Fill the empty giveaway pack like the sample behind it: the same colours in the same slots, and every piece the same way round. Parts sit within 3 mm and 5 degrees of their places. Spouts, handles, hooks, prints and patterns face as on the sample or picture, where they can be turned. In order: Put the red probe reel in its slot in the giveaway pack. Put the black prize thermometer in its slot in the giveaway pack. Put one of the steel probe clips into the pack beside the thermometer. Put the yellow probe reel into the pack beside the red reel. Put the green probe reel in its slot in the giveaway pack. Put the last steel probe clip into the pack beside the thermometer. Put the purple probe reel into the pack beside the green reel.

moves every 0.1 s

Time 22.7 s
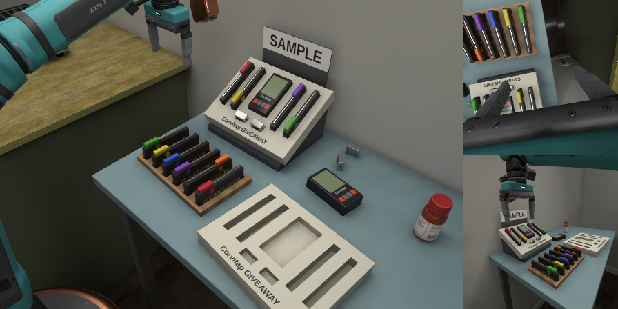C541 R459610469500600500426500567110

R499499499500500500460
R499497498500500500460
R500493496500500500460
R504492488500500500460
R509493478500501500469
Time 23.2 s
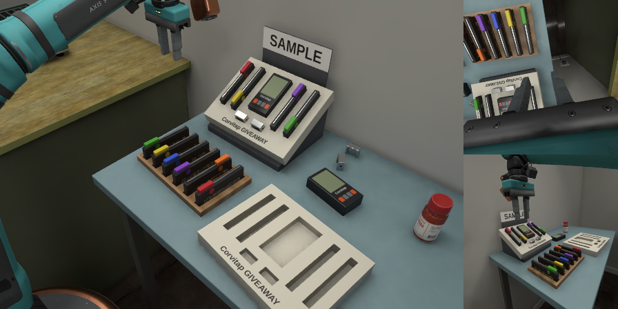C541 R460609467500600500426500567027

R515502464
R520513452500502500500
R523526444500502500500
R525535441500503499500
R525540440
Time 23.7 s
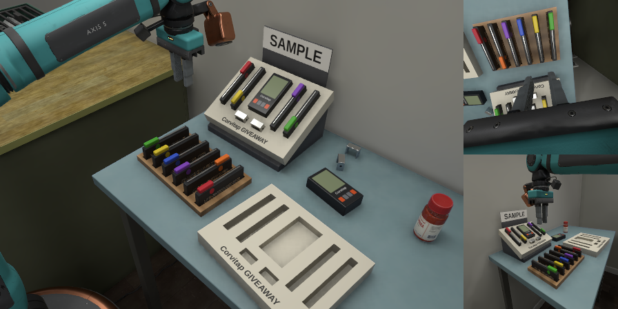C541 R470618445500600500428499569026

R525543439500502499500
R525545439499502500500
R526545439499503500500
R526544440
R524543442500502499500
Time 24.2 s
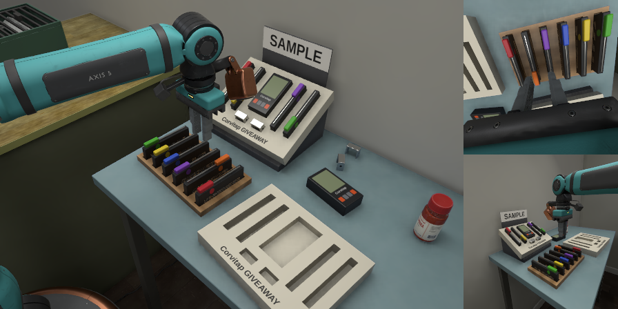C541 R481638419499600500431499572026

R520539449500502499500
R516533460
R511523474
R506513486
R501505494
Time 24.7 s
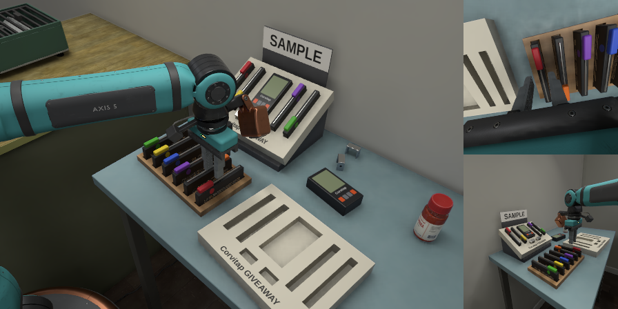C541 R487650405500600501432499573026

hold
hold
R499499500
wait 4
R498498500
hold
hold
hold
R498500500
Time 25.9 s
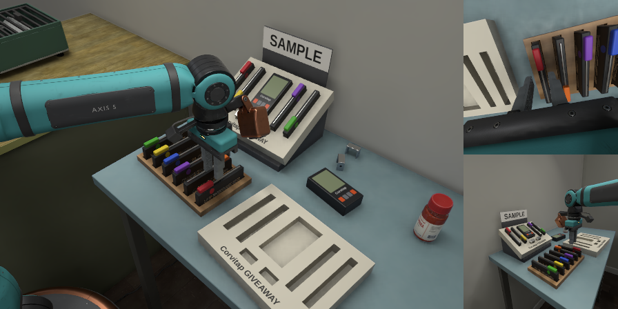C541 R487650405500600500432500573026

R498502500500501500500
R498507500
R498512500
R498519500
R499523500
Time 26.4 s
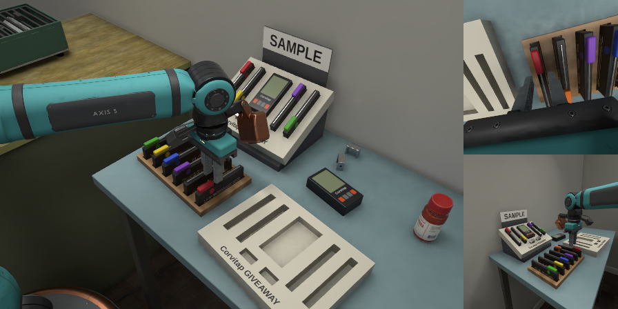C541 R487654405500600500432500574026

R499523500
R499519500
R499512500
R499507499
hold
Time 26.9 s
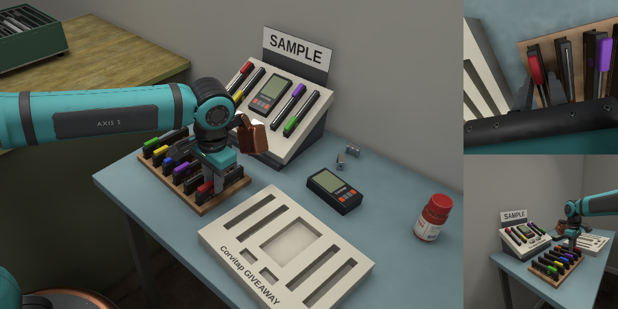C541 R487662405500600500432500574026

R499500499499500500486
hold
hold
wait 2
R498496500
R499490500500502500500
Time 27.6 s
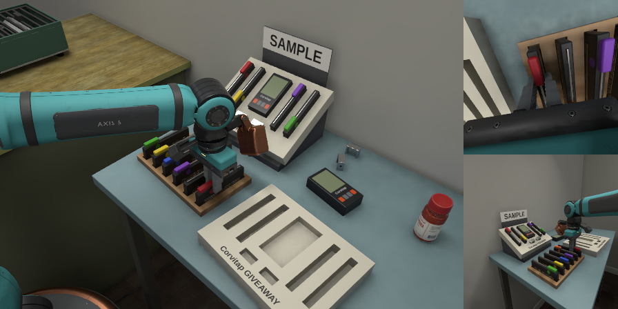C541 R487662405500600499432500574015

R500479499500507500500
R503469498500514500500
R506466496500525499500
R509470494500534499500
R511480493500542500500
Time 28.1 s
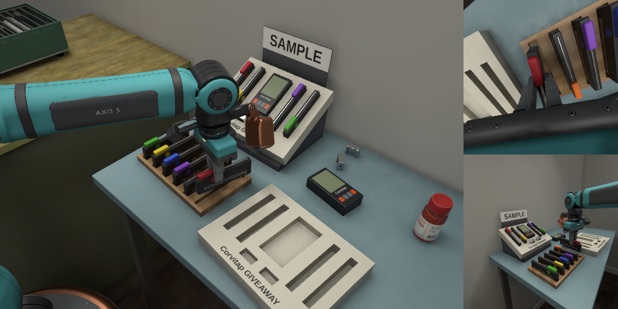C541 R489651404500600500454501589015

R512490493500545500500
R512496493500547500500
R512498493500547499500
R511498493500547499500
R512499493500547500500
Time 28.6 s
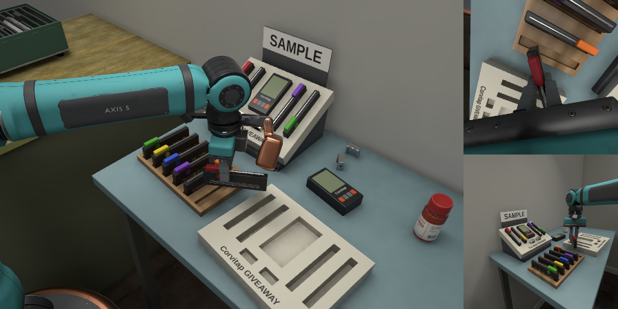C541 R495649401500600500523500597015

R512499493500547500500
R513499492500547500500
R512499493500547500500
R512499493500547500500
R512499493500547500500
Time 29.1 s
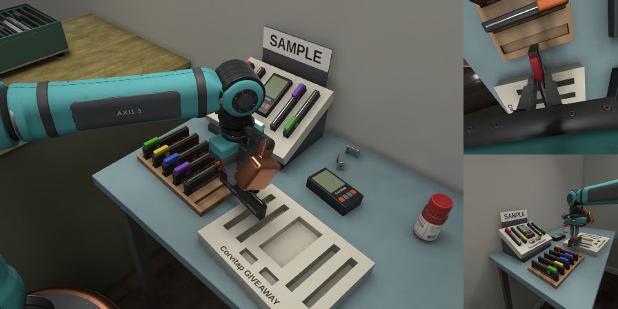C541 R501649398500600500582500557013

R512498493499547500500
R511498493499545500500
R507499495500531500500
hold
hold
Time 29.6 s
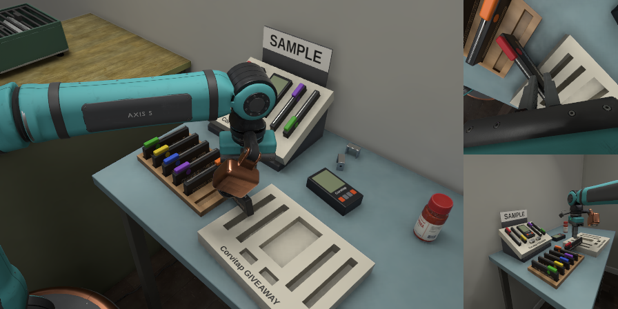C541 R505649395500600500600500505012

hold
R498498501499499500517
R496497502498497500500
R492496506496492499500
R488496510494486499500
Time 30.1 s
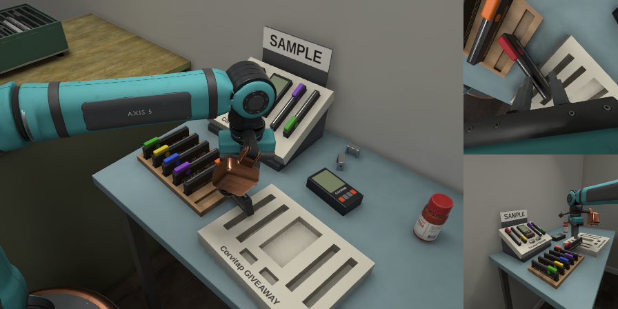C541 R505649396500600498600500508029

R483497515491480498500
R481498518489477497500
R481500518489477497500
R484500515491480497500
R489501510494487498500
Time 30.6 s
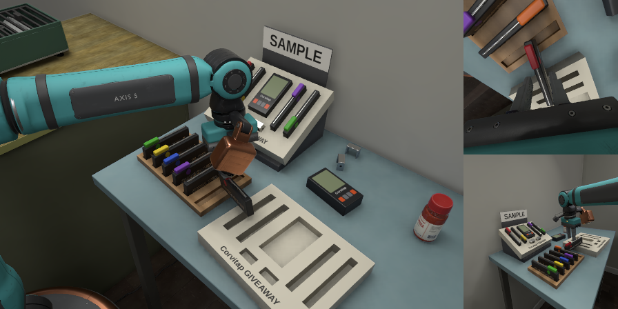C541 R497649403506599484592500539029

R493502506497492498500
hold
hold
hold
R499500499500500499500
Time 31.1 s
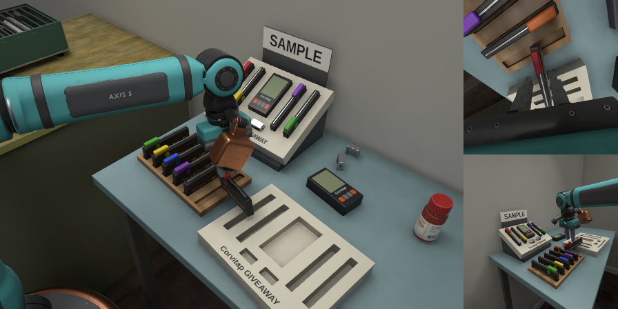C541 R496649405509598482589500545029

R499502499500500498500
R500508498500500496500
R501514497500500495500
R501519496500500495500
R501518496
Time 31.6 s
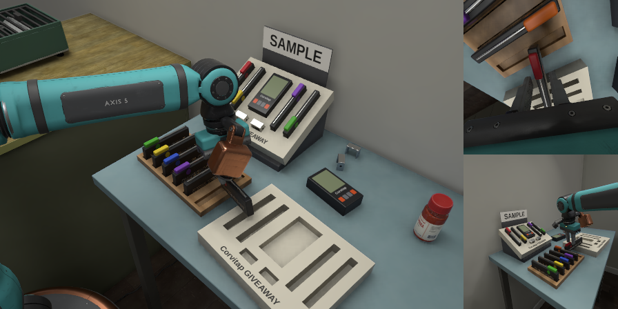C541 R497655404515597482589495545029

R500514497
R500508498
hold
R499500499500500500482
hold
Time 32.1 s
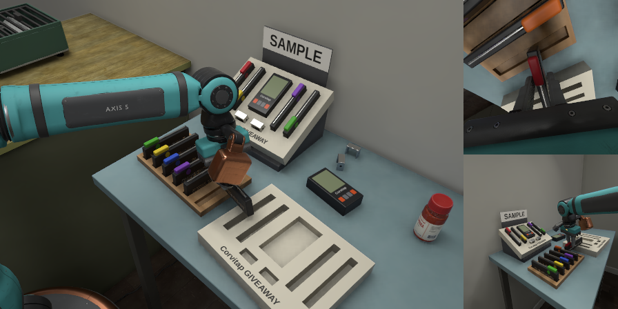C541 R497658403515597482589495545015

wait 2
R499498500
R498495500502500502500
R498490501506501505500
R498480502512504510500
R500472501517509513500
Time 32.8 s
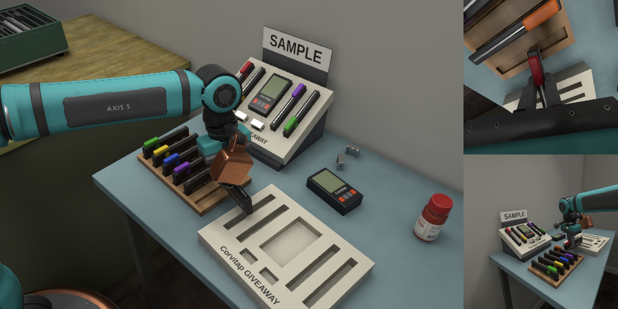C541 R497656403510599488590497544015

R505470497515519510500
R510476491508529505500
R515485487502539501500
R518493486500544500500
R519497485500546500500
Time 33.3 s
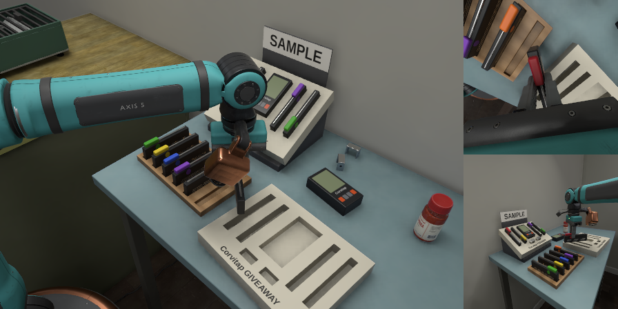C541 R502647400500600500600500500015

R519499485500546500500
R518500484499545500500
R518504485499544499500
R515509487500538499500
R512515490500530499500
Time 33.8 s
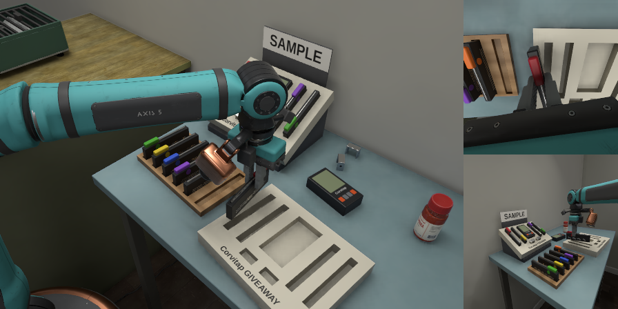C541 R510648393500600500578500437015

R507516493500519500500
R504513497500510500500
R500506499500504500500
hold
hold
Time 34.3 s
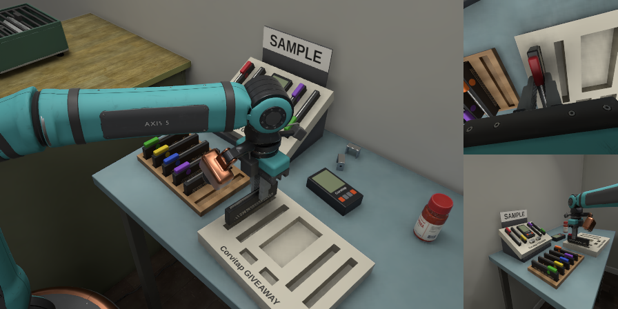C541 R513654392500600500565500424015

hold
hold
R498500498
R496501497500501500500
R496503497
R497503498
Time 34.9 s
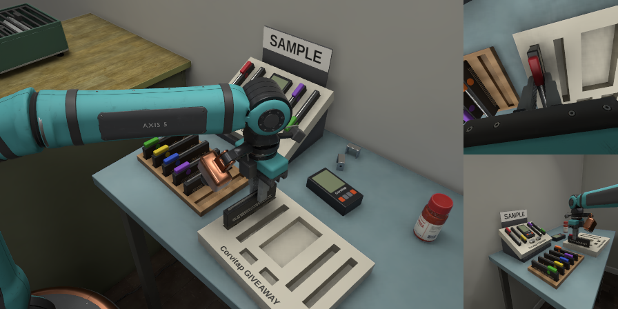C541 R512655391500600500564500423015

R499504499
R499505500
R499505500
R498505500
R498505500
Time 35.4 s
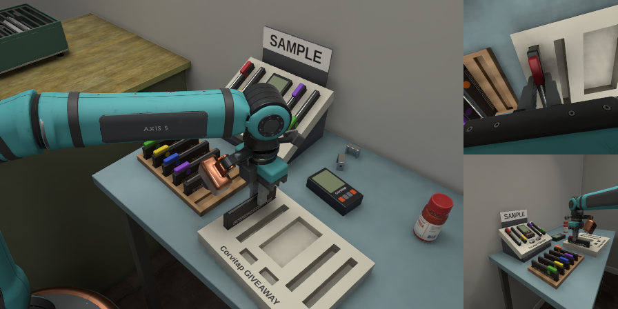C541 R512657391500600500564500423015

R498505500
R499504500
R499504500
R499505500
R499505500
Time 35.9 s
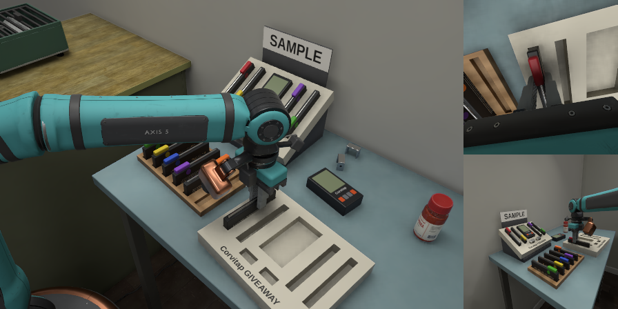C541 R512660391500600500564500423015

R499505500
R498505500
hold
hold
hold
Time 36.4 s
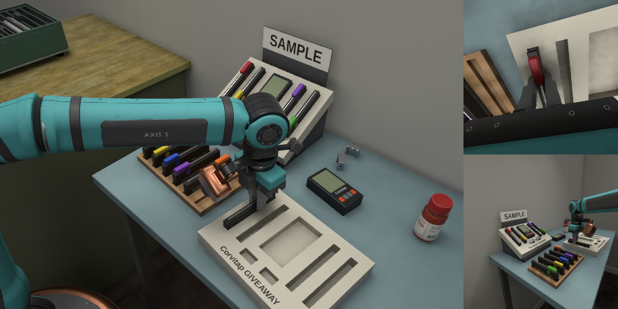C541 R512662391500600500564500423015

R499500500500500500510
R499500500500500500505
hold
hold
hold
R499495500
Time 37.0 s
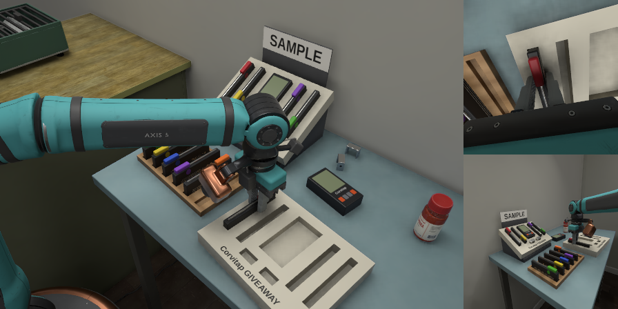C541 R512662391500600500564500423020

R499490500
R499480500500499500500
R500472500500498500540
R507471503500492500540
R516477506500485500540
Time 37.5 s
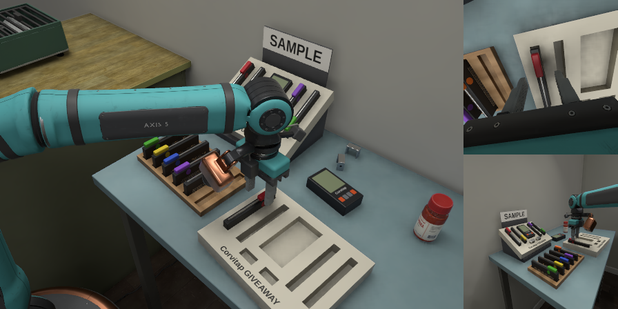C541 R514653391500600500568500427058

R529487511500473500531
R538494514500464500500
R546498516500457500500
R549499517500454500500
R550500518500453500500
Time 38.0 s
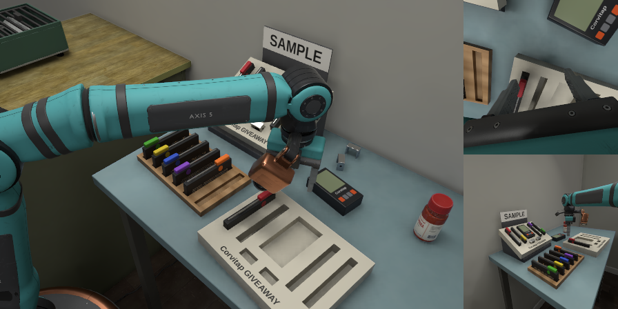C541 R532651398499600500597501477078

R550502518500453499500
R550510518500454499500
R549517518500454499500
R544521516500459499500
R537519514501465499500
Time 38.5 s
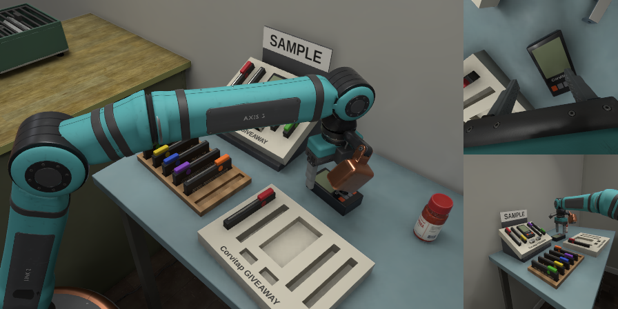C541 R554658406499600499590501544078

R525512509501476499500
R514505505500486500500
R505500502500494500500
hold
hold
hold
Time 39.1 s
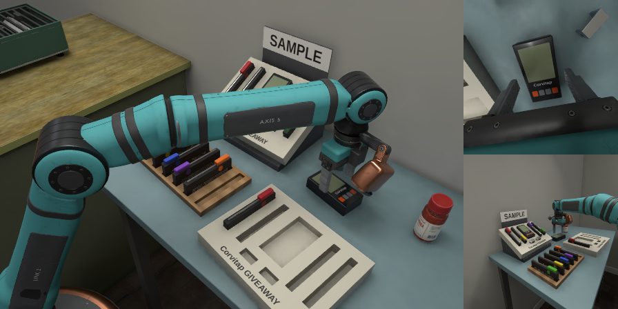C541 R560660408499600500580500559078

hold
R499500500
R498502500
R498506500500500499500
R498509500
R499512500
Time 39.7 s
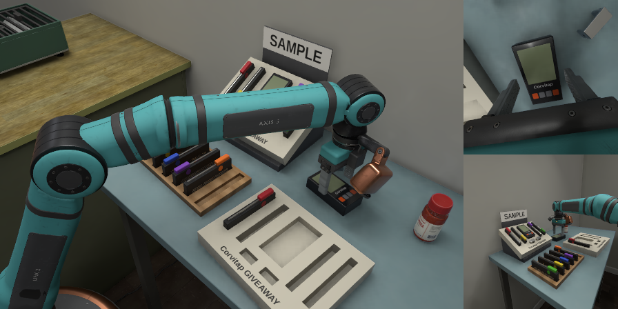C541 R560662408500600500580500559078

R499513500
R499510500
R499505500
hold
R498499499500500500482
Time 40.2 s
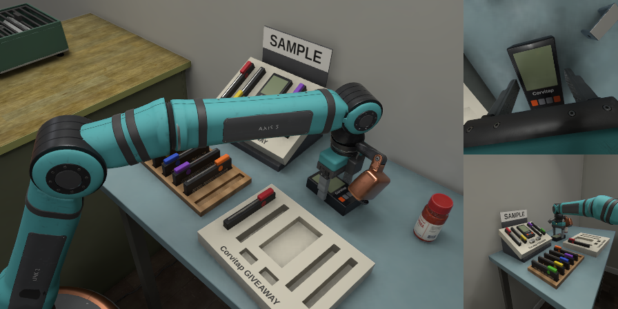C541 R560666408500600500580500559078

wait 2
R499498500
hold
R499496500
R498491499500501500500
R495480496500505500500
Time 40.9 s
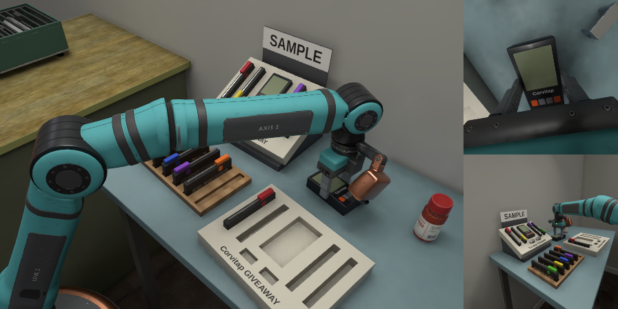C541 R560666408500600500581500559064

R491470490500510500500
R484463481500520500500
R477464472500529500500
R471473466500537500500
R468483462500541500500
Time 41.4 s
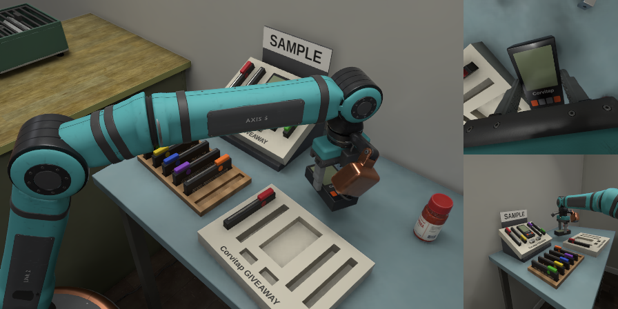C541 R553653399500600500595500530064

R467492459500544500500
R466497459500544500500
R466498458499544500500
R466498460499544500500
R468498460499543501500
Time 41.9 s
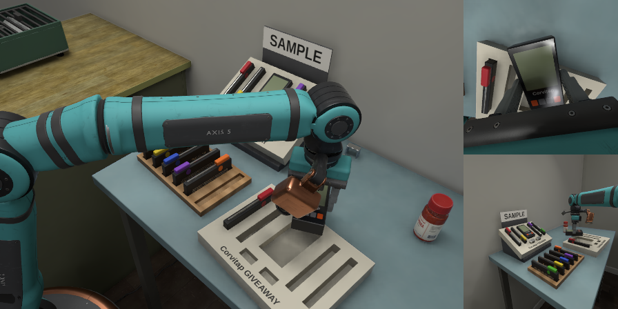C541 R539651381501600500593499464064

R470499463500540501500
R475504469500533500500
R481509477500524500500
R488511487500514500500
R494509494500507500500
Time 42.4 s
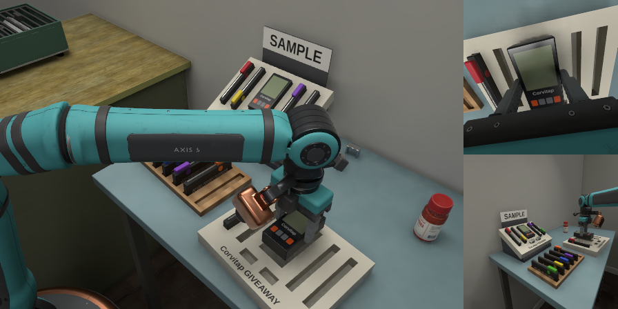C541 R529654368500600500566500425064

hold
hold
hold
R498499500
R498501499
R498503499
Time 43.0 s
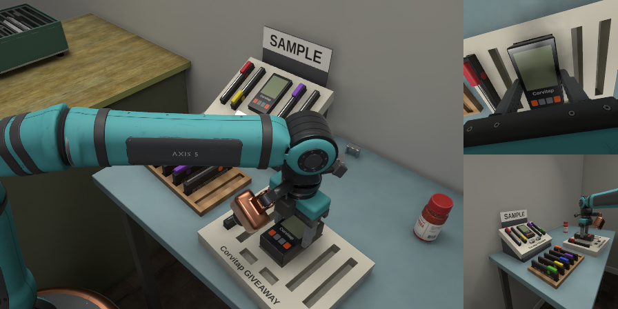C541 R528656367500600500565500424064

R499504499
R499504500
R499504500
R498504500
R498504500
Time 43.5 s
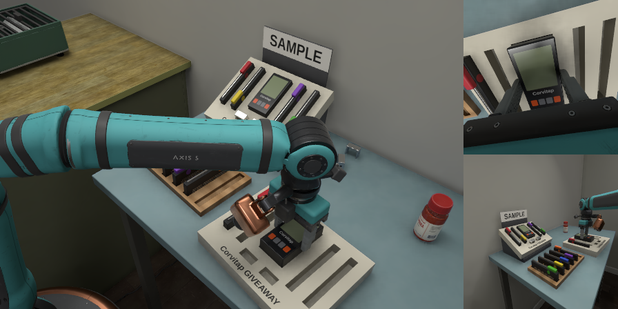C541 R528659367500600500565500424064

R498503500
R499503500
R499504500
R499504500
R498504500
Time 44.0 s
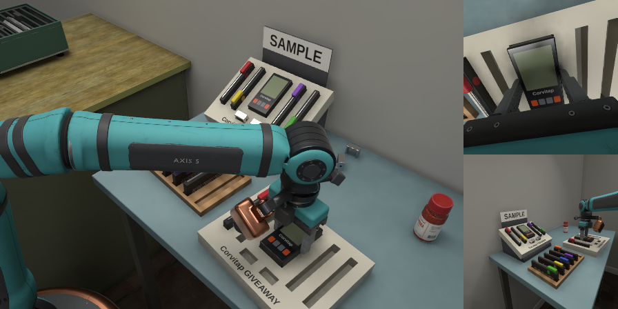C541 R528662367500600500565500424064

hold
hold
R499499500
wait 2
R499499500500500500510
R499499500500500500505
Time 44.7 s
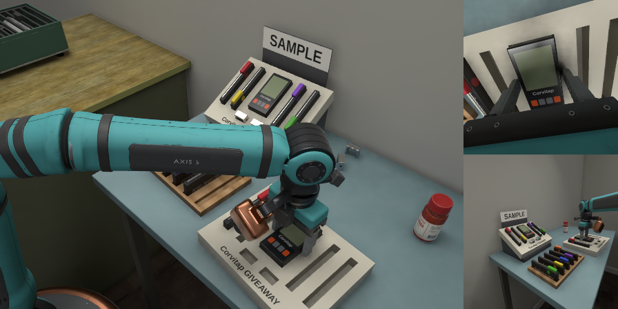C541 R528662367500600500565500424074

hold
hold
R498497500
R498493500501500499500
R500487502501500498500
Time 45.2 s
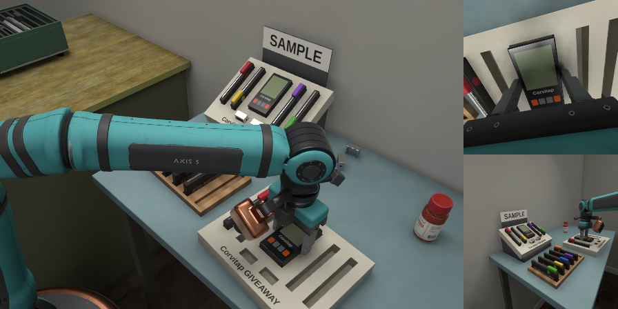C541 R528661368500600501565500424069

R502480505502500497500
R508479513503499496477
R516484524504498495500
R525491537505497494500
R532497549507496493500
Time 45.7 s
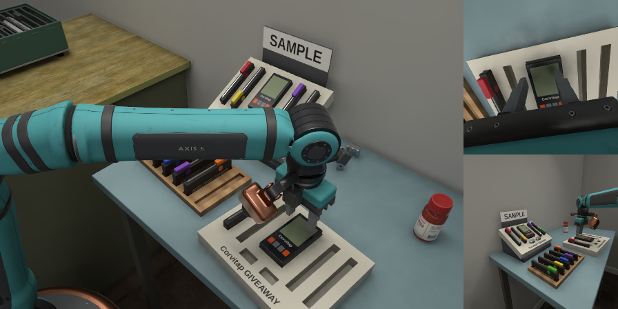C541 R535655377507600506567500425046

R536498556508496492500
R538498559508496491500
R539498559508496491500
R538497560509495491500
R538497559509495491500
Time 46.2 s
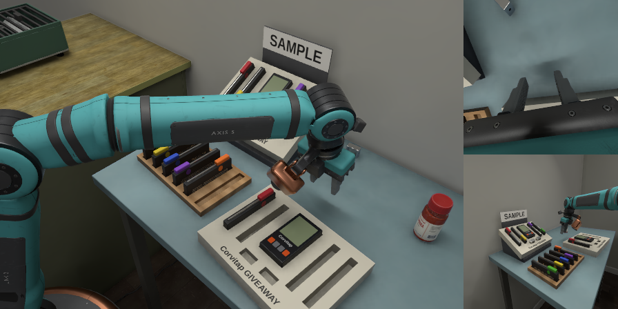C541 R552655403518597518571500430046

R538497560509495491500
R539497560509496491500
R539498560509496492500
R538500559508496493500
R537505558506496495500
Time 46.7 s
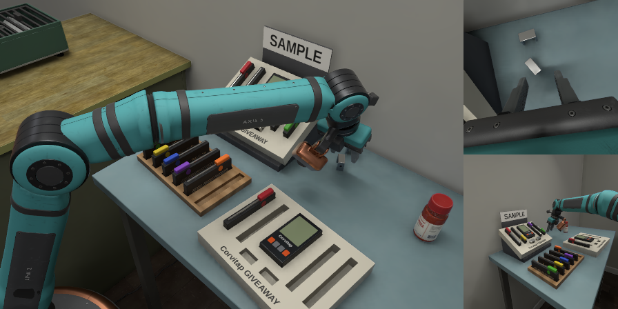C541 R570655429527591531576500435046

R534510553504496497500
R528514545502496498500
R520511533
R511506520
R505500509
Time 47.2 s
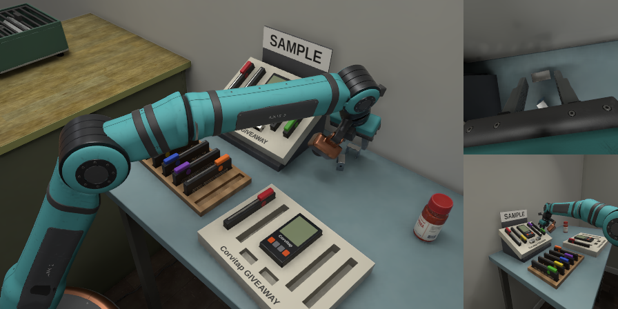C541 R580660445528590534578500438046

R501499503
hold
hold
R499499500
R499501500500499500500
R499505500
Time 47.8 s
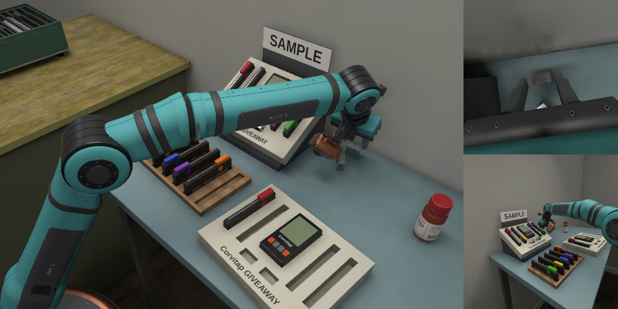C541 R581660446528590535579500438046

R498510500
R498513500
R498513500
R499509500
R499505500
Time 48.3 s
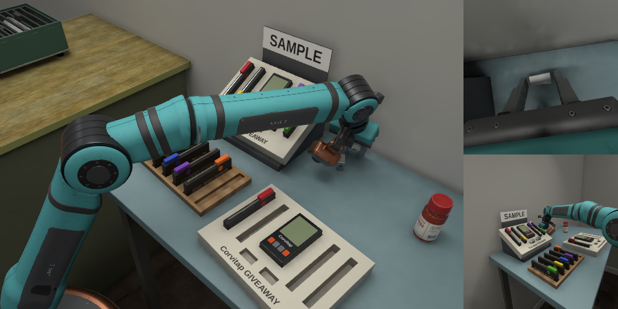C541 R581666446527590535579500438046

hold
R498499500500500500486
hold
hold
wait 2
R499495500
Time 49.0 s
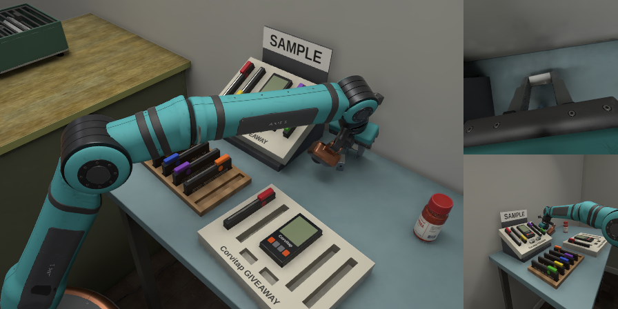C541 R581666446527590535579500438035

R498491499500499500500
R495480494500495500500
R490469488500490500500
R481462477501480500500
R473463468501470500500
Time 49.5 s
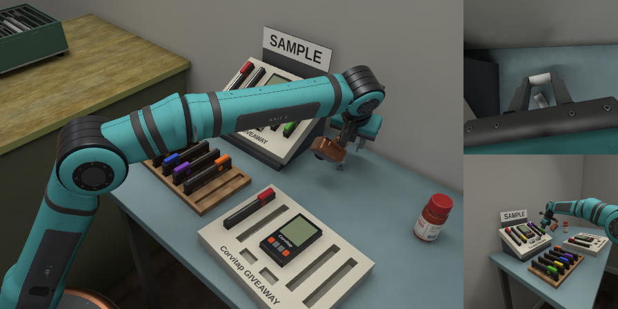C541 R577656441521590539587500451035

R467473458500461500500
R464484454500457500500
R461493451500455500500
R460497450500454500500
R460498449500454500500
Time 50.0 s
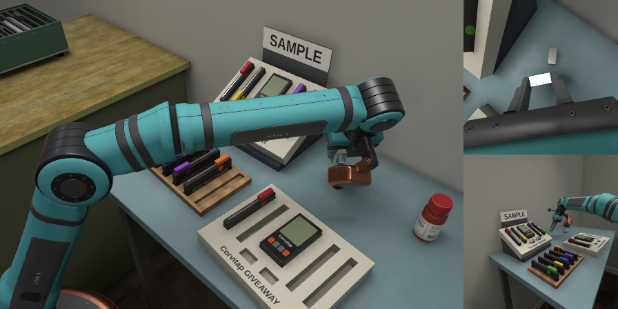C541 R561650420494589544599499515035

R461500448499454501500
R461500447499454501500
R461500446499454501500
R461499445500454500500
R462498444499454500500
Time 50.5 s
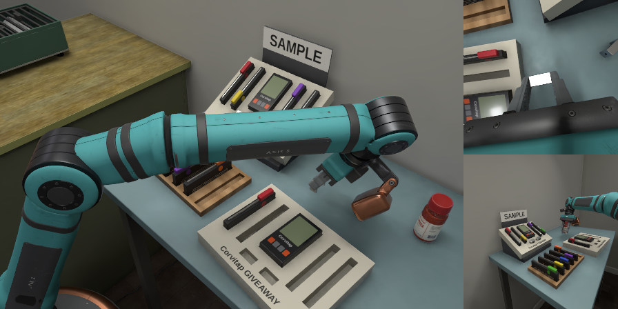C541 R545651397467590530566499575035

R462498444499454500500
R463499445499454501500
R464500444499454501500
R465499443499454500500
R466499443499454500500
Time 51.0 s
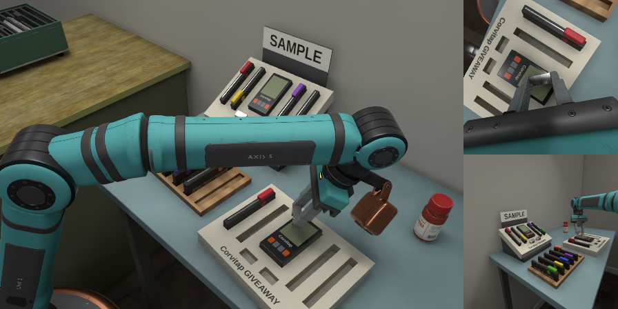C541 R529651372456590502502499600035

R466498444499454500500
R468500446499455500500
R470501449499457499500
R476506458499465499500
R482511468499474499500
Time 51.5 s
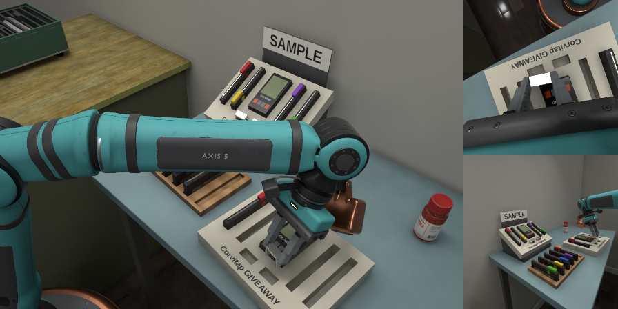C541 R517652350464590476443499582035

R490514482499485500500
R495511491499492500500
R497505497
hold
hold
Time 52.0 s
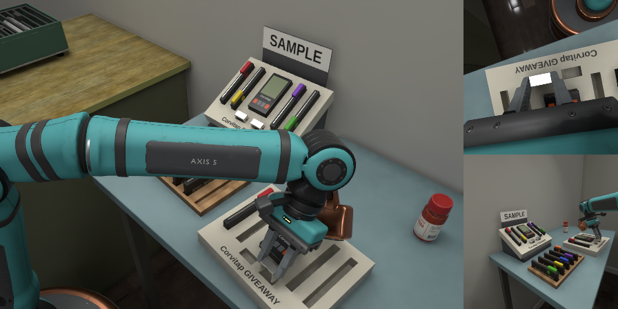C541 R515656347466590471435500576035

hold
R499499500
R499501500
R499503500
R499504500
R498504500
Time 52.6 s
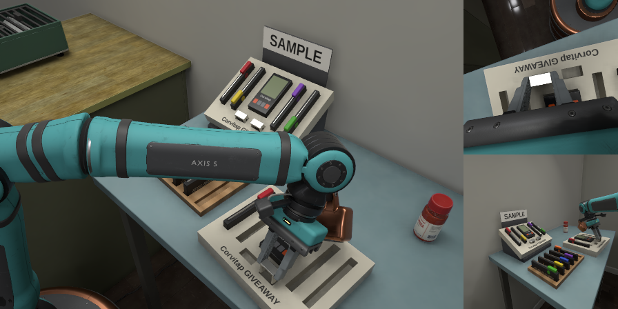C541 R515657347466590471435500576035

R498504500
R498504500
R499505500
R499505500
R499505500
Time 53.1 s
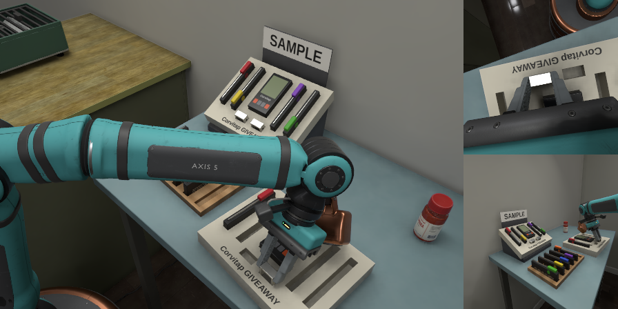C541 R515660347466590471435500576035

R499504500
hold
hold
hold
R498499500500500500510
R498499500500501500505
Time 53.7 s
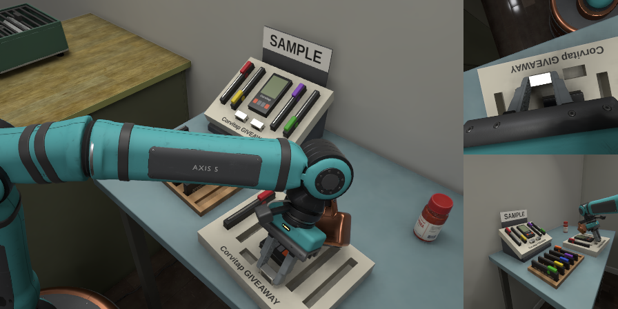C541 R515661347466590471435500576036

hold
hold
R499497500
R499494500501500499500
R498486502502499498500
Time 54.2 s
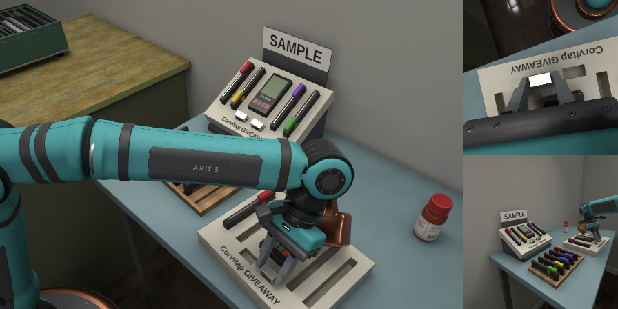C541 R515661347466590472436500577040

R496477505503499497500
R491473513503500495486
R484476524504500494500
R476484537505500493500
R468491548507499492500
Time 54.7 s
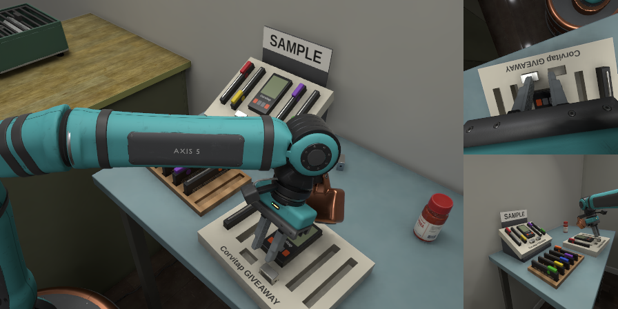C541 R511652354473593476435500576026

R464497555507499492500
R462499558508499491500
R462499560508499491500
R461499559509499491500
R461499560509499491500
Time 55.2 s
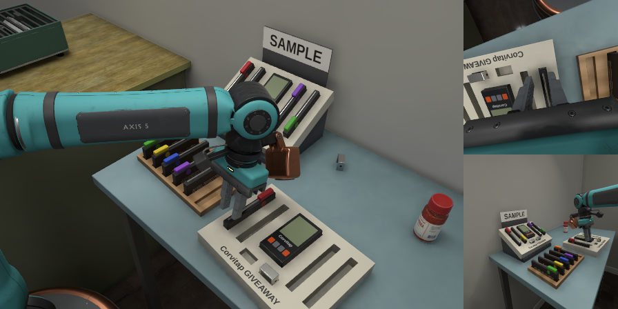C541 R495651379486598486434501575026

R461500559509500491500
R462500560509500491500
R462499560509500491500
R461499560507499493500
R460499559
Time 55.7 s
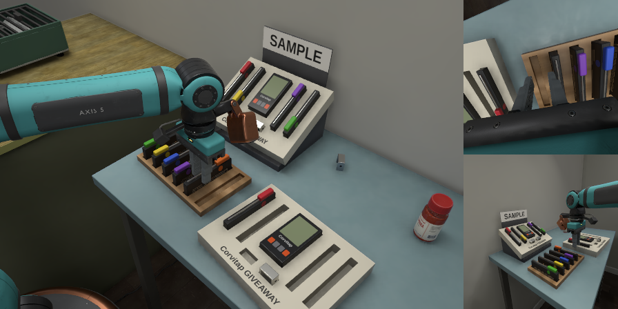C541 R478651406499600498433501574026

R460499558502499499500
R460500557
R462500555501499500500
R465500550
R472502540
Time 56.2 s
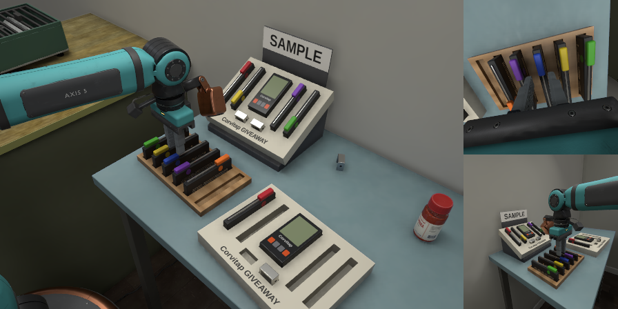C541 R462652430500600499432501573026

R481508527
R489512515
R495512507
R498508502
hold
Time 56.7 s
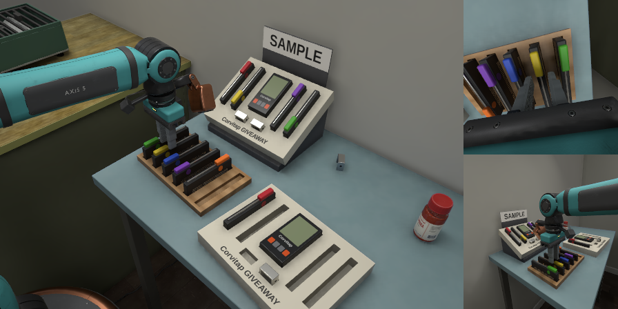C541 R456656438500600500432500574026

hold
hold
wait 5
R499500499
R499502499500499500500
R499506499
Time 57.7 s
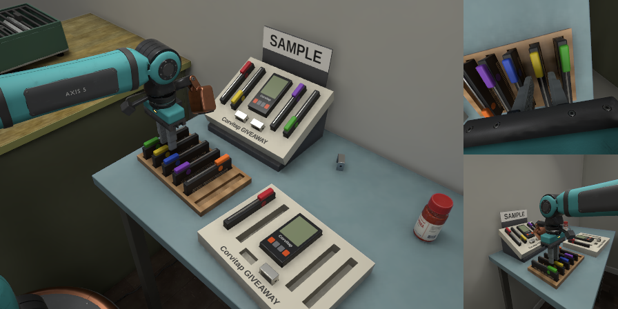C541 R456657438500600500432500573026

R499510499
R499513499
R499513499
R500510499
R500506500
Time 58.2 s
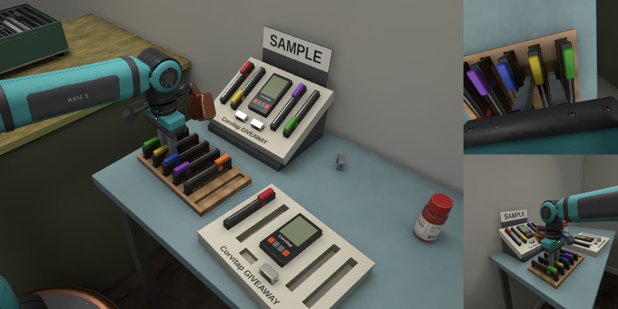C541 R456662438500600500432500573026

hold
R499500500500500500486
R499499499
hold
hold
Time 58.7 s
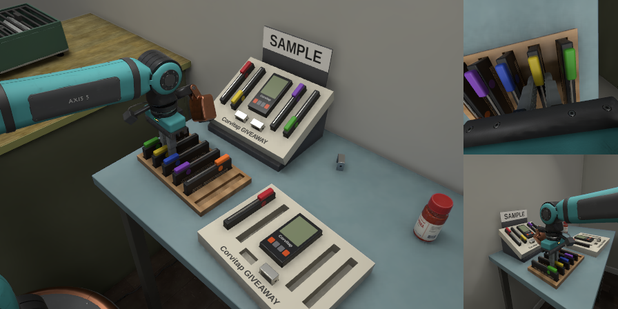C541 R457663438500600500432500573015

hold
R499496499
R499491499
R499480499
R500469499
R504461495
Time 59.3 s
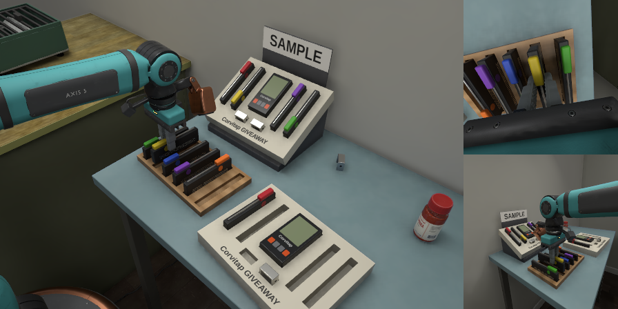C541 R457656437500600500432500573015

R509460489
R518468477500501500500
R528479466
R537490455
R542496449500501500500
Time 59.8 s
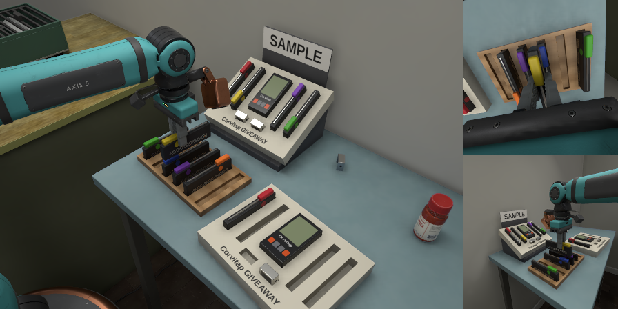C541 R468645425500600500432500574015

R544498446
R545499445500501499500
R545499445500501499500
R546499445499501499500
R546499445
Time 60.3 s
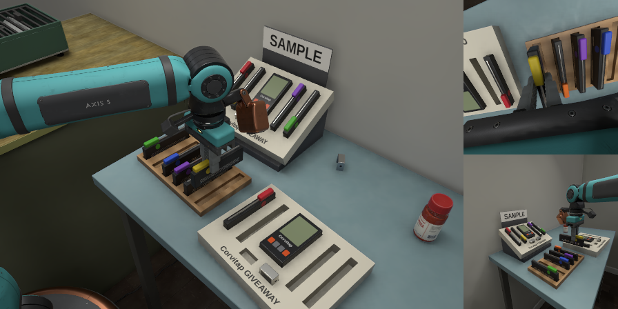C541 R488645401500600501434499575015

R546499445499501499500
R544499446
R542500448499502500500
R536504456
R528509465
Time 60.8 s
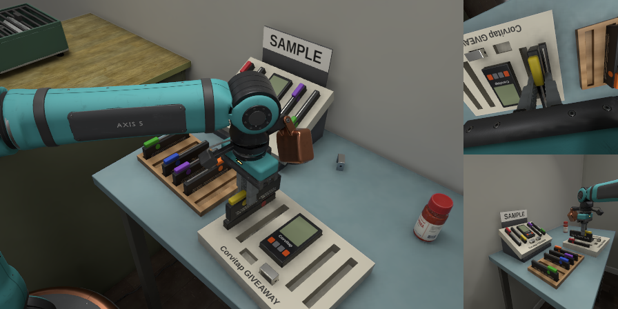C541 R507646379499600500435499576015

R517516478500500499500
R508520488
R502519496
R500512499
R499506500
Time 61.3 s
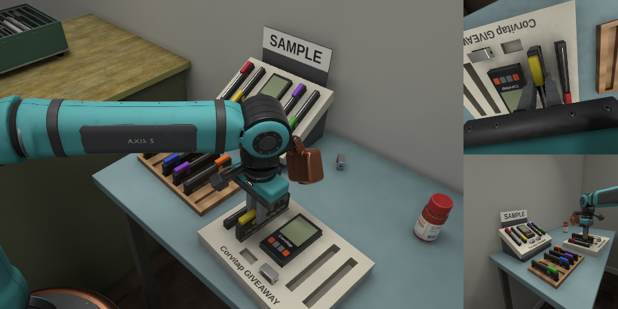C541 R510653375500600500435500576015

R499501500
hold
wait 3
R498498501
hold
hold
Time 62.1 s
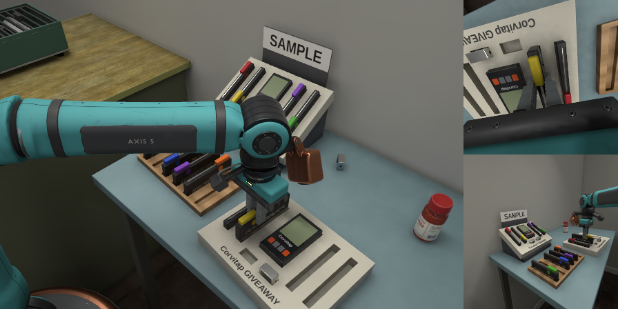C541 R510654375500600500435500576015

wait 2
R499499501
R501500502
R502502502
R501503502
R499504501
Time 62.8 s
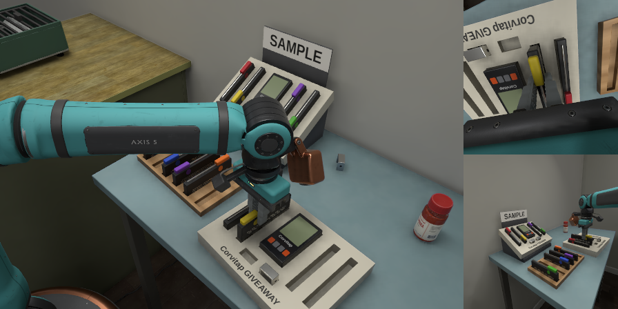C541 R511655376500600500435500576015

R498504500
R498505499
R499505499
R499505500
R499505500
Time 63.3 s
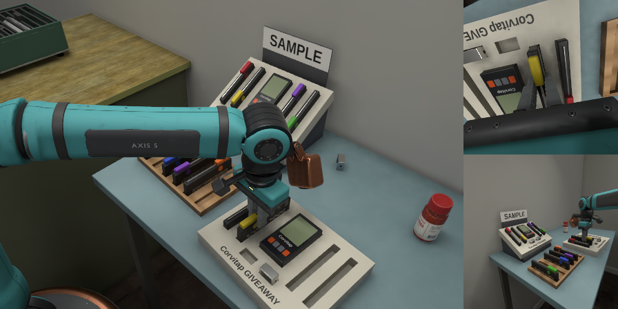C541 R511658376500600500435500576015

R498505500
R498505500
R499504500
R499504500
R499505500
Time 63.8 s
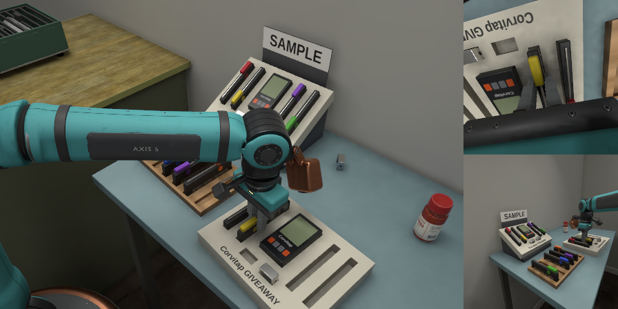C541 R511661376500600500435500576015

R498505500
R498504500
hold
hold
R499500500500501500505
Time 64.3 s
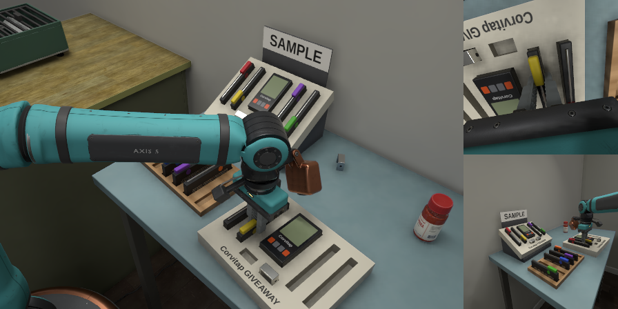C541 R511662376500600500435500576015

hold
hold
hold
R498497500
R499495500
R499490500
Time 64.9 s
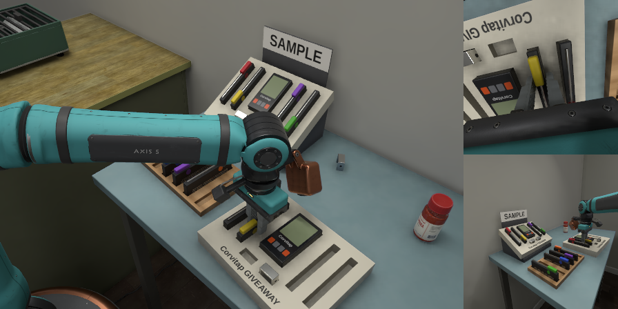C541 R511662376500600500436500577020

R499480500
R497471500500500500506
R494470505
R489476511
R478487524500499500500
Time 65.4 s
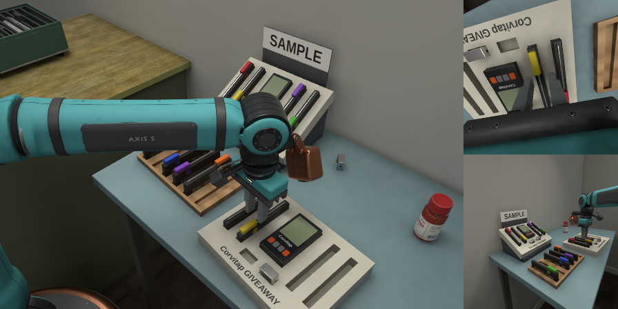C541 R510652377500600500436500577026

R467494536
R457498547
R452498552500499499500
R450499555
R449499556500498500500
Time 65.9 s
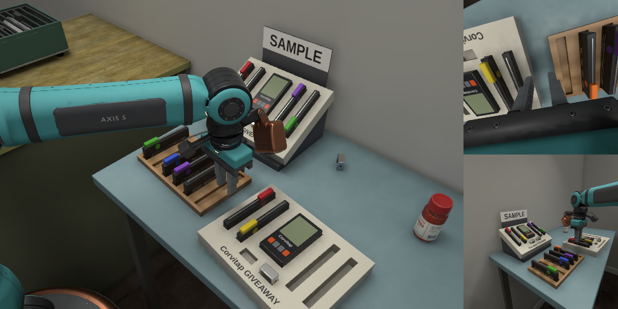C541 R493651397501600500434501576026

R449499556
R450499556
R449498556501499500500
R449499557
R449499557
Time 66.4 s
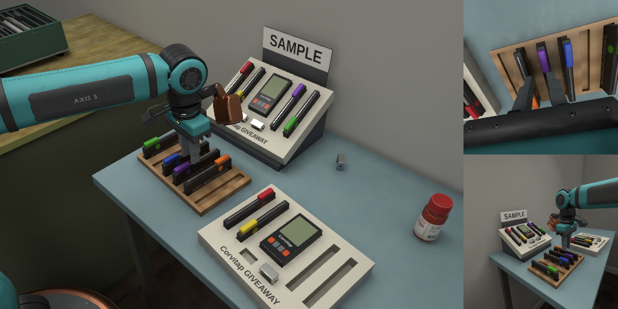C541 R471651421501600499433501574026

R450499556501499501500
R454500552
R458501546501499501500
R469506534
R479511522
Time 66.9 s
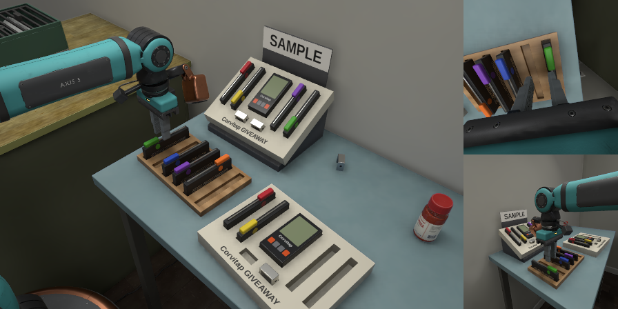C541 R451652443500600499432501573026

R490513511
R496512504
hold
R499503500
hold
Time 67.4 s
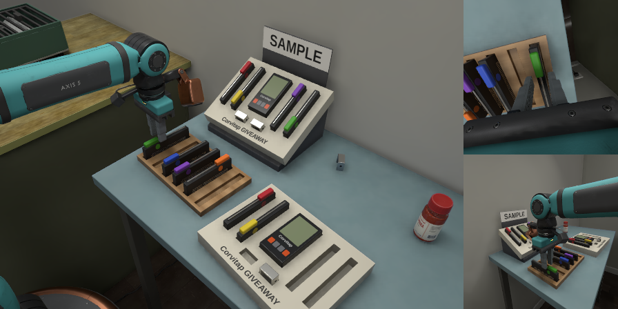C541 R449656446500600500432500573026

hold
hold
R500499499
hold
hold
R500499498
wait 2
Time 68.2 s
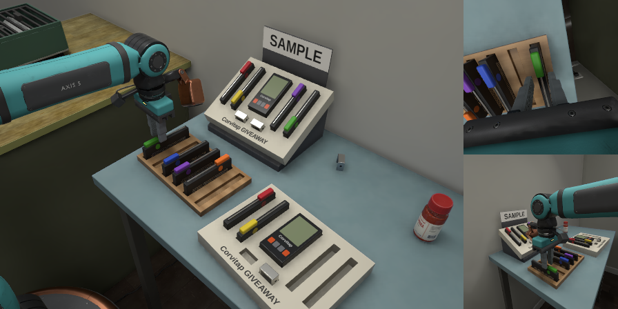C541 R449656446500600500432500573026

R500499499
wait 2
R499500500
R499502500500499500500
R499506500
R500510500
R500513499
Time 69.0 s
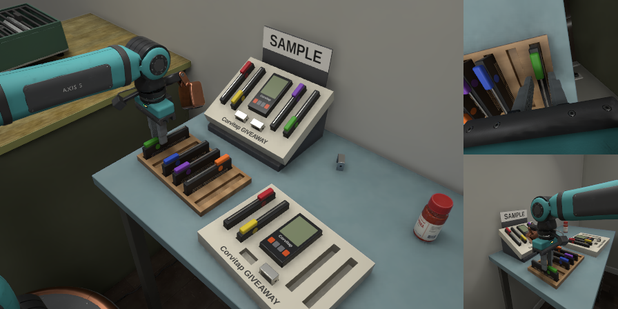C541 R449659446500600500432500573026

R499514499
R499510499
R499506500
hold
R499500499500500500486
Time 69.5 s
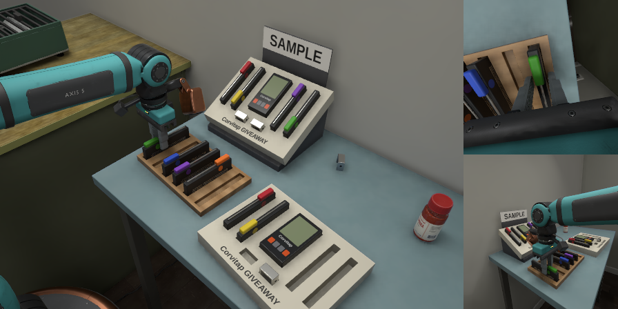C541 R449663446500600500432500573026

R499499499
hold
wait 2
R500496499
R500491499
R503480496
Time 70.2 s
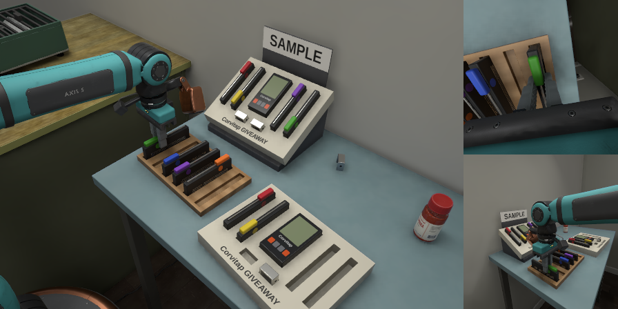C541 R449661446500600500432500573015

R507470491
R516461479
R525460468
R535467457500501499500
R541478451
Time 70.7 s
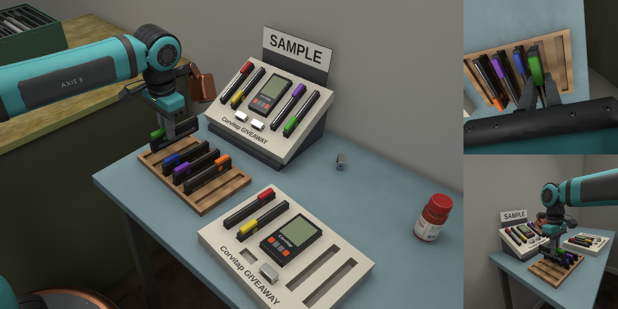C541 R459647434500600500432500573015

R544489447
R545496445500501500500
R546499445
R546500445
R546499445
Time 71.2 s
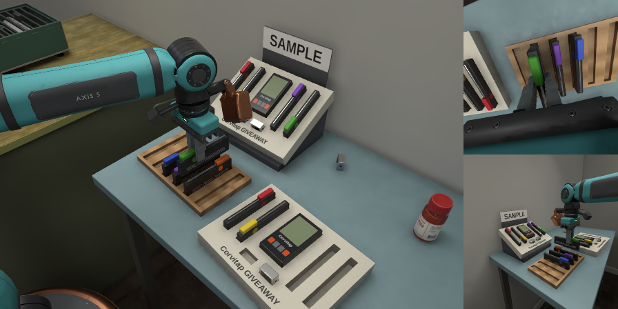C541 R479645411500600501433499574015

R545499445499501499500
R545499445
R545500445
R545500445
R546500445
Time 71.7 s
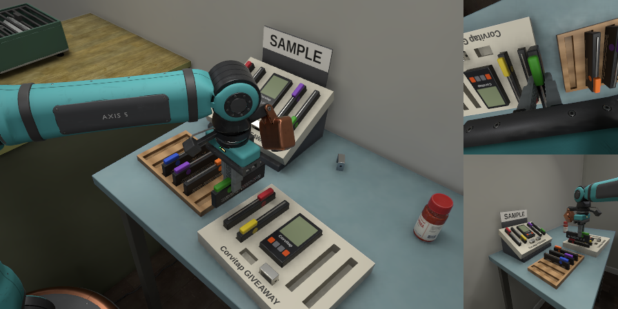C541 R500645387500600501433499575015

R546499446499501500500
R545499446
R545499446
R545500445
R545499445499501499500
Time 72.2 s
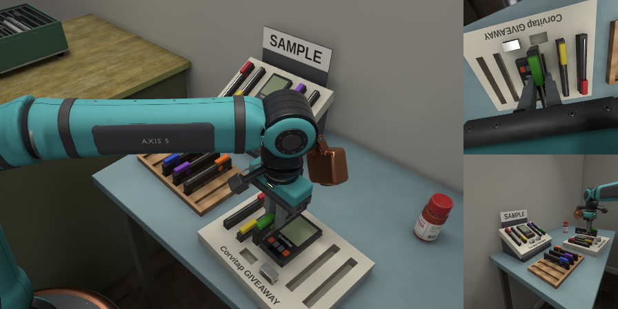C541 R520645363499600501434499575015

R545500446
R542504448
R539510452
R531517462
R522521473
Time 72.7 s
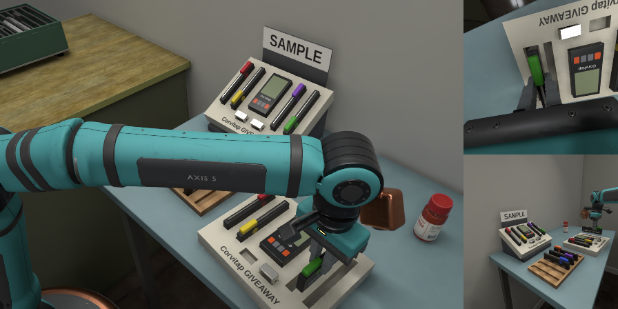C541 R538649342500600500435500576015

R512518486
R505512493
R500504498
hold
hold
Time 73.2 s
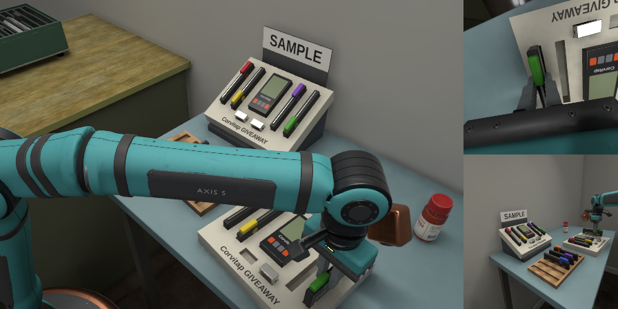C541 R540654340500600500435500576015

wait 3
R498498501
hold
hold
R498498500
hold
hold
R499499501500501500500
R501500502
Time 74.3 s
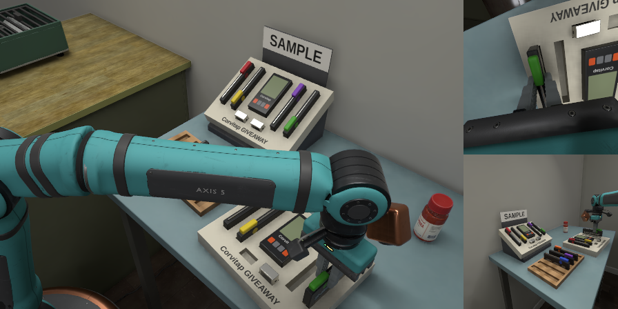C541 R540654340500600500435500576015

R501502503
R501503502
R499504501
R499504500
R499505500
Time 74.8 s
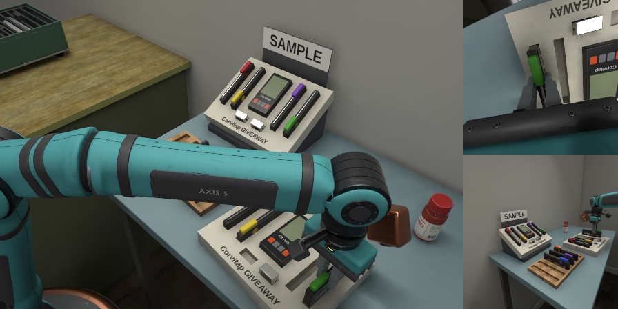C541 R541656341500600500436500576015

R499504500
R499505500
R498504500
R498505500
R498504500
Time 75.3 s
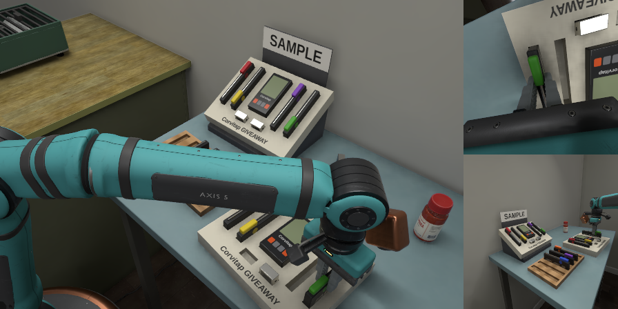C541 R541659341500600500436500576015

R499505500
R499505500
R499505500
R499504500
R498503500
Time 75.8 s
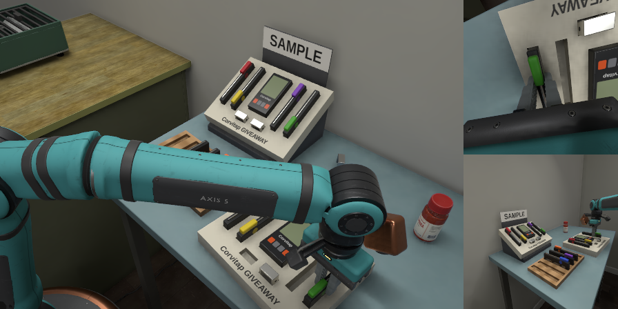C541 R541662341500600500436500576015

hold
R498500500
hold
hold
R499499500500500500505
hold
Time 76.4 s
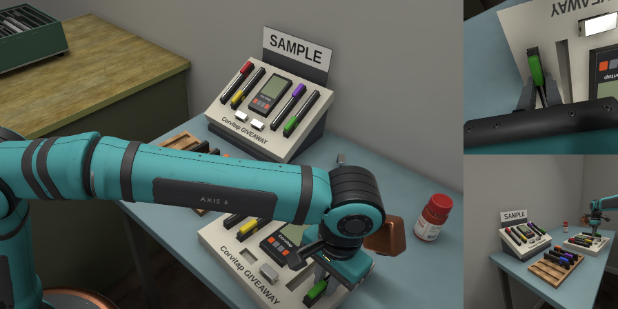C541 R541662341500600500435500576020

hold
hold
R498497500
R498494500
R499488500
R499478500
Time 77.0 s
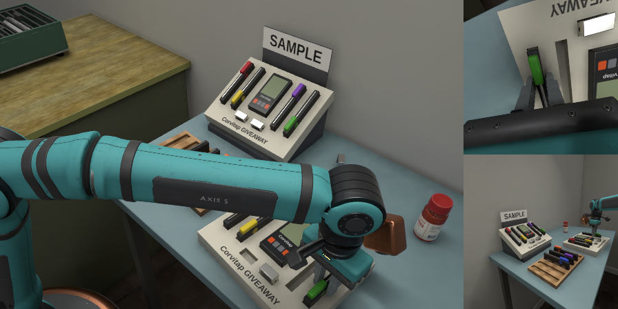C541 R541661341500600500435500576020

R500472503500501500526
R502472510500503500500
R505478522500506500500
R510487537500510500500
R514494550500514500500
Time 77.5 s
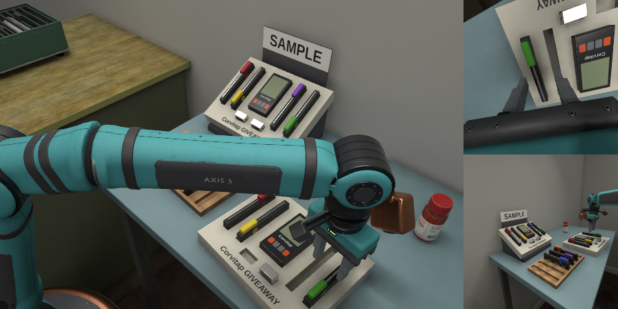C541 R543651347500600500440500580046

R518498559500517500500
R519499564501518499500
R519498566501518499500
R519498567501518499500
R519498567500519500500
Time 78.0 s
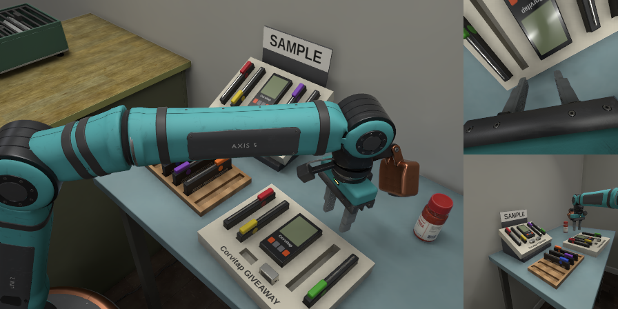C541 R551651375500600500464500593046

R519499567500519500500
R519499566500519500500
R519500566501518500500
R519502566501518500500
R519508566501518500500
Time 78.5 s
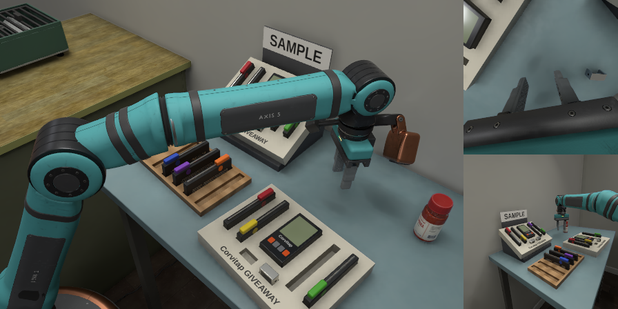C541 R560651405500600500492500600046

R519516566500518500500
R518522562500517499500
R515521554500515499500
R511516541501512499500
R506508526501508500500
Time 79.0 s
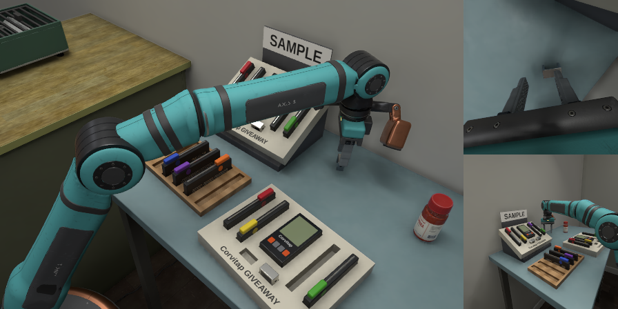C541 R568660430500600499517501599046

R503502513
hold
R499498501
hold
hold
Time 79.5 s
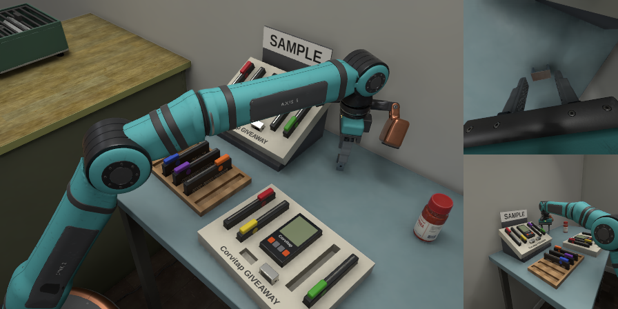C541 R569661434500600500520500598046

R499499500
R499501501
R499506501
R499510500
R498513500
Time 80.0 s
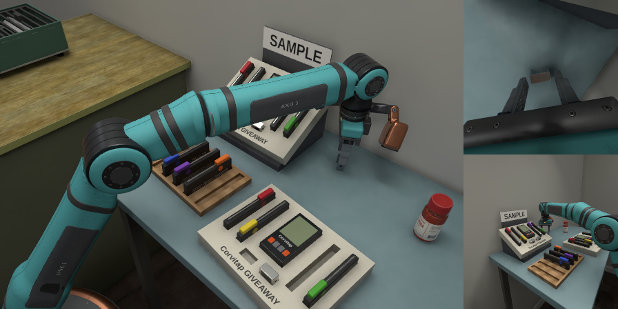C541 R570664434500600500520500598046

R498512500
R498509500
R499505500
hold
R499499500500500500486
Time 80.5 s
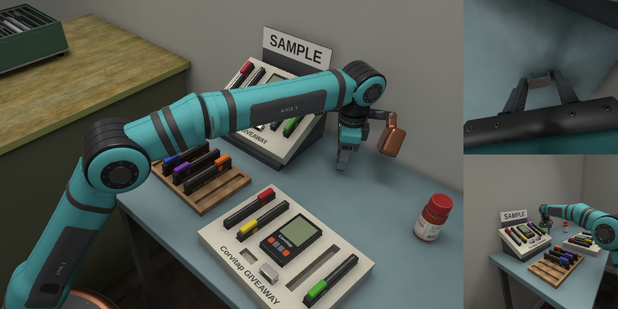C541 R570667434500600500520500598046

hold
hold
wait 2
R498496500
R498491499
R494480495500499500500
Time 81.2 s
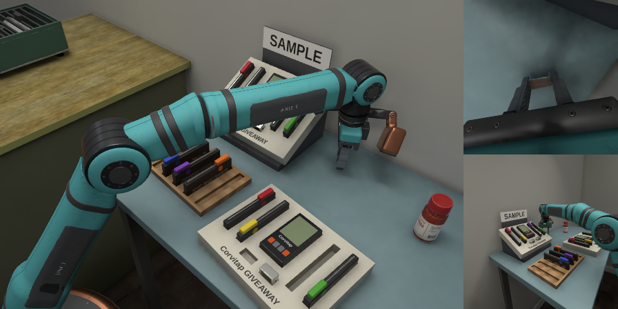C541 R569666434500600500520500598035

R489469488500496499500
R479460477500492500500
R470456466500488500500
R462462455500485500500
R457471449500483500500
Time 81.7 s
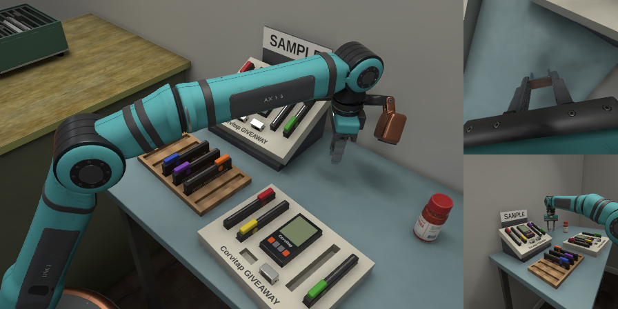C541 R559650421500600500505500600035

R454483447500482500500
R454492447500482500500
R453498447499482500500
R453499446499482500500
R453498446499482500500
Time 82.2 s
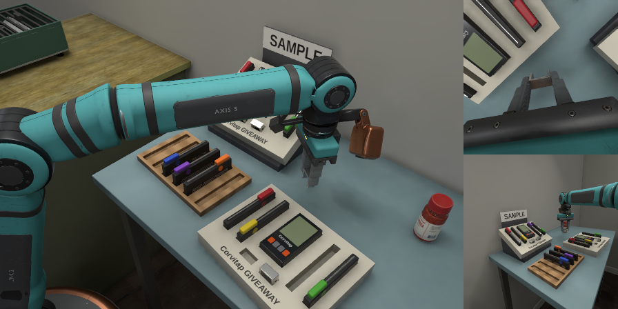C541 R539648397500600500477500597035

R454498447500482500500
R454498447500482500500
R454498447500481500500
R454498447500481500500
R455499447499482500500
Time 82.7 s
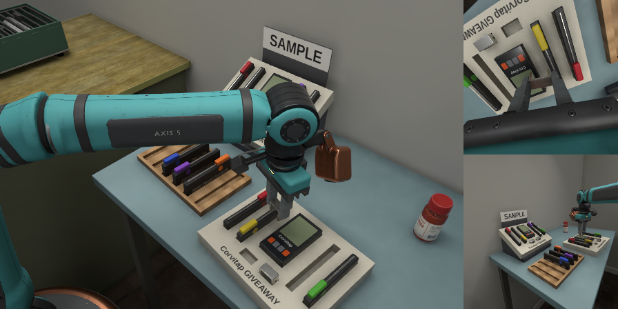C541 R519648374500600501450499587035

R458504451499484500500
R463510458499486500500
R473518470500489500500
R482522481500493500500
R491519491
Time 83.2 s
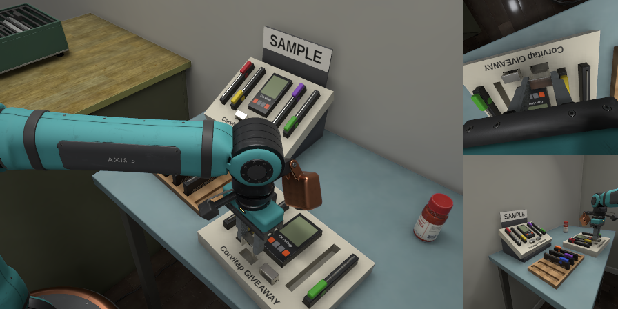C541 R506655358500600501436500577035

R496512496
hold
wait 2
R498499500
R498501500
R499503500
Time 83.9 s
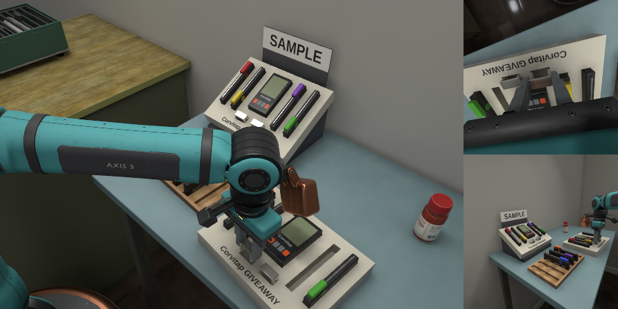C541 R506657358500600500435500576035

R499504500
R499505500
R498505500
R499504500
R499504500
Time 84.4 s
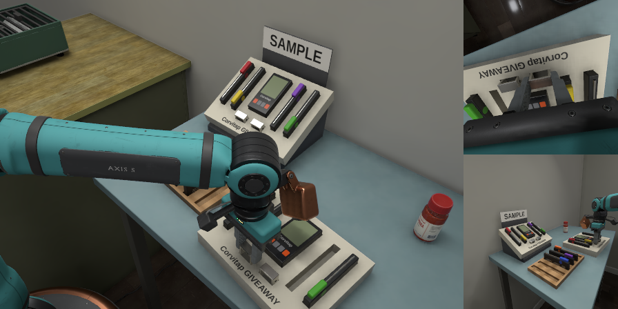C541 R506660358500600500436500576035

R499504500
R498505500
R498504500
hold
R499500500
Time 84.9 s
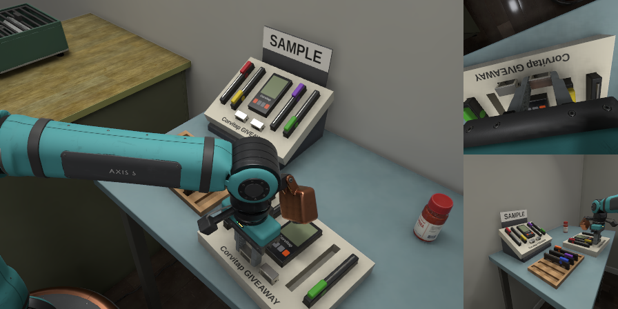C541 R506662358500600500436500576035

hold
hold
R499499500500499500510
R499499500500499500505
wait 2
R498497500
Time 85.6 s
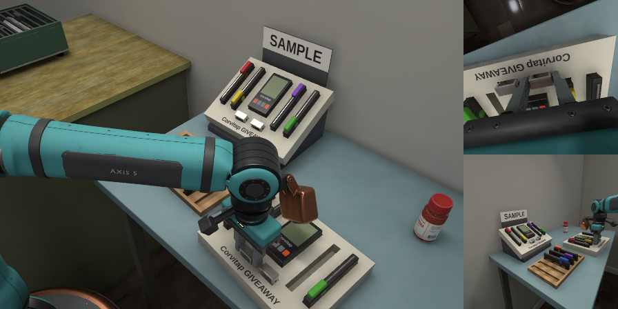C541 R506662358500600500435500576040

R498494500
R498485500
R499475501
R496470505
R492474512
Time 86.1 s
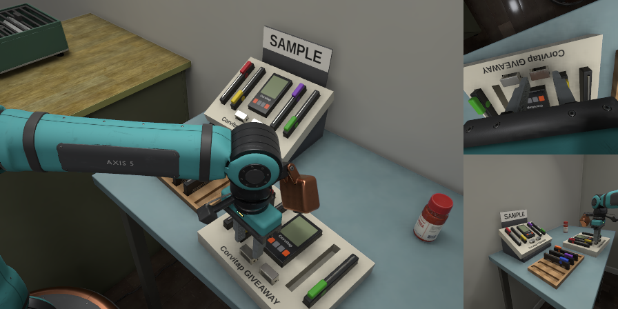C541 R506654359500600500435500576040

R485482525500500500486
R478491539
R471496552500499500500
R466498560
R465499563500498500500
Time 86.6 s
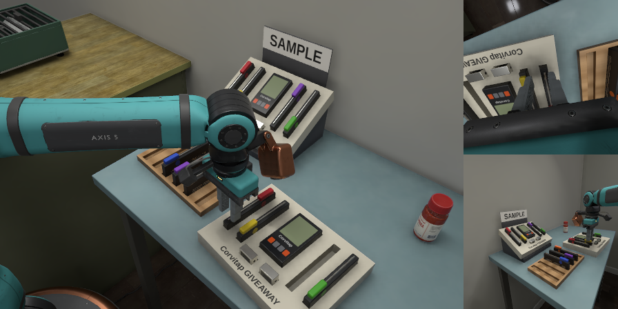C541 R495651378500600500434500575026

R464498564
R464499564
R464498564501499500500
R465499563
R466500562501498500500
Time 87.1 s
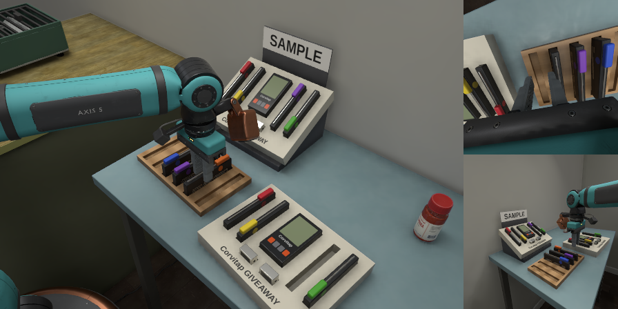C541 R480651406500600499433501574026

R470503554
R476509543
R484513528
R491513515
R496509505
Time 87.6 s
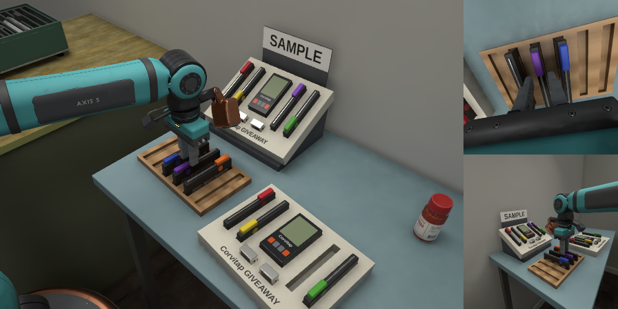C541 R472656422500600499432501573026

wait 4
R499499500
hold
R499500500
R499504499
R499508499
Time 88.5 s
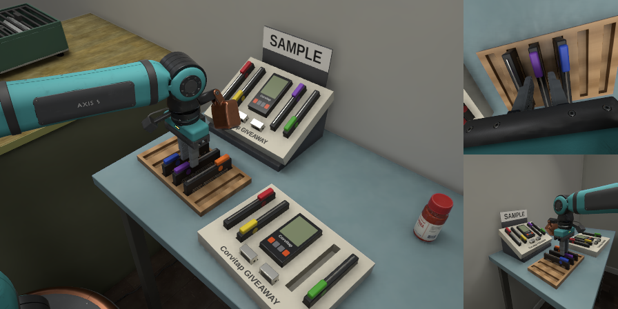C541 R472657422500600500432500573026

R499512499
R499513500
R499512500
R499508500
hold
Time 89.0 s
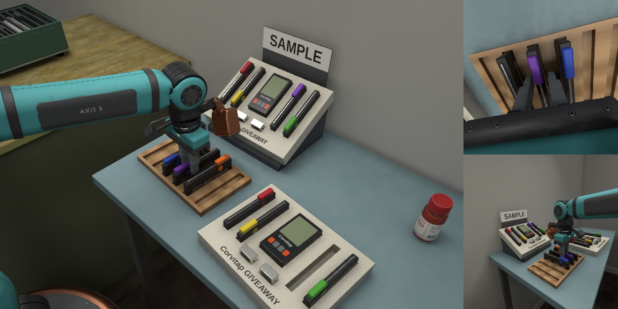C541 R472662422500600500432500573026

hold
R499499499500500500486
hold
hold
hold
R500497500
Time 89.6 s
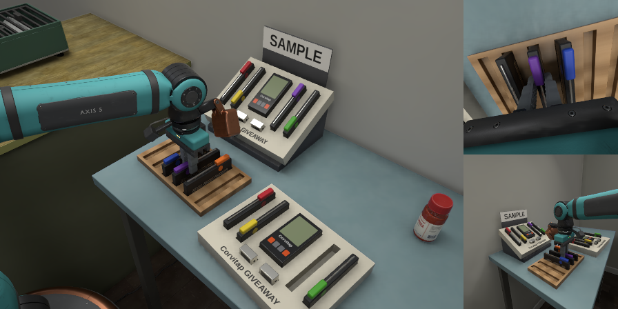C541 R471663422500600500432500573015

R500494500
R499485500
R499473499
R501463497500503500500
R506458493500508500500
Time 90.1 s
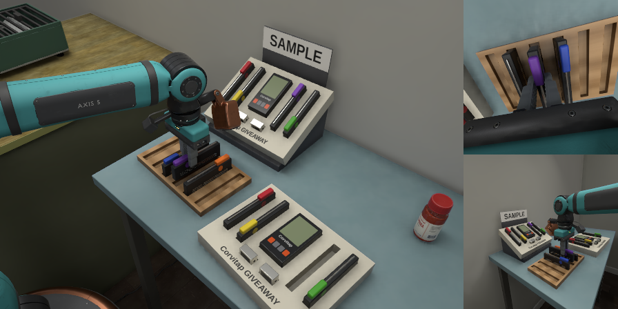C541 R472655421500600500432500574015

R513464486500518500500
R522475479500529500500
R529487472500538500500
R534495469500544500500
R535498466500546500500
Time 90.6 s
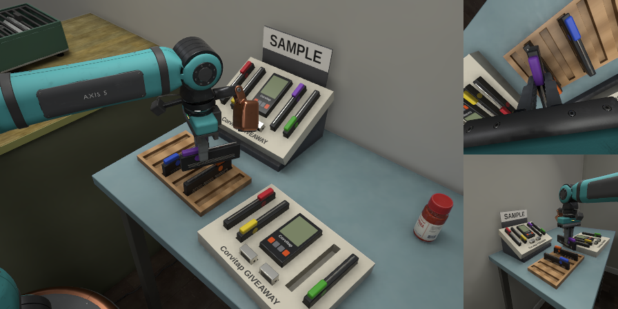C541 R482645412499600500470499596015

R535499466499547499500
R535499465499547499500
R535499466499547499500
R535499466500547500500
R536499466500547500500
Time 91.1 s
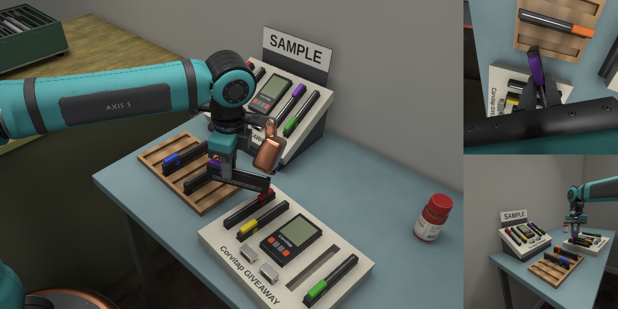C541 R498645397500600500541500591015

R536499466499547500500
R535499466499547500500
R535499466499547500500
R535499466500547500500
R535499466499547500500
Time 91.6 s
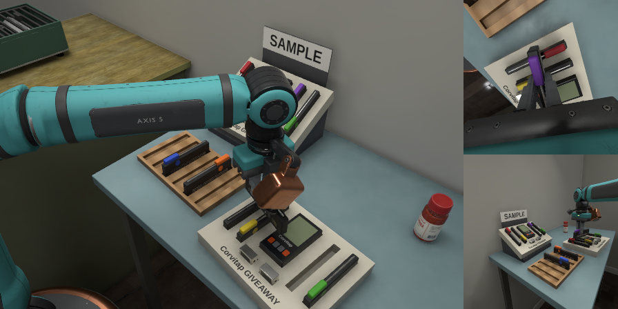C541 R514645382500600501591500540015

R534499467499547500500
R534498467499547499500
R535498466500547499500
R535498466500547499500
R535499466500547500500
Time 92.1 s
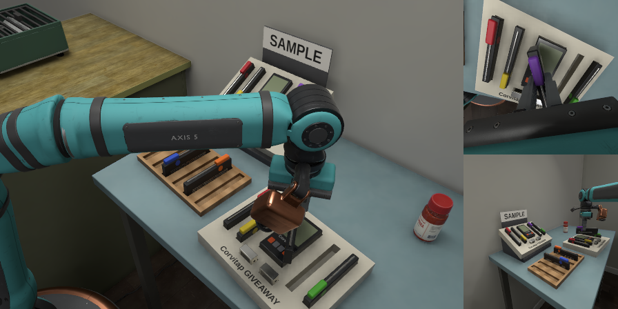C541 R530645368500600501595500469015

R532501469499543500500
R527504474499537500500
R520511480500528500500
R511518488500518500500
R505520494
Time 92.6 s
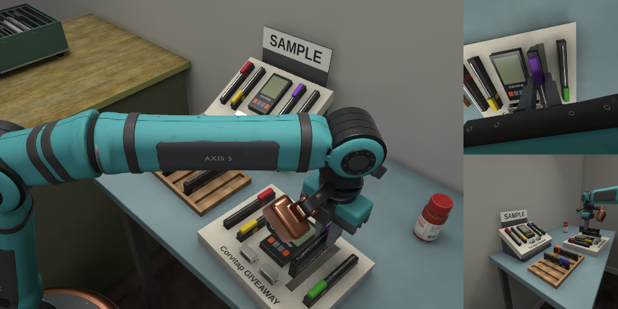C541 R542649357500600500566500425015

R500516498
R499509500
R499504500
R499500500
hold
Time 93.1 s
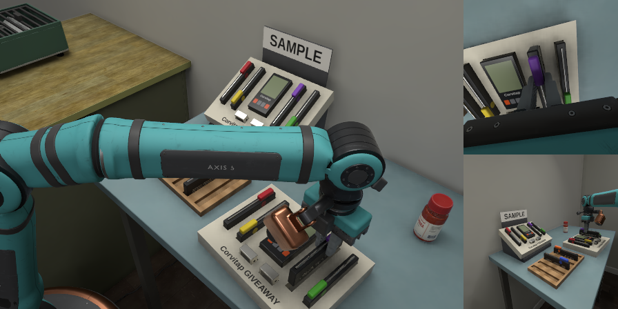C541 R543654356500600500565500424015

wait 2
R497499499500501500500
R495501497
R495502497
R497503498
R498503500
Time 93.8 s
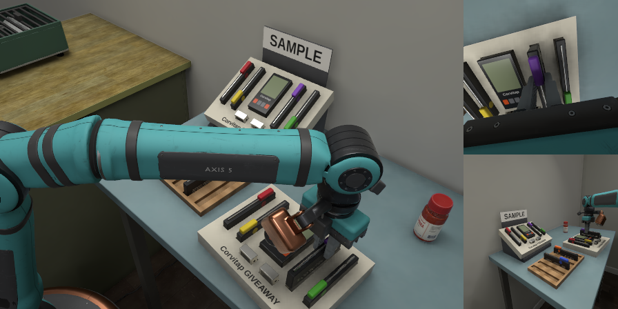C541 R542655356500600500564500423015

R499505500
R498505500
R499505500
R499498500
hold
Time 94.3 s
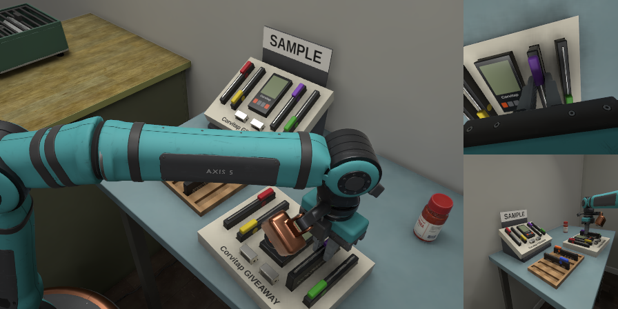C541 R542657356499600499565500424015

hold
hold
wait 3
R498499501
R497500501
hold
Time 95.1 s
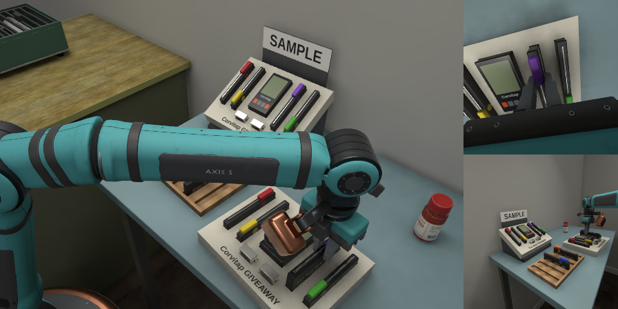C541 R542657356500600500564500424015

R498499500
R499499499
hold
R499500499
hold
R498502500
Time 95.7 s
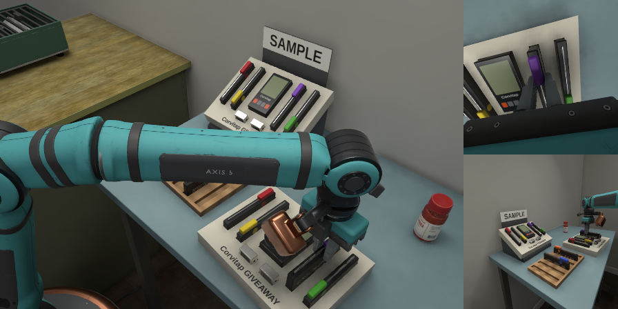C541 R542657356499600500564500423015

R498504500
R498506500
R498506500
R498507499501500499500
R497507499
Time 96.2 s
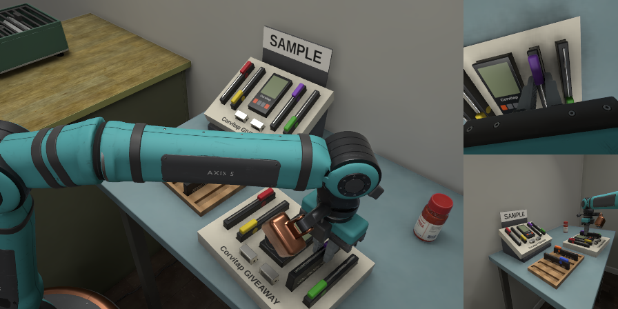C541 R542658356499600499565500424015

R497507499
R497507499
R497507499
R497507499
R498498500500500500500
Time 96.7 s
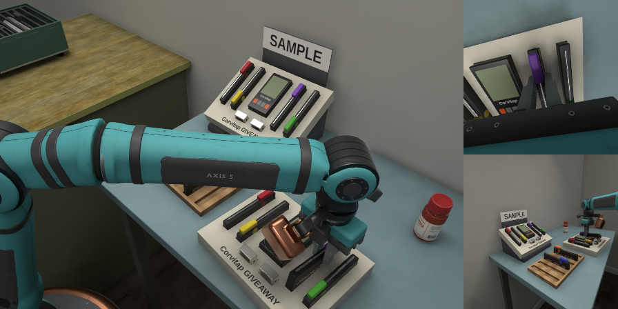C541 R542660356500600500565500424015

R498498499
hold
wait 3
R497497499
R497495499
R497490499
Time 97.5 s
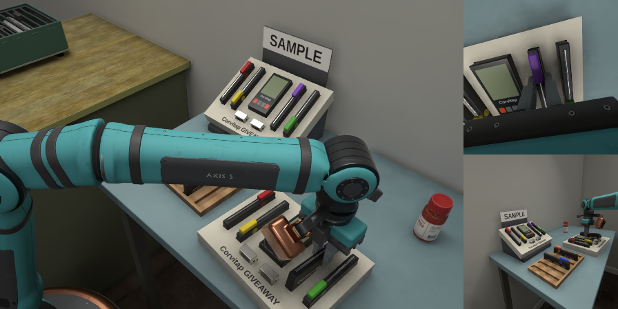C541 R542660356500600500565500424015

R497485499
R497482501
R496481502
R494485505
R491490507
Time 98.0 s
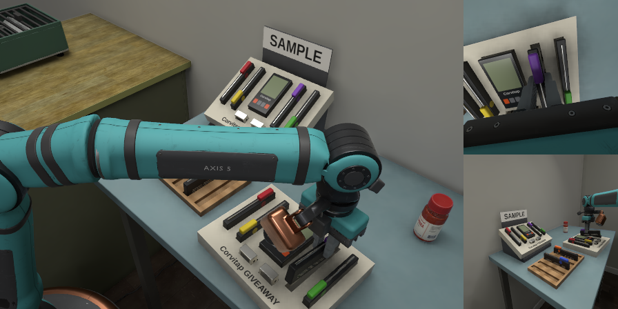C541 R541654356500600499565500424015

R492495505
R495497502501500500500
hold
hold
hold
R499500500
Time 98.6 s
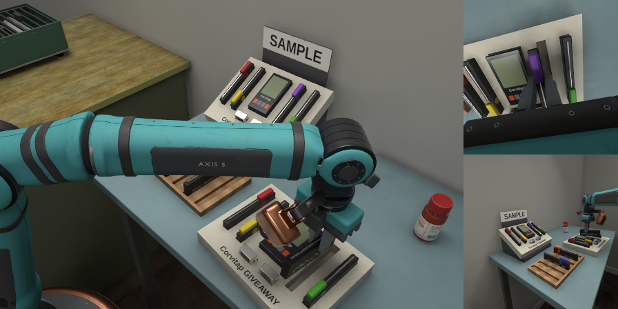C541 R539653357500600500565500424015

R499502500
R499504500
R499504500
R498504500
R499505500
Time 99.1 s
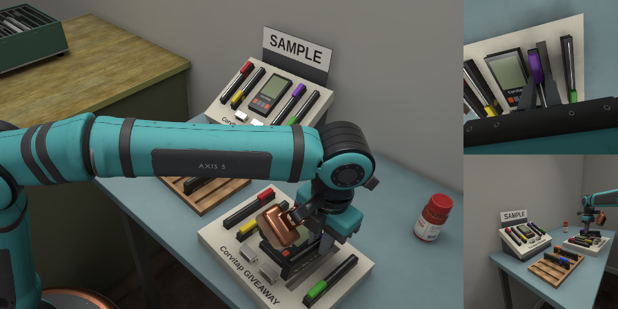C541 R539654357500600501565500424015

R499508500
R499509500
R499510500
hold
hold
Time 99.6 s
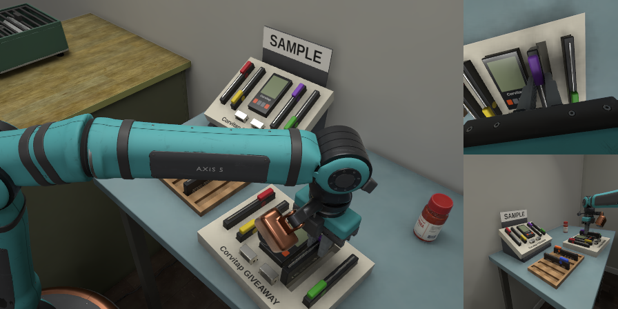C541 R539656357501600501565500424015

hold
hold
R499502500
R500500500
R503496498
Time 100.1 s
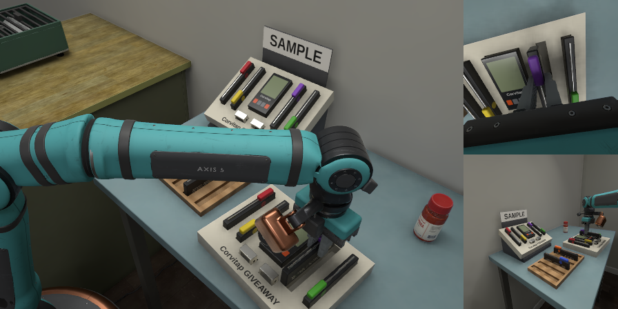C541 R539656357501600501565500424015

R507493496
R506491495
R504492496
R500494498
hold
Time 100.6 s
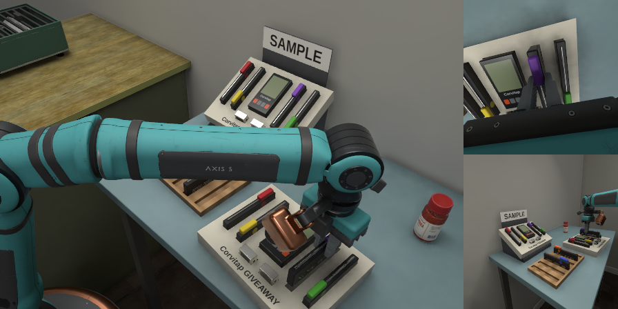C541 R542654356500600500565500424015

R499498500
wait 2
R498499500
R498501500
R498503499
R498505499
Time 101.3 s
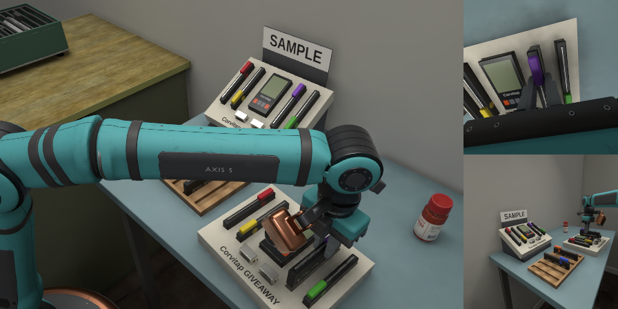C541 R542655356500600500565500424015

R498505499
R498504500
R499504500
R499504500
R499504500
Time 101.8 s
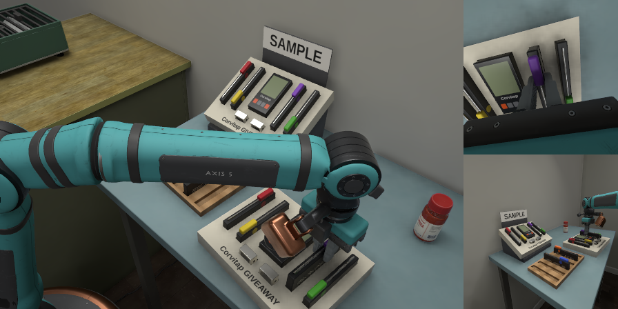C541 R542658356500600500565500424015

R498504500
R498504500
R498505500
R499505500
R499504500
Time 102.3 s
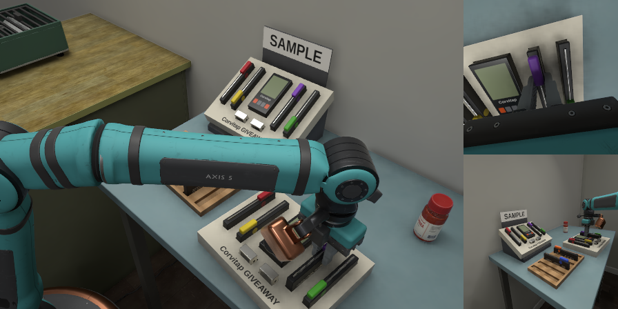C541 R542661356500600500565500424015

R499504500
R499504500
R499503500
hold
hold
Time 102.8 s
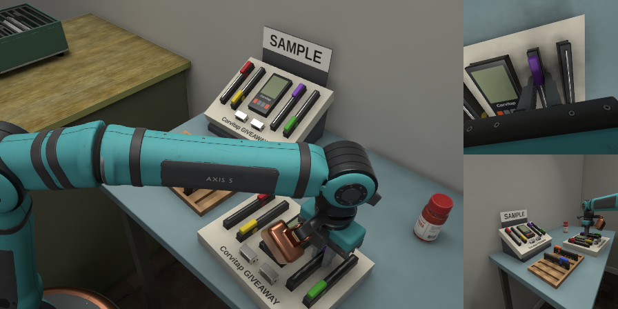C541 R542662356500600500565500424015

R498500500500500500505
hold
R498498500
R499495500
R499490500
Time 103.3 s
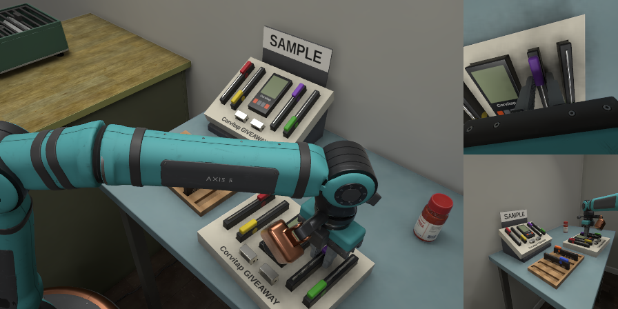C541 R542662356500600500565500424020

R499479500
R498466500
R498455500
R498450500499500499540
R499451500
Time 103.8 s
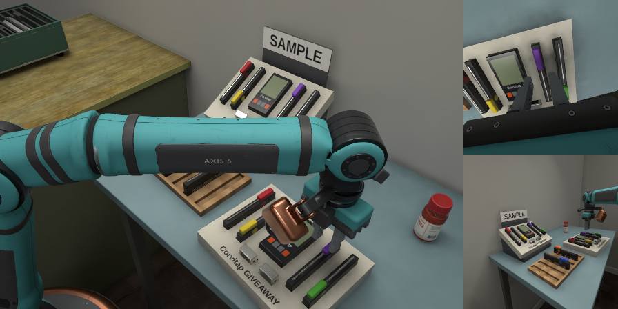C541 R542646356500600500565500424039

R499455500
R499467500
R499480500
R498491500
R498496500
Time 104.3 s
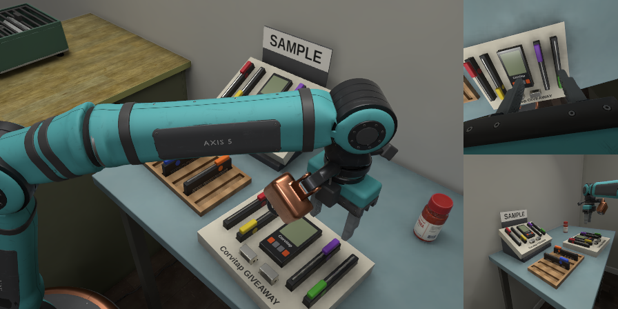C541 R542635356500600499565499424060

hold
hold
hold
hold
hold
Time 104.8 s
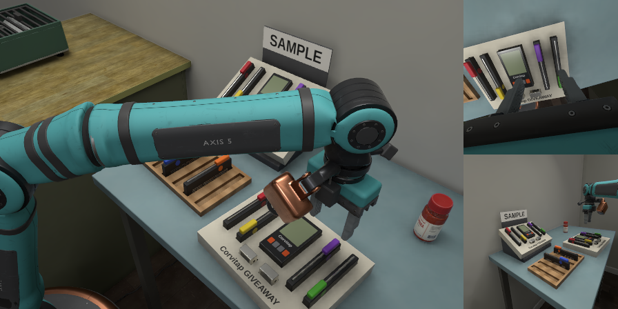C541 R542635356501600500565499424060

hold
hold
hold
hold
hold
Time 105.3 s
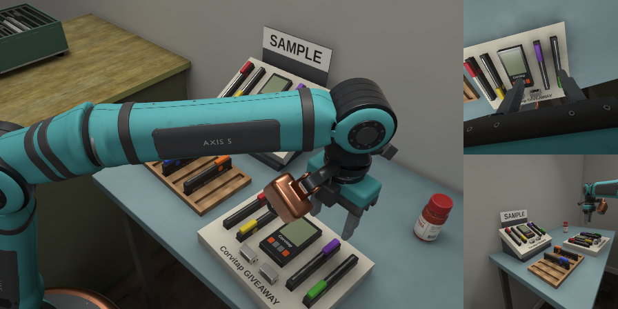C541 R542635356501600500565499424060

done
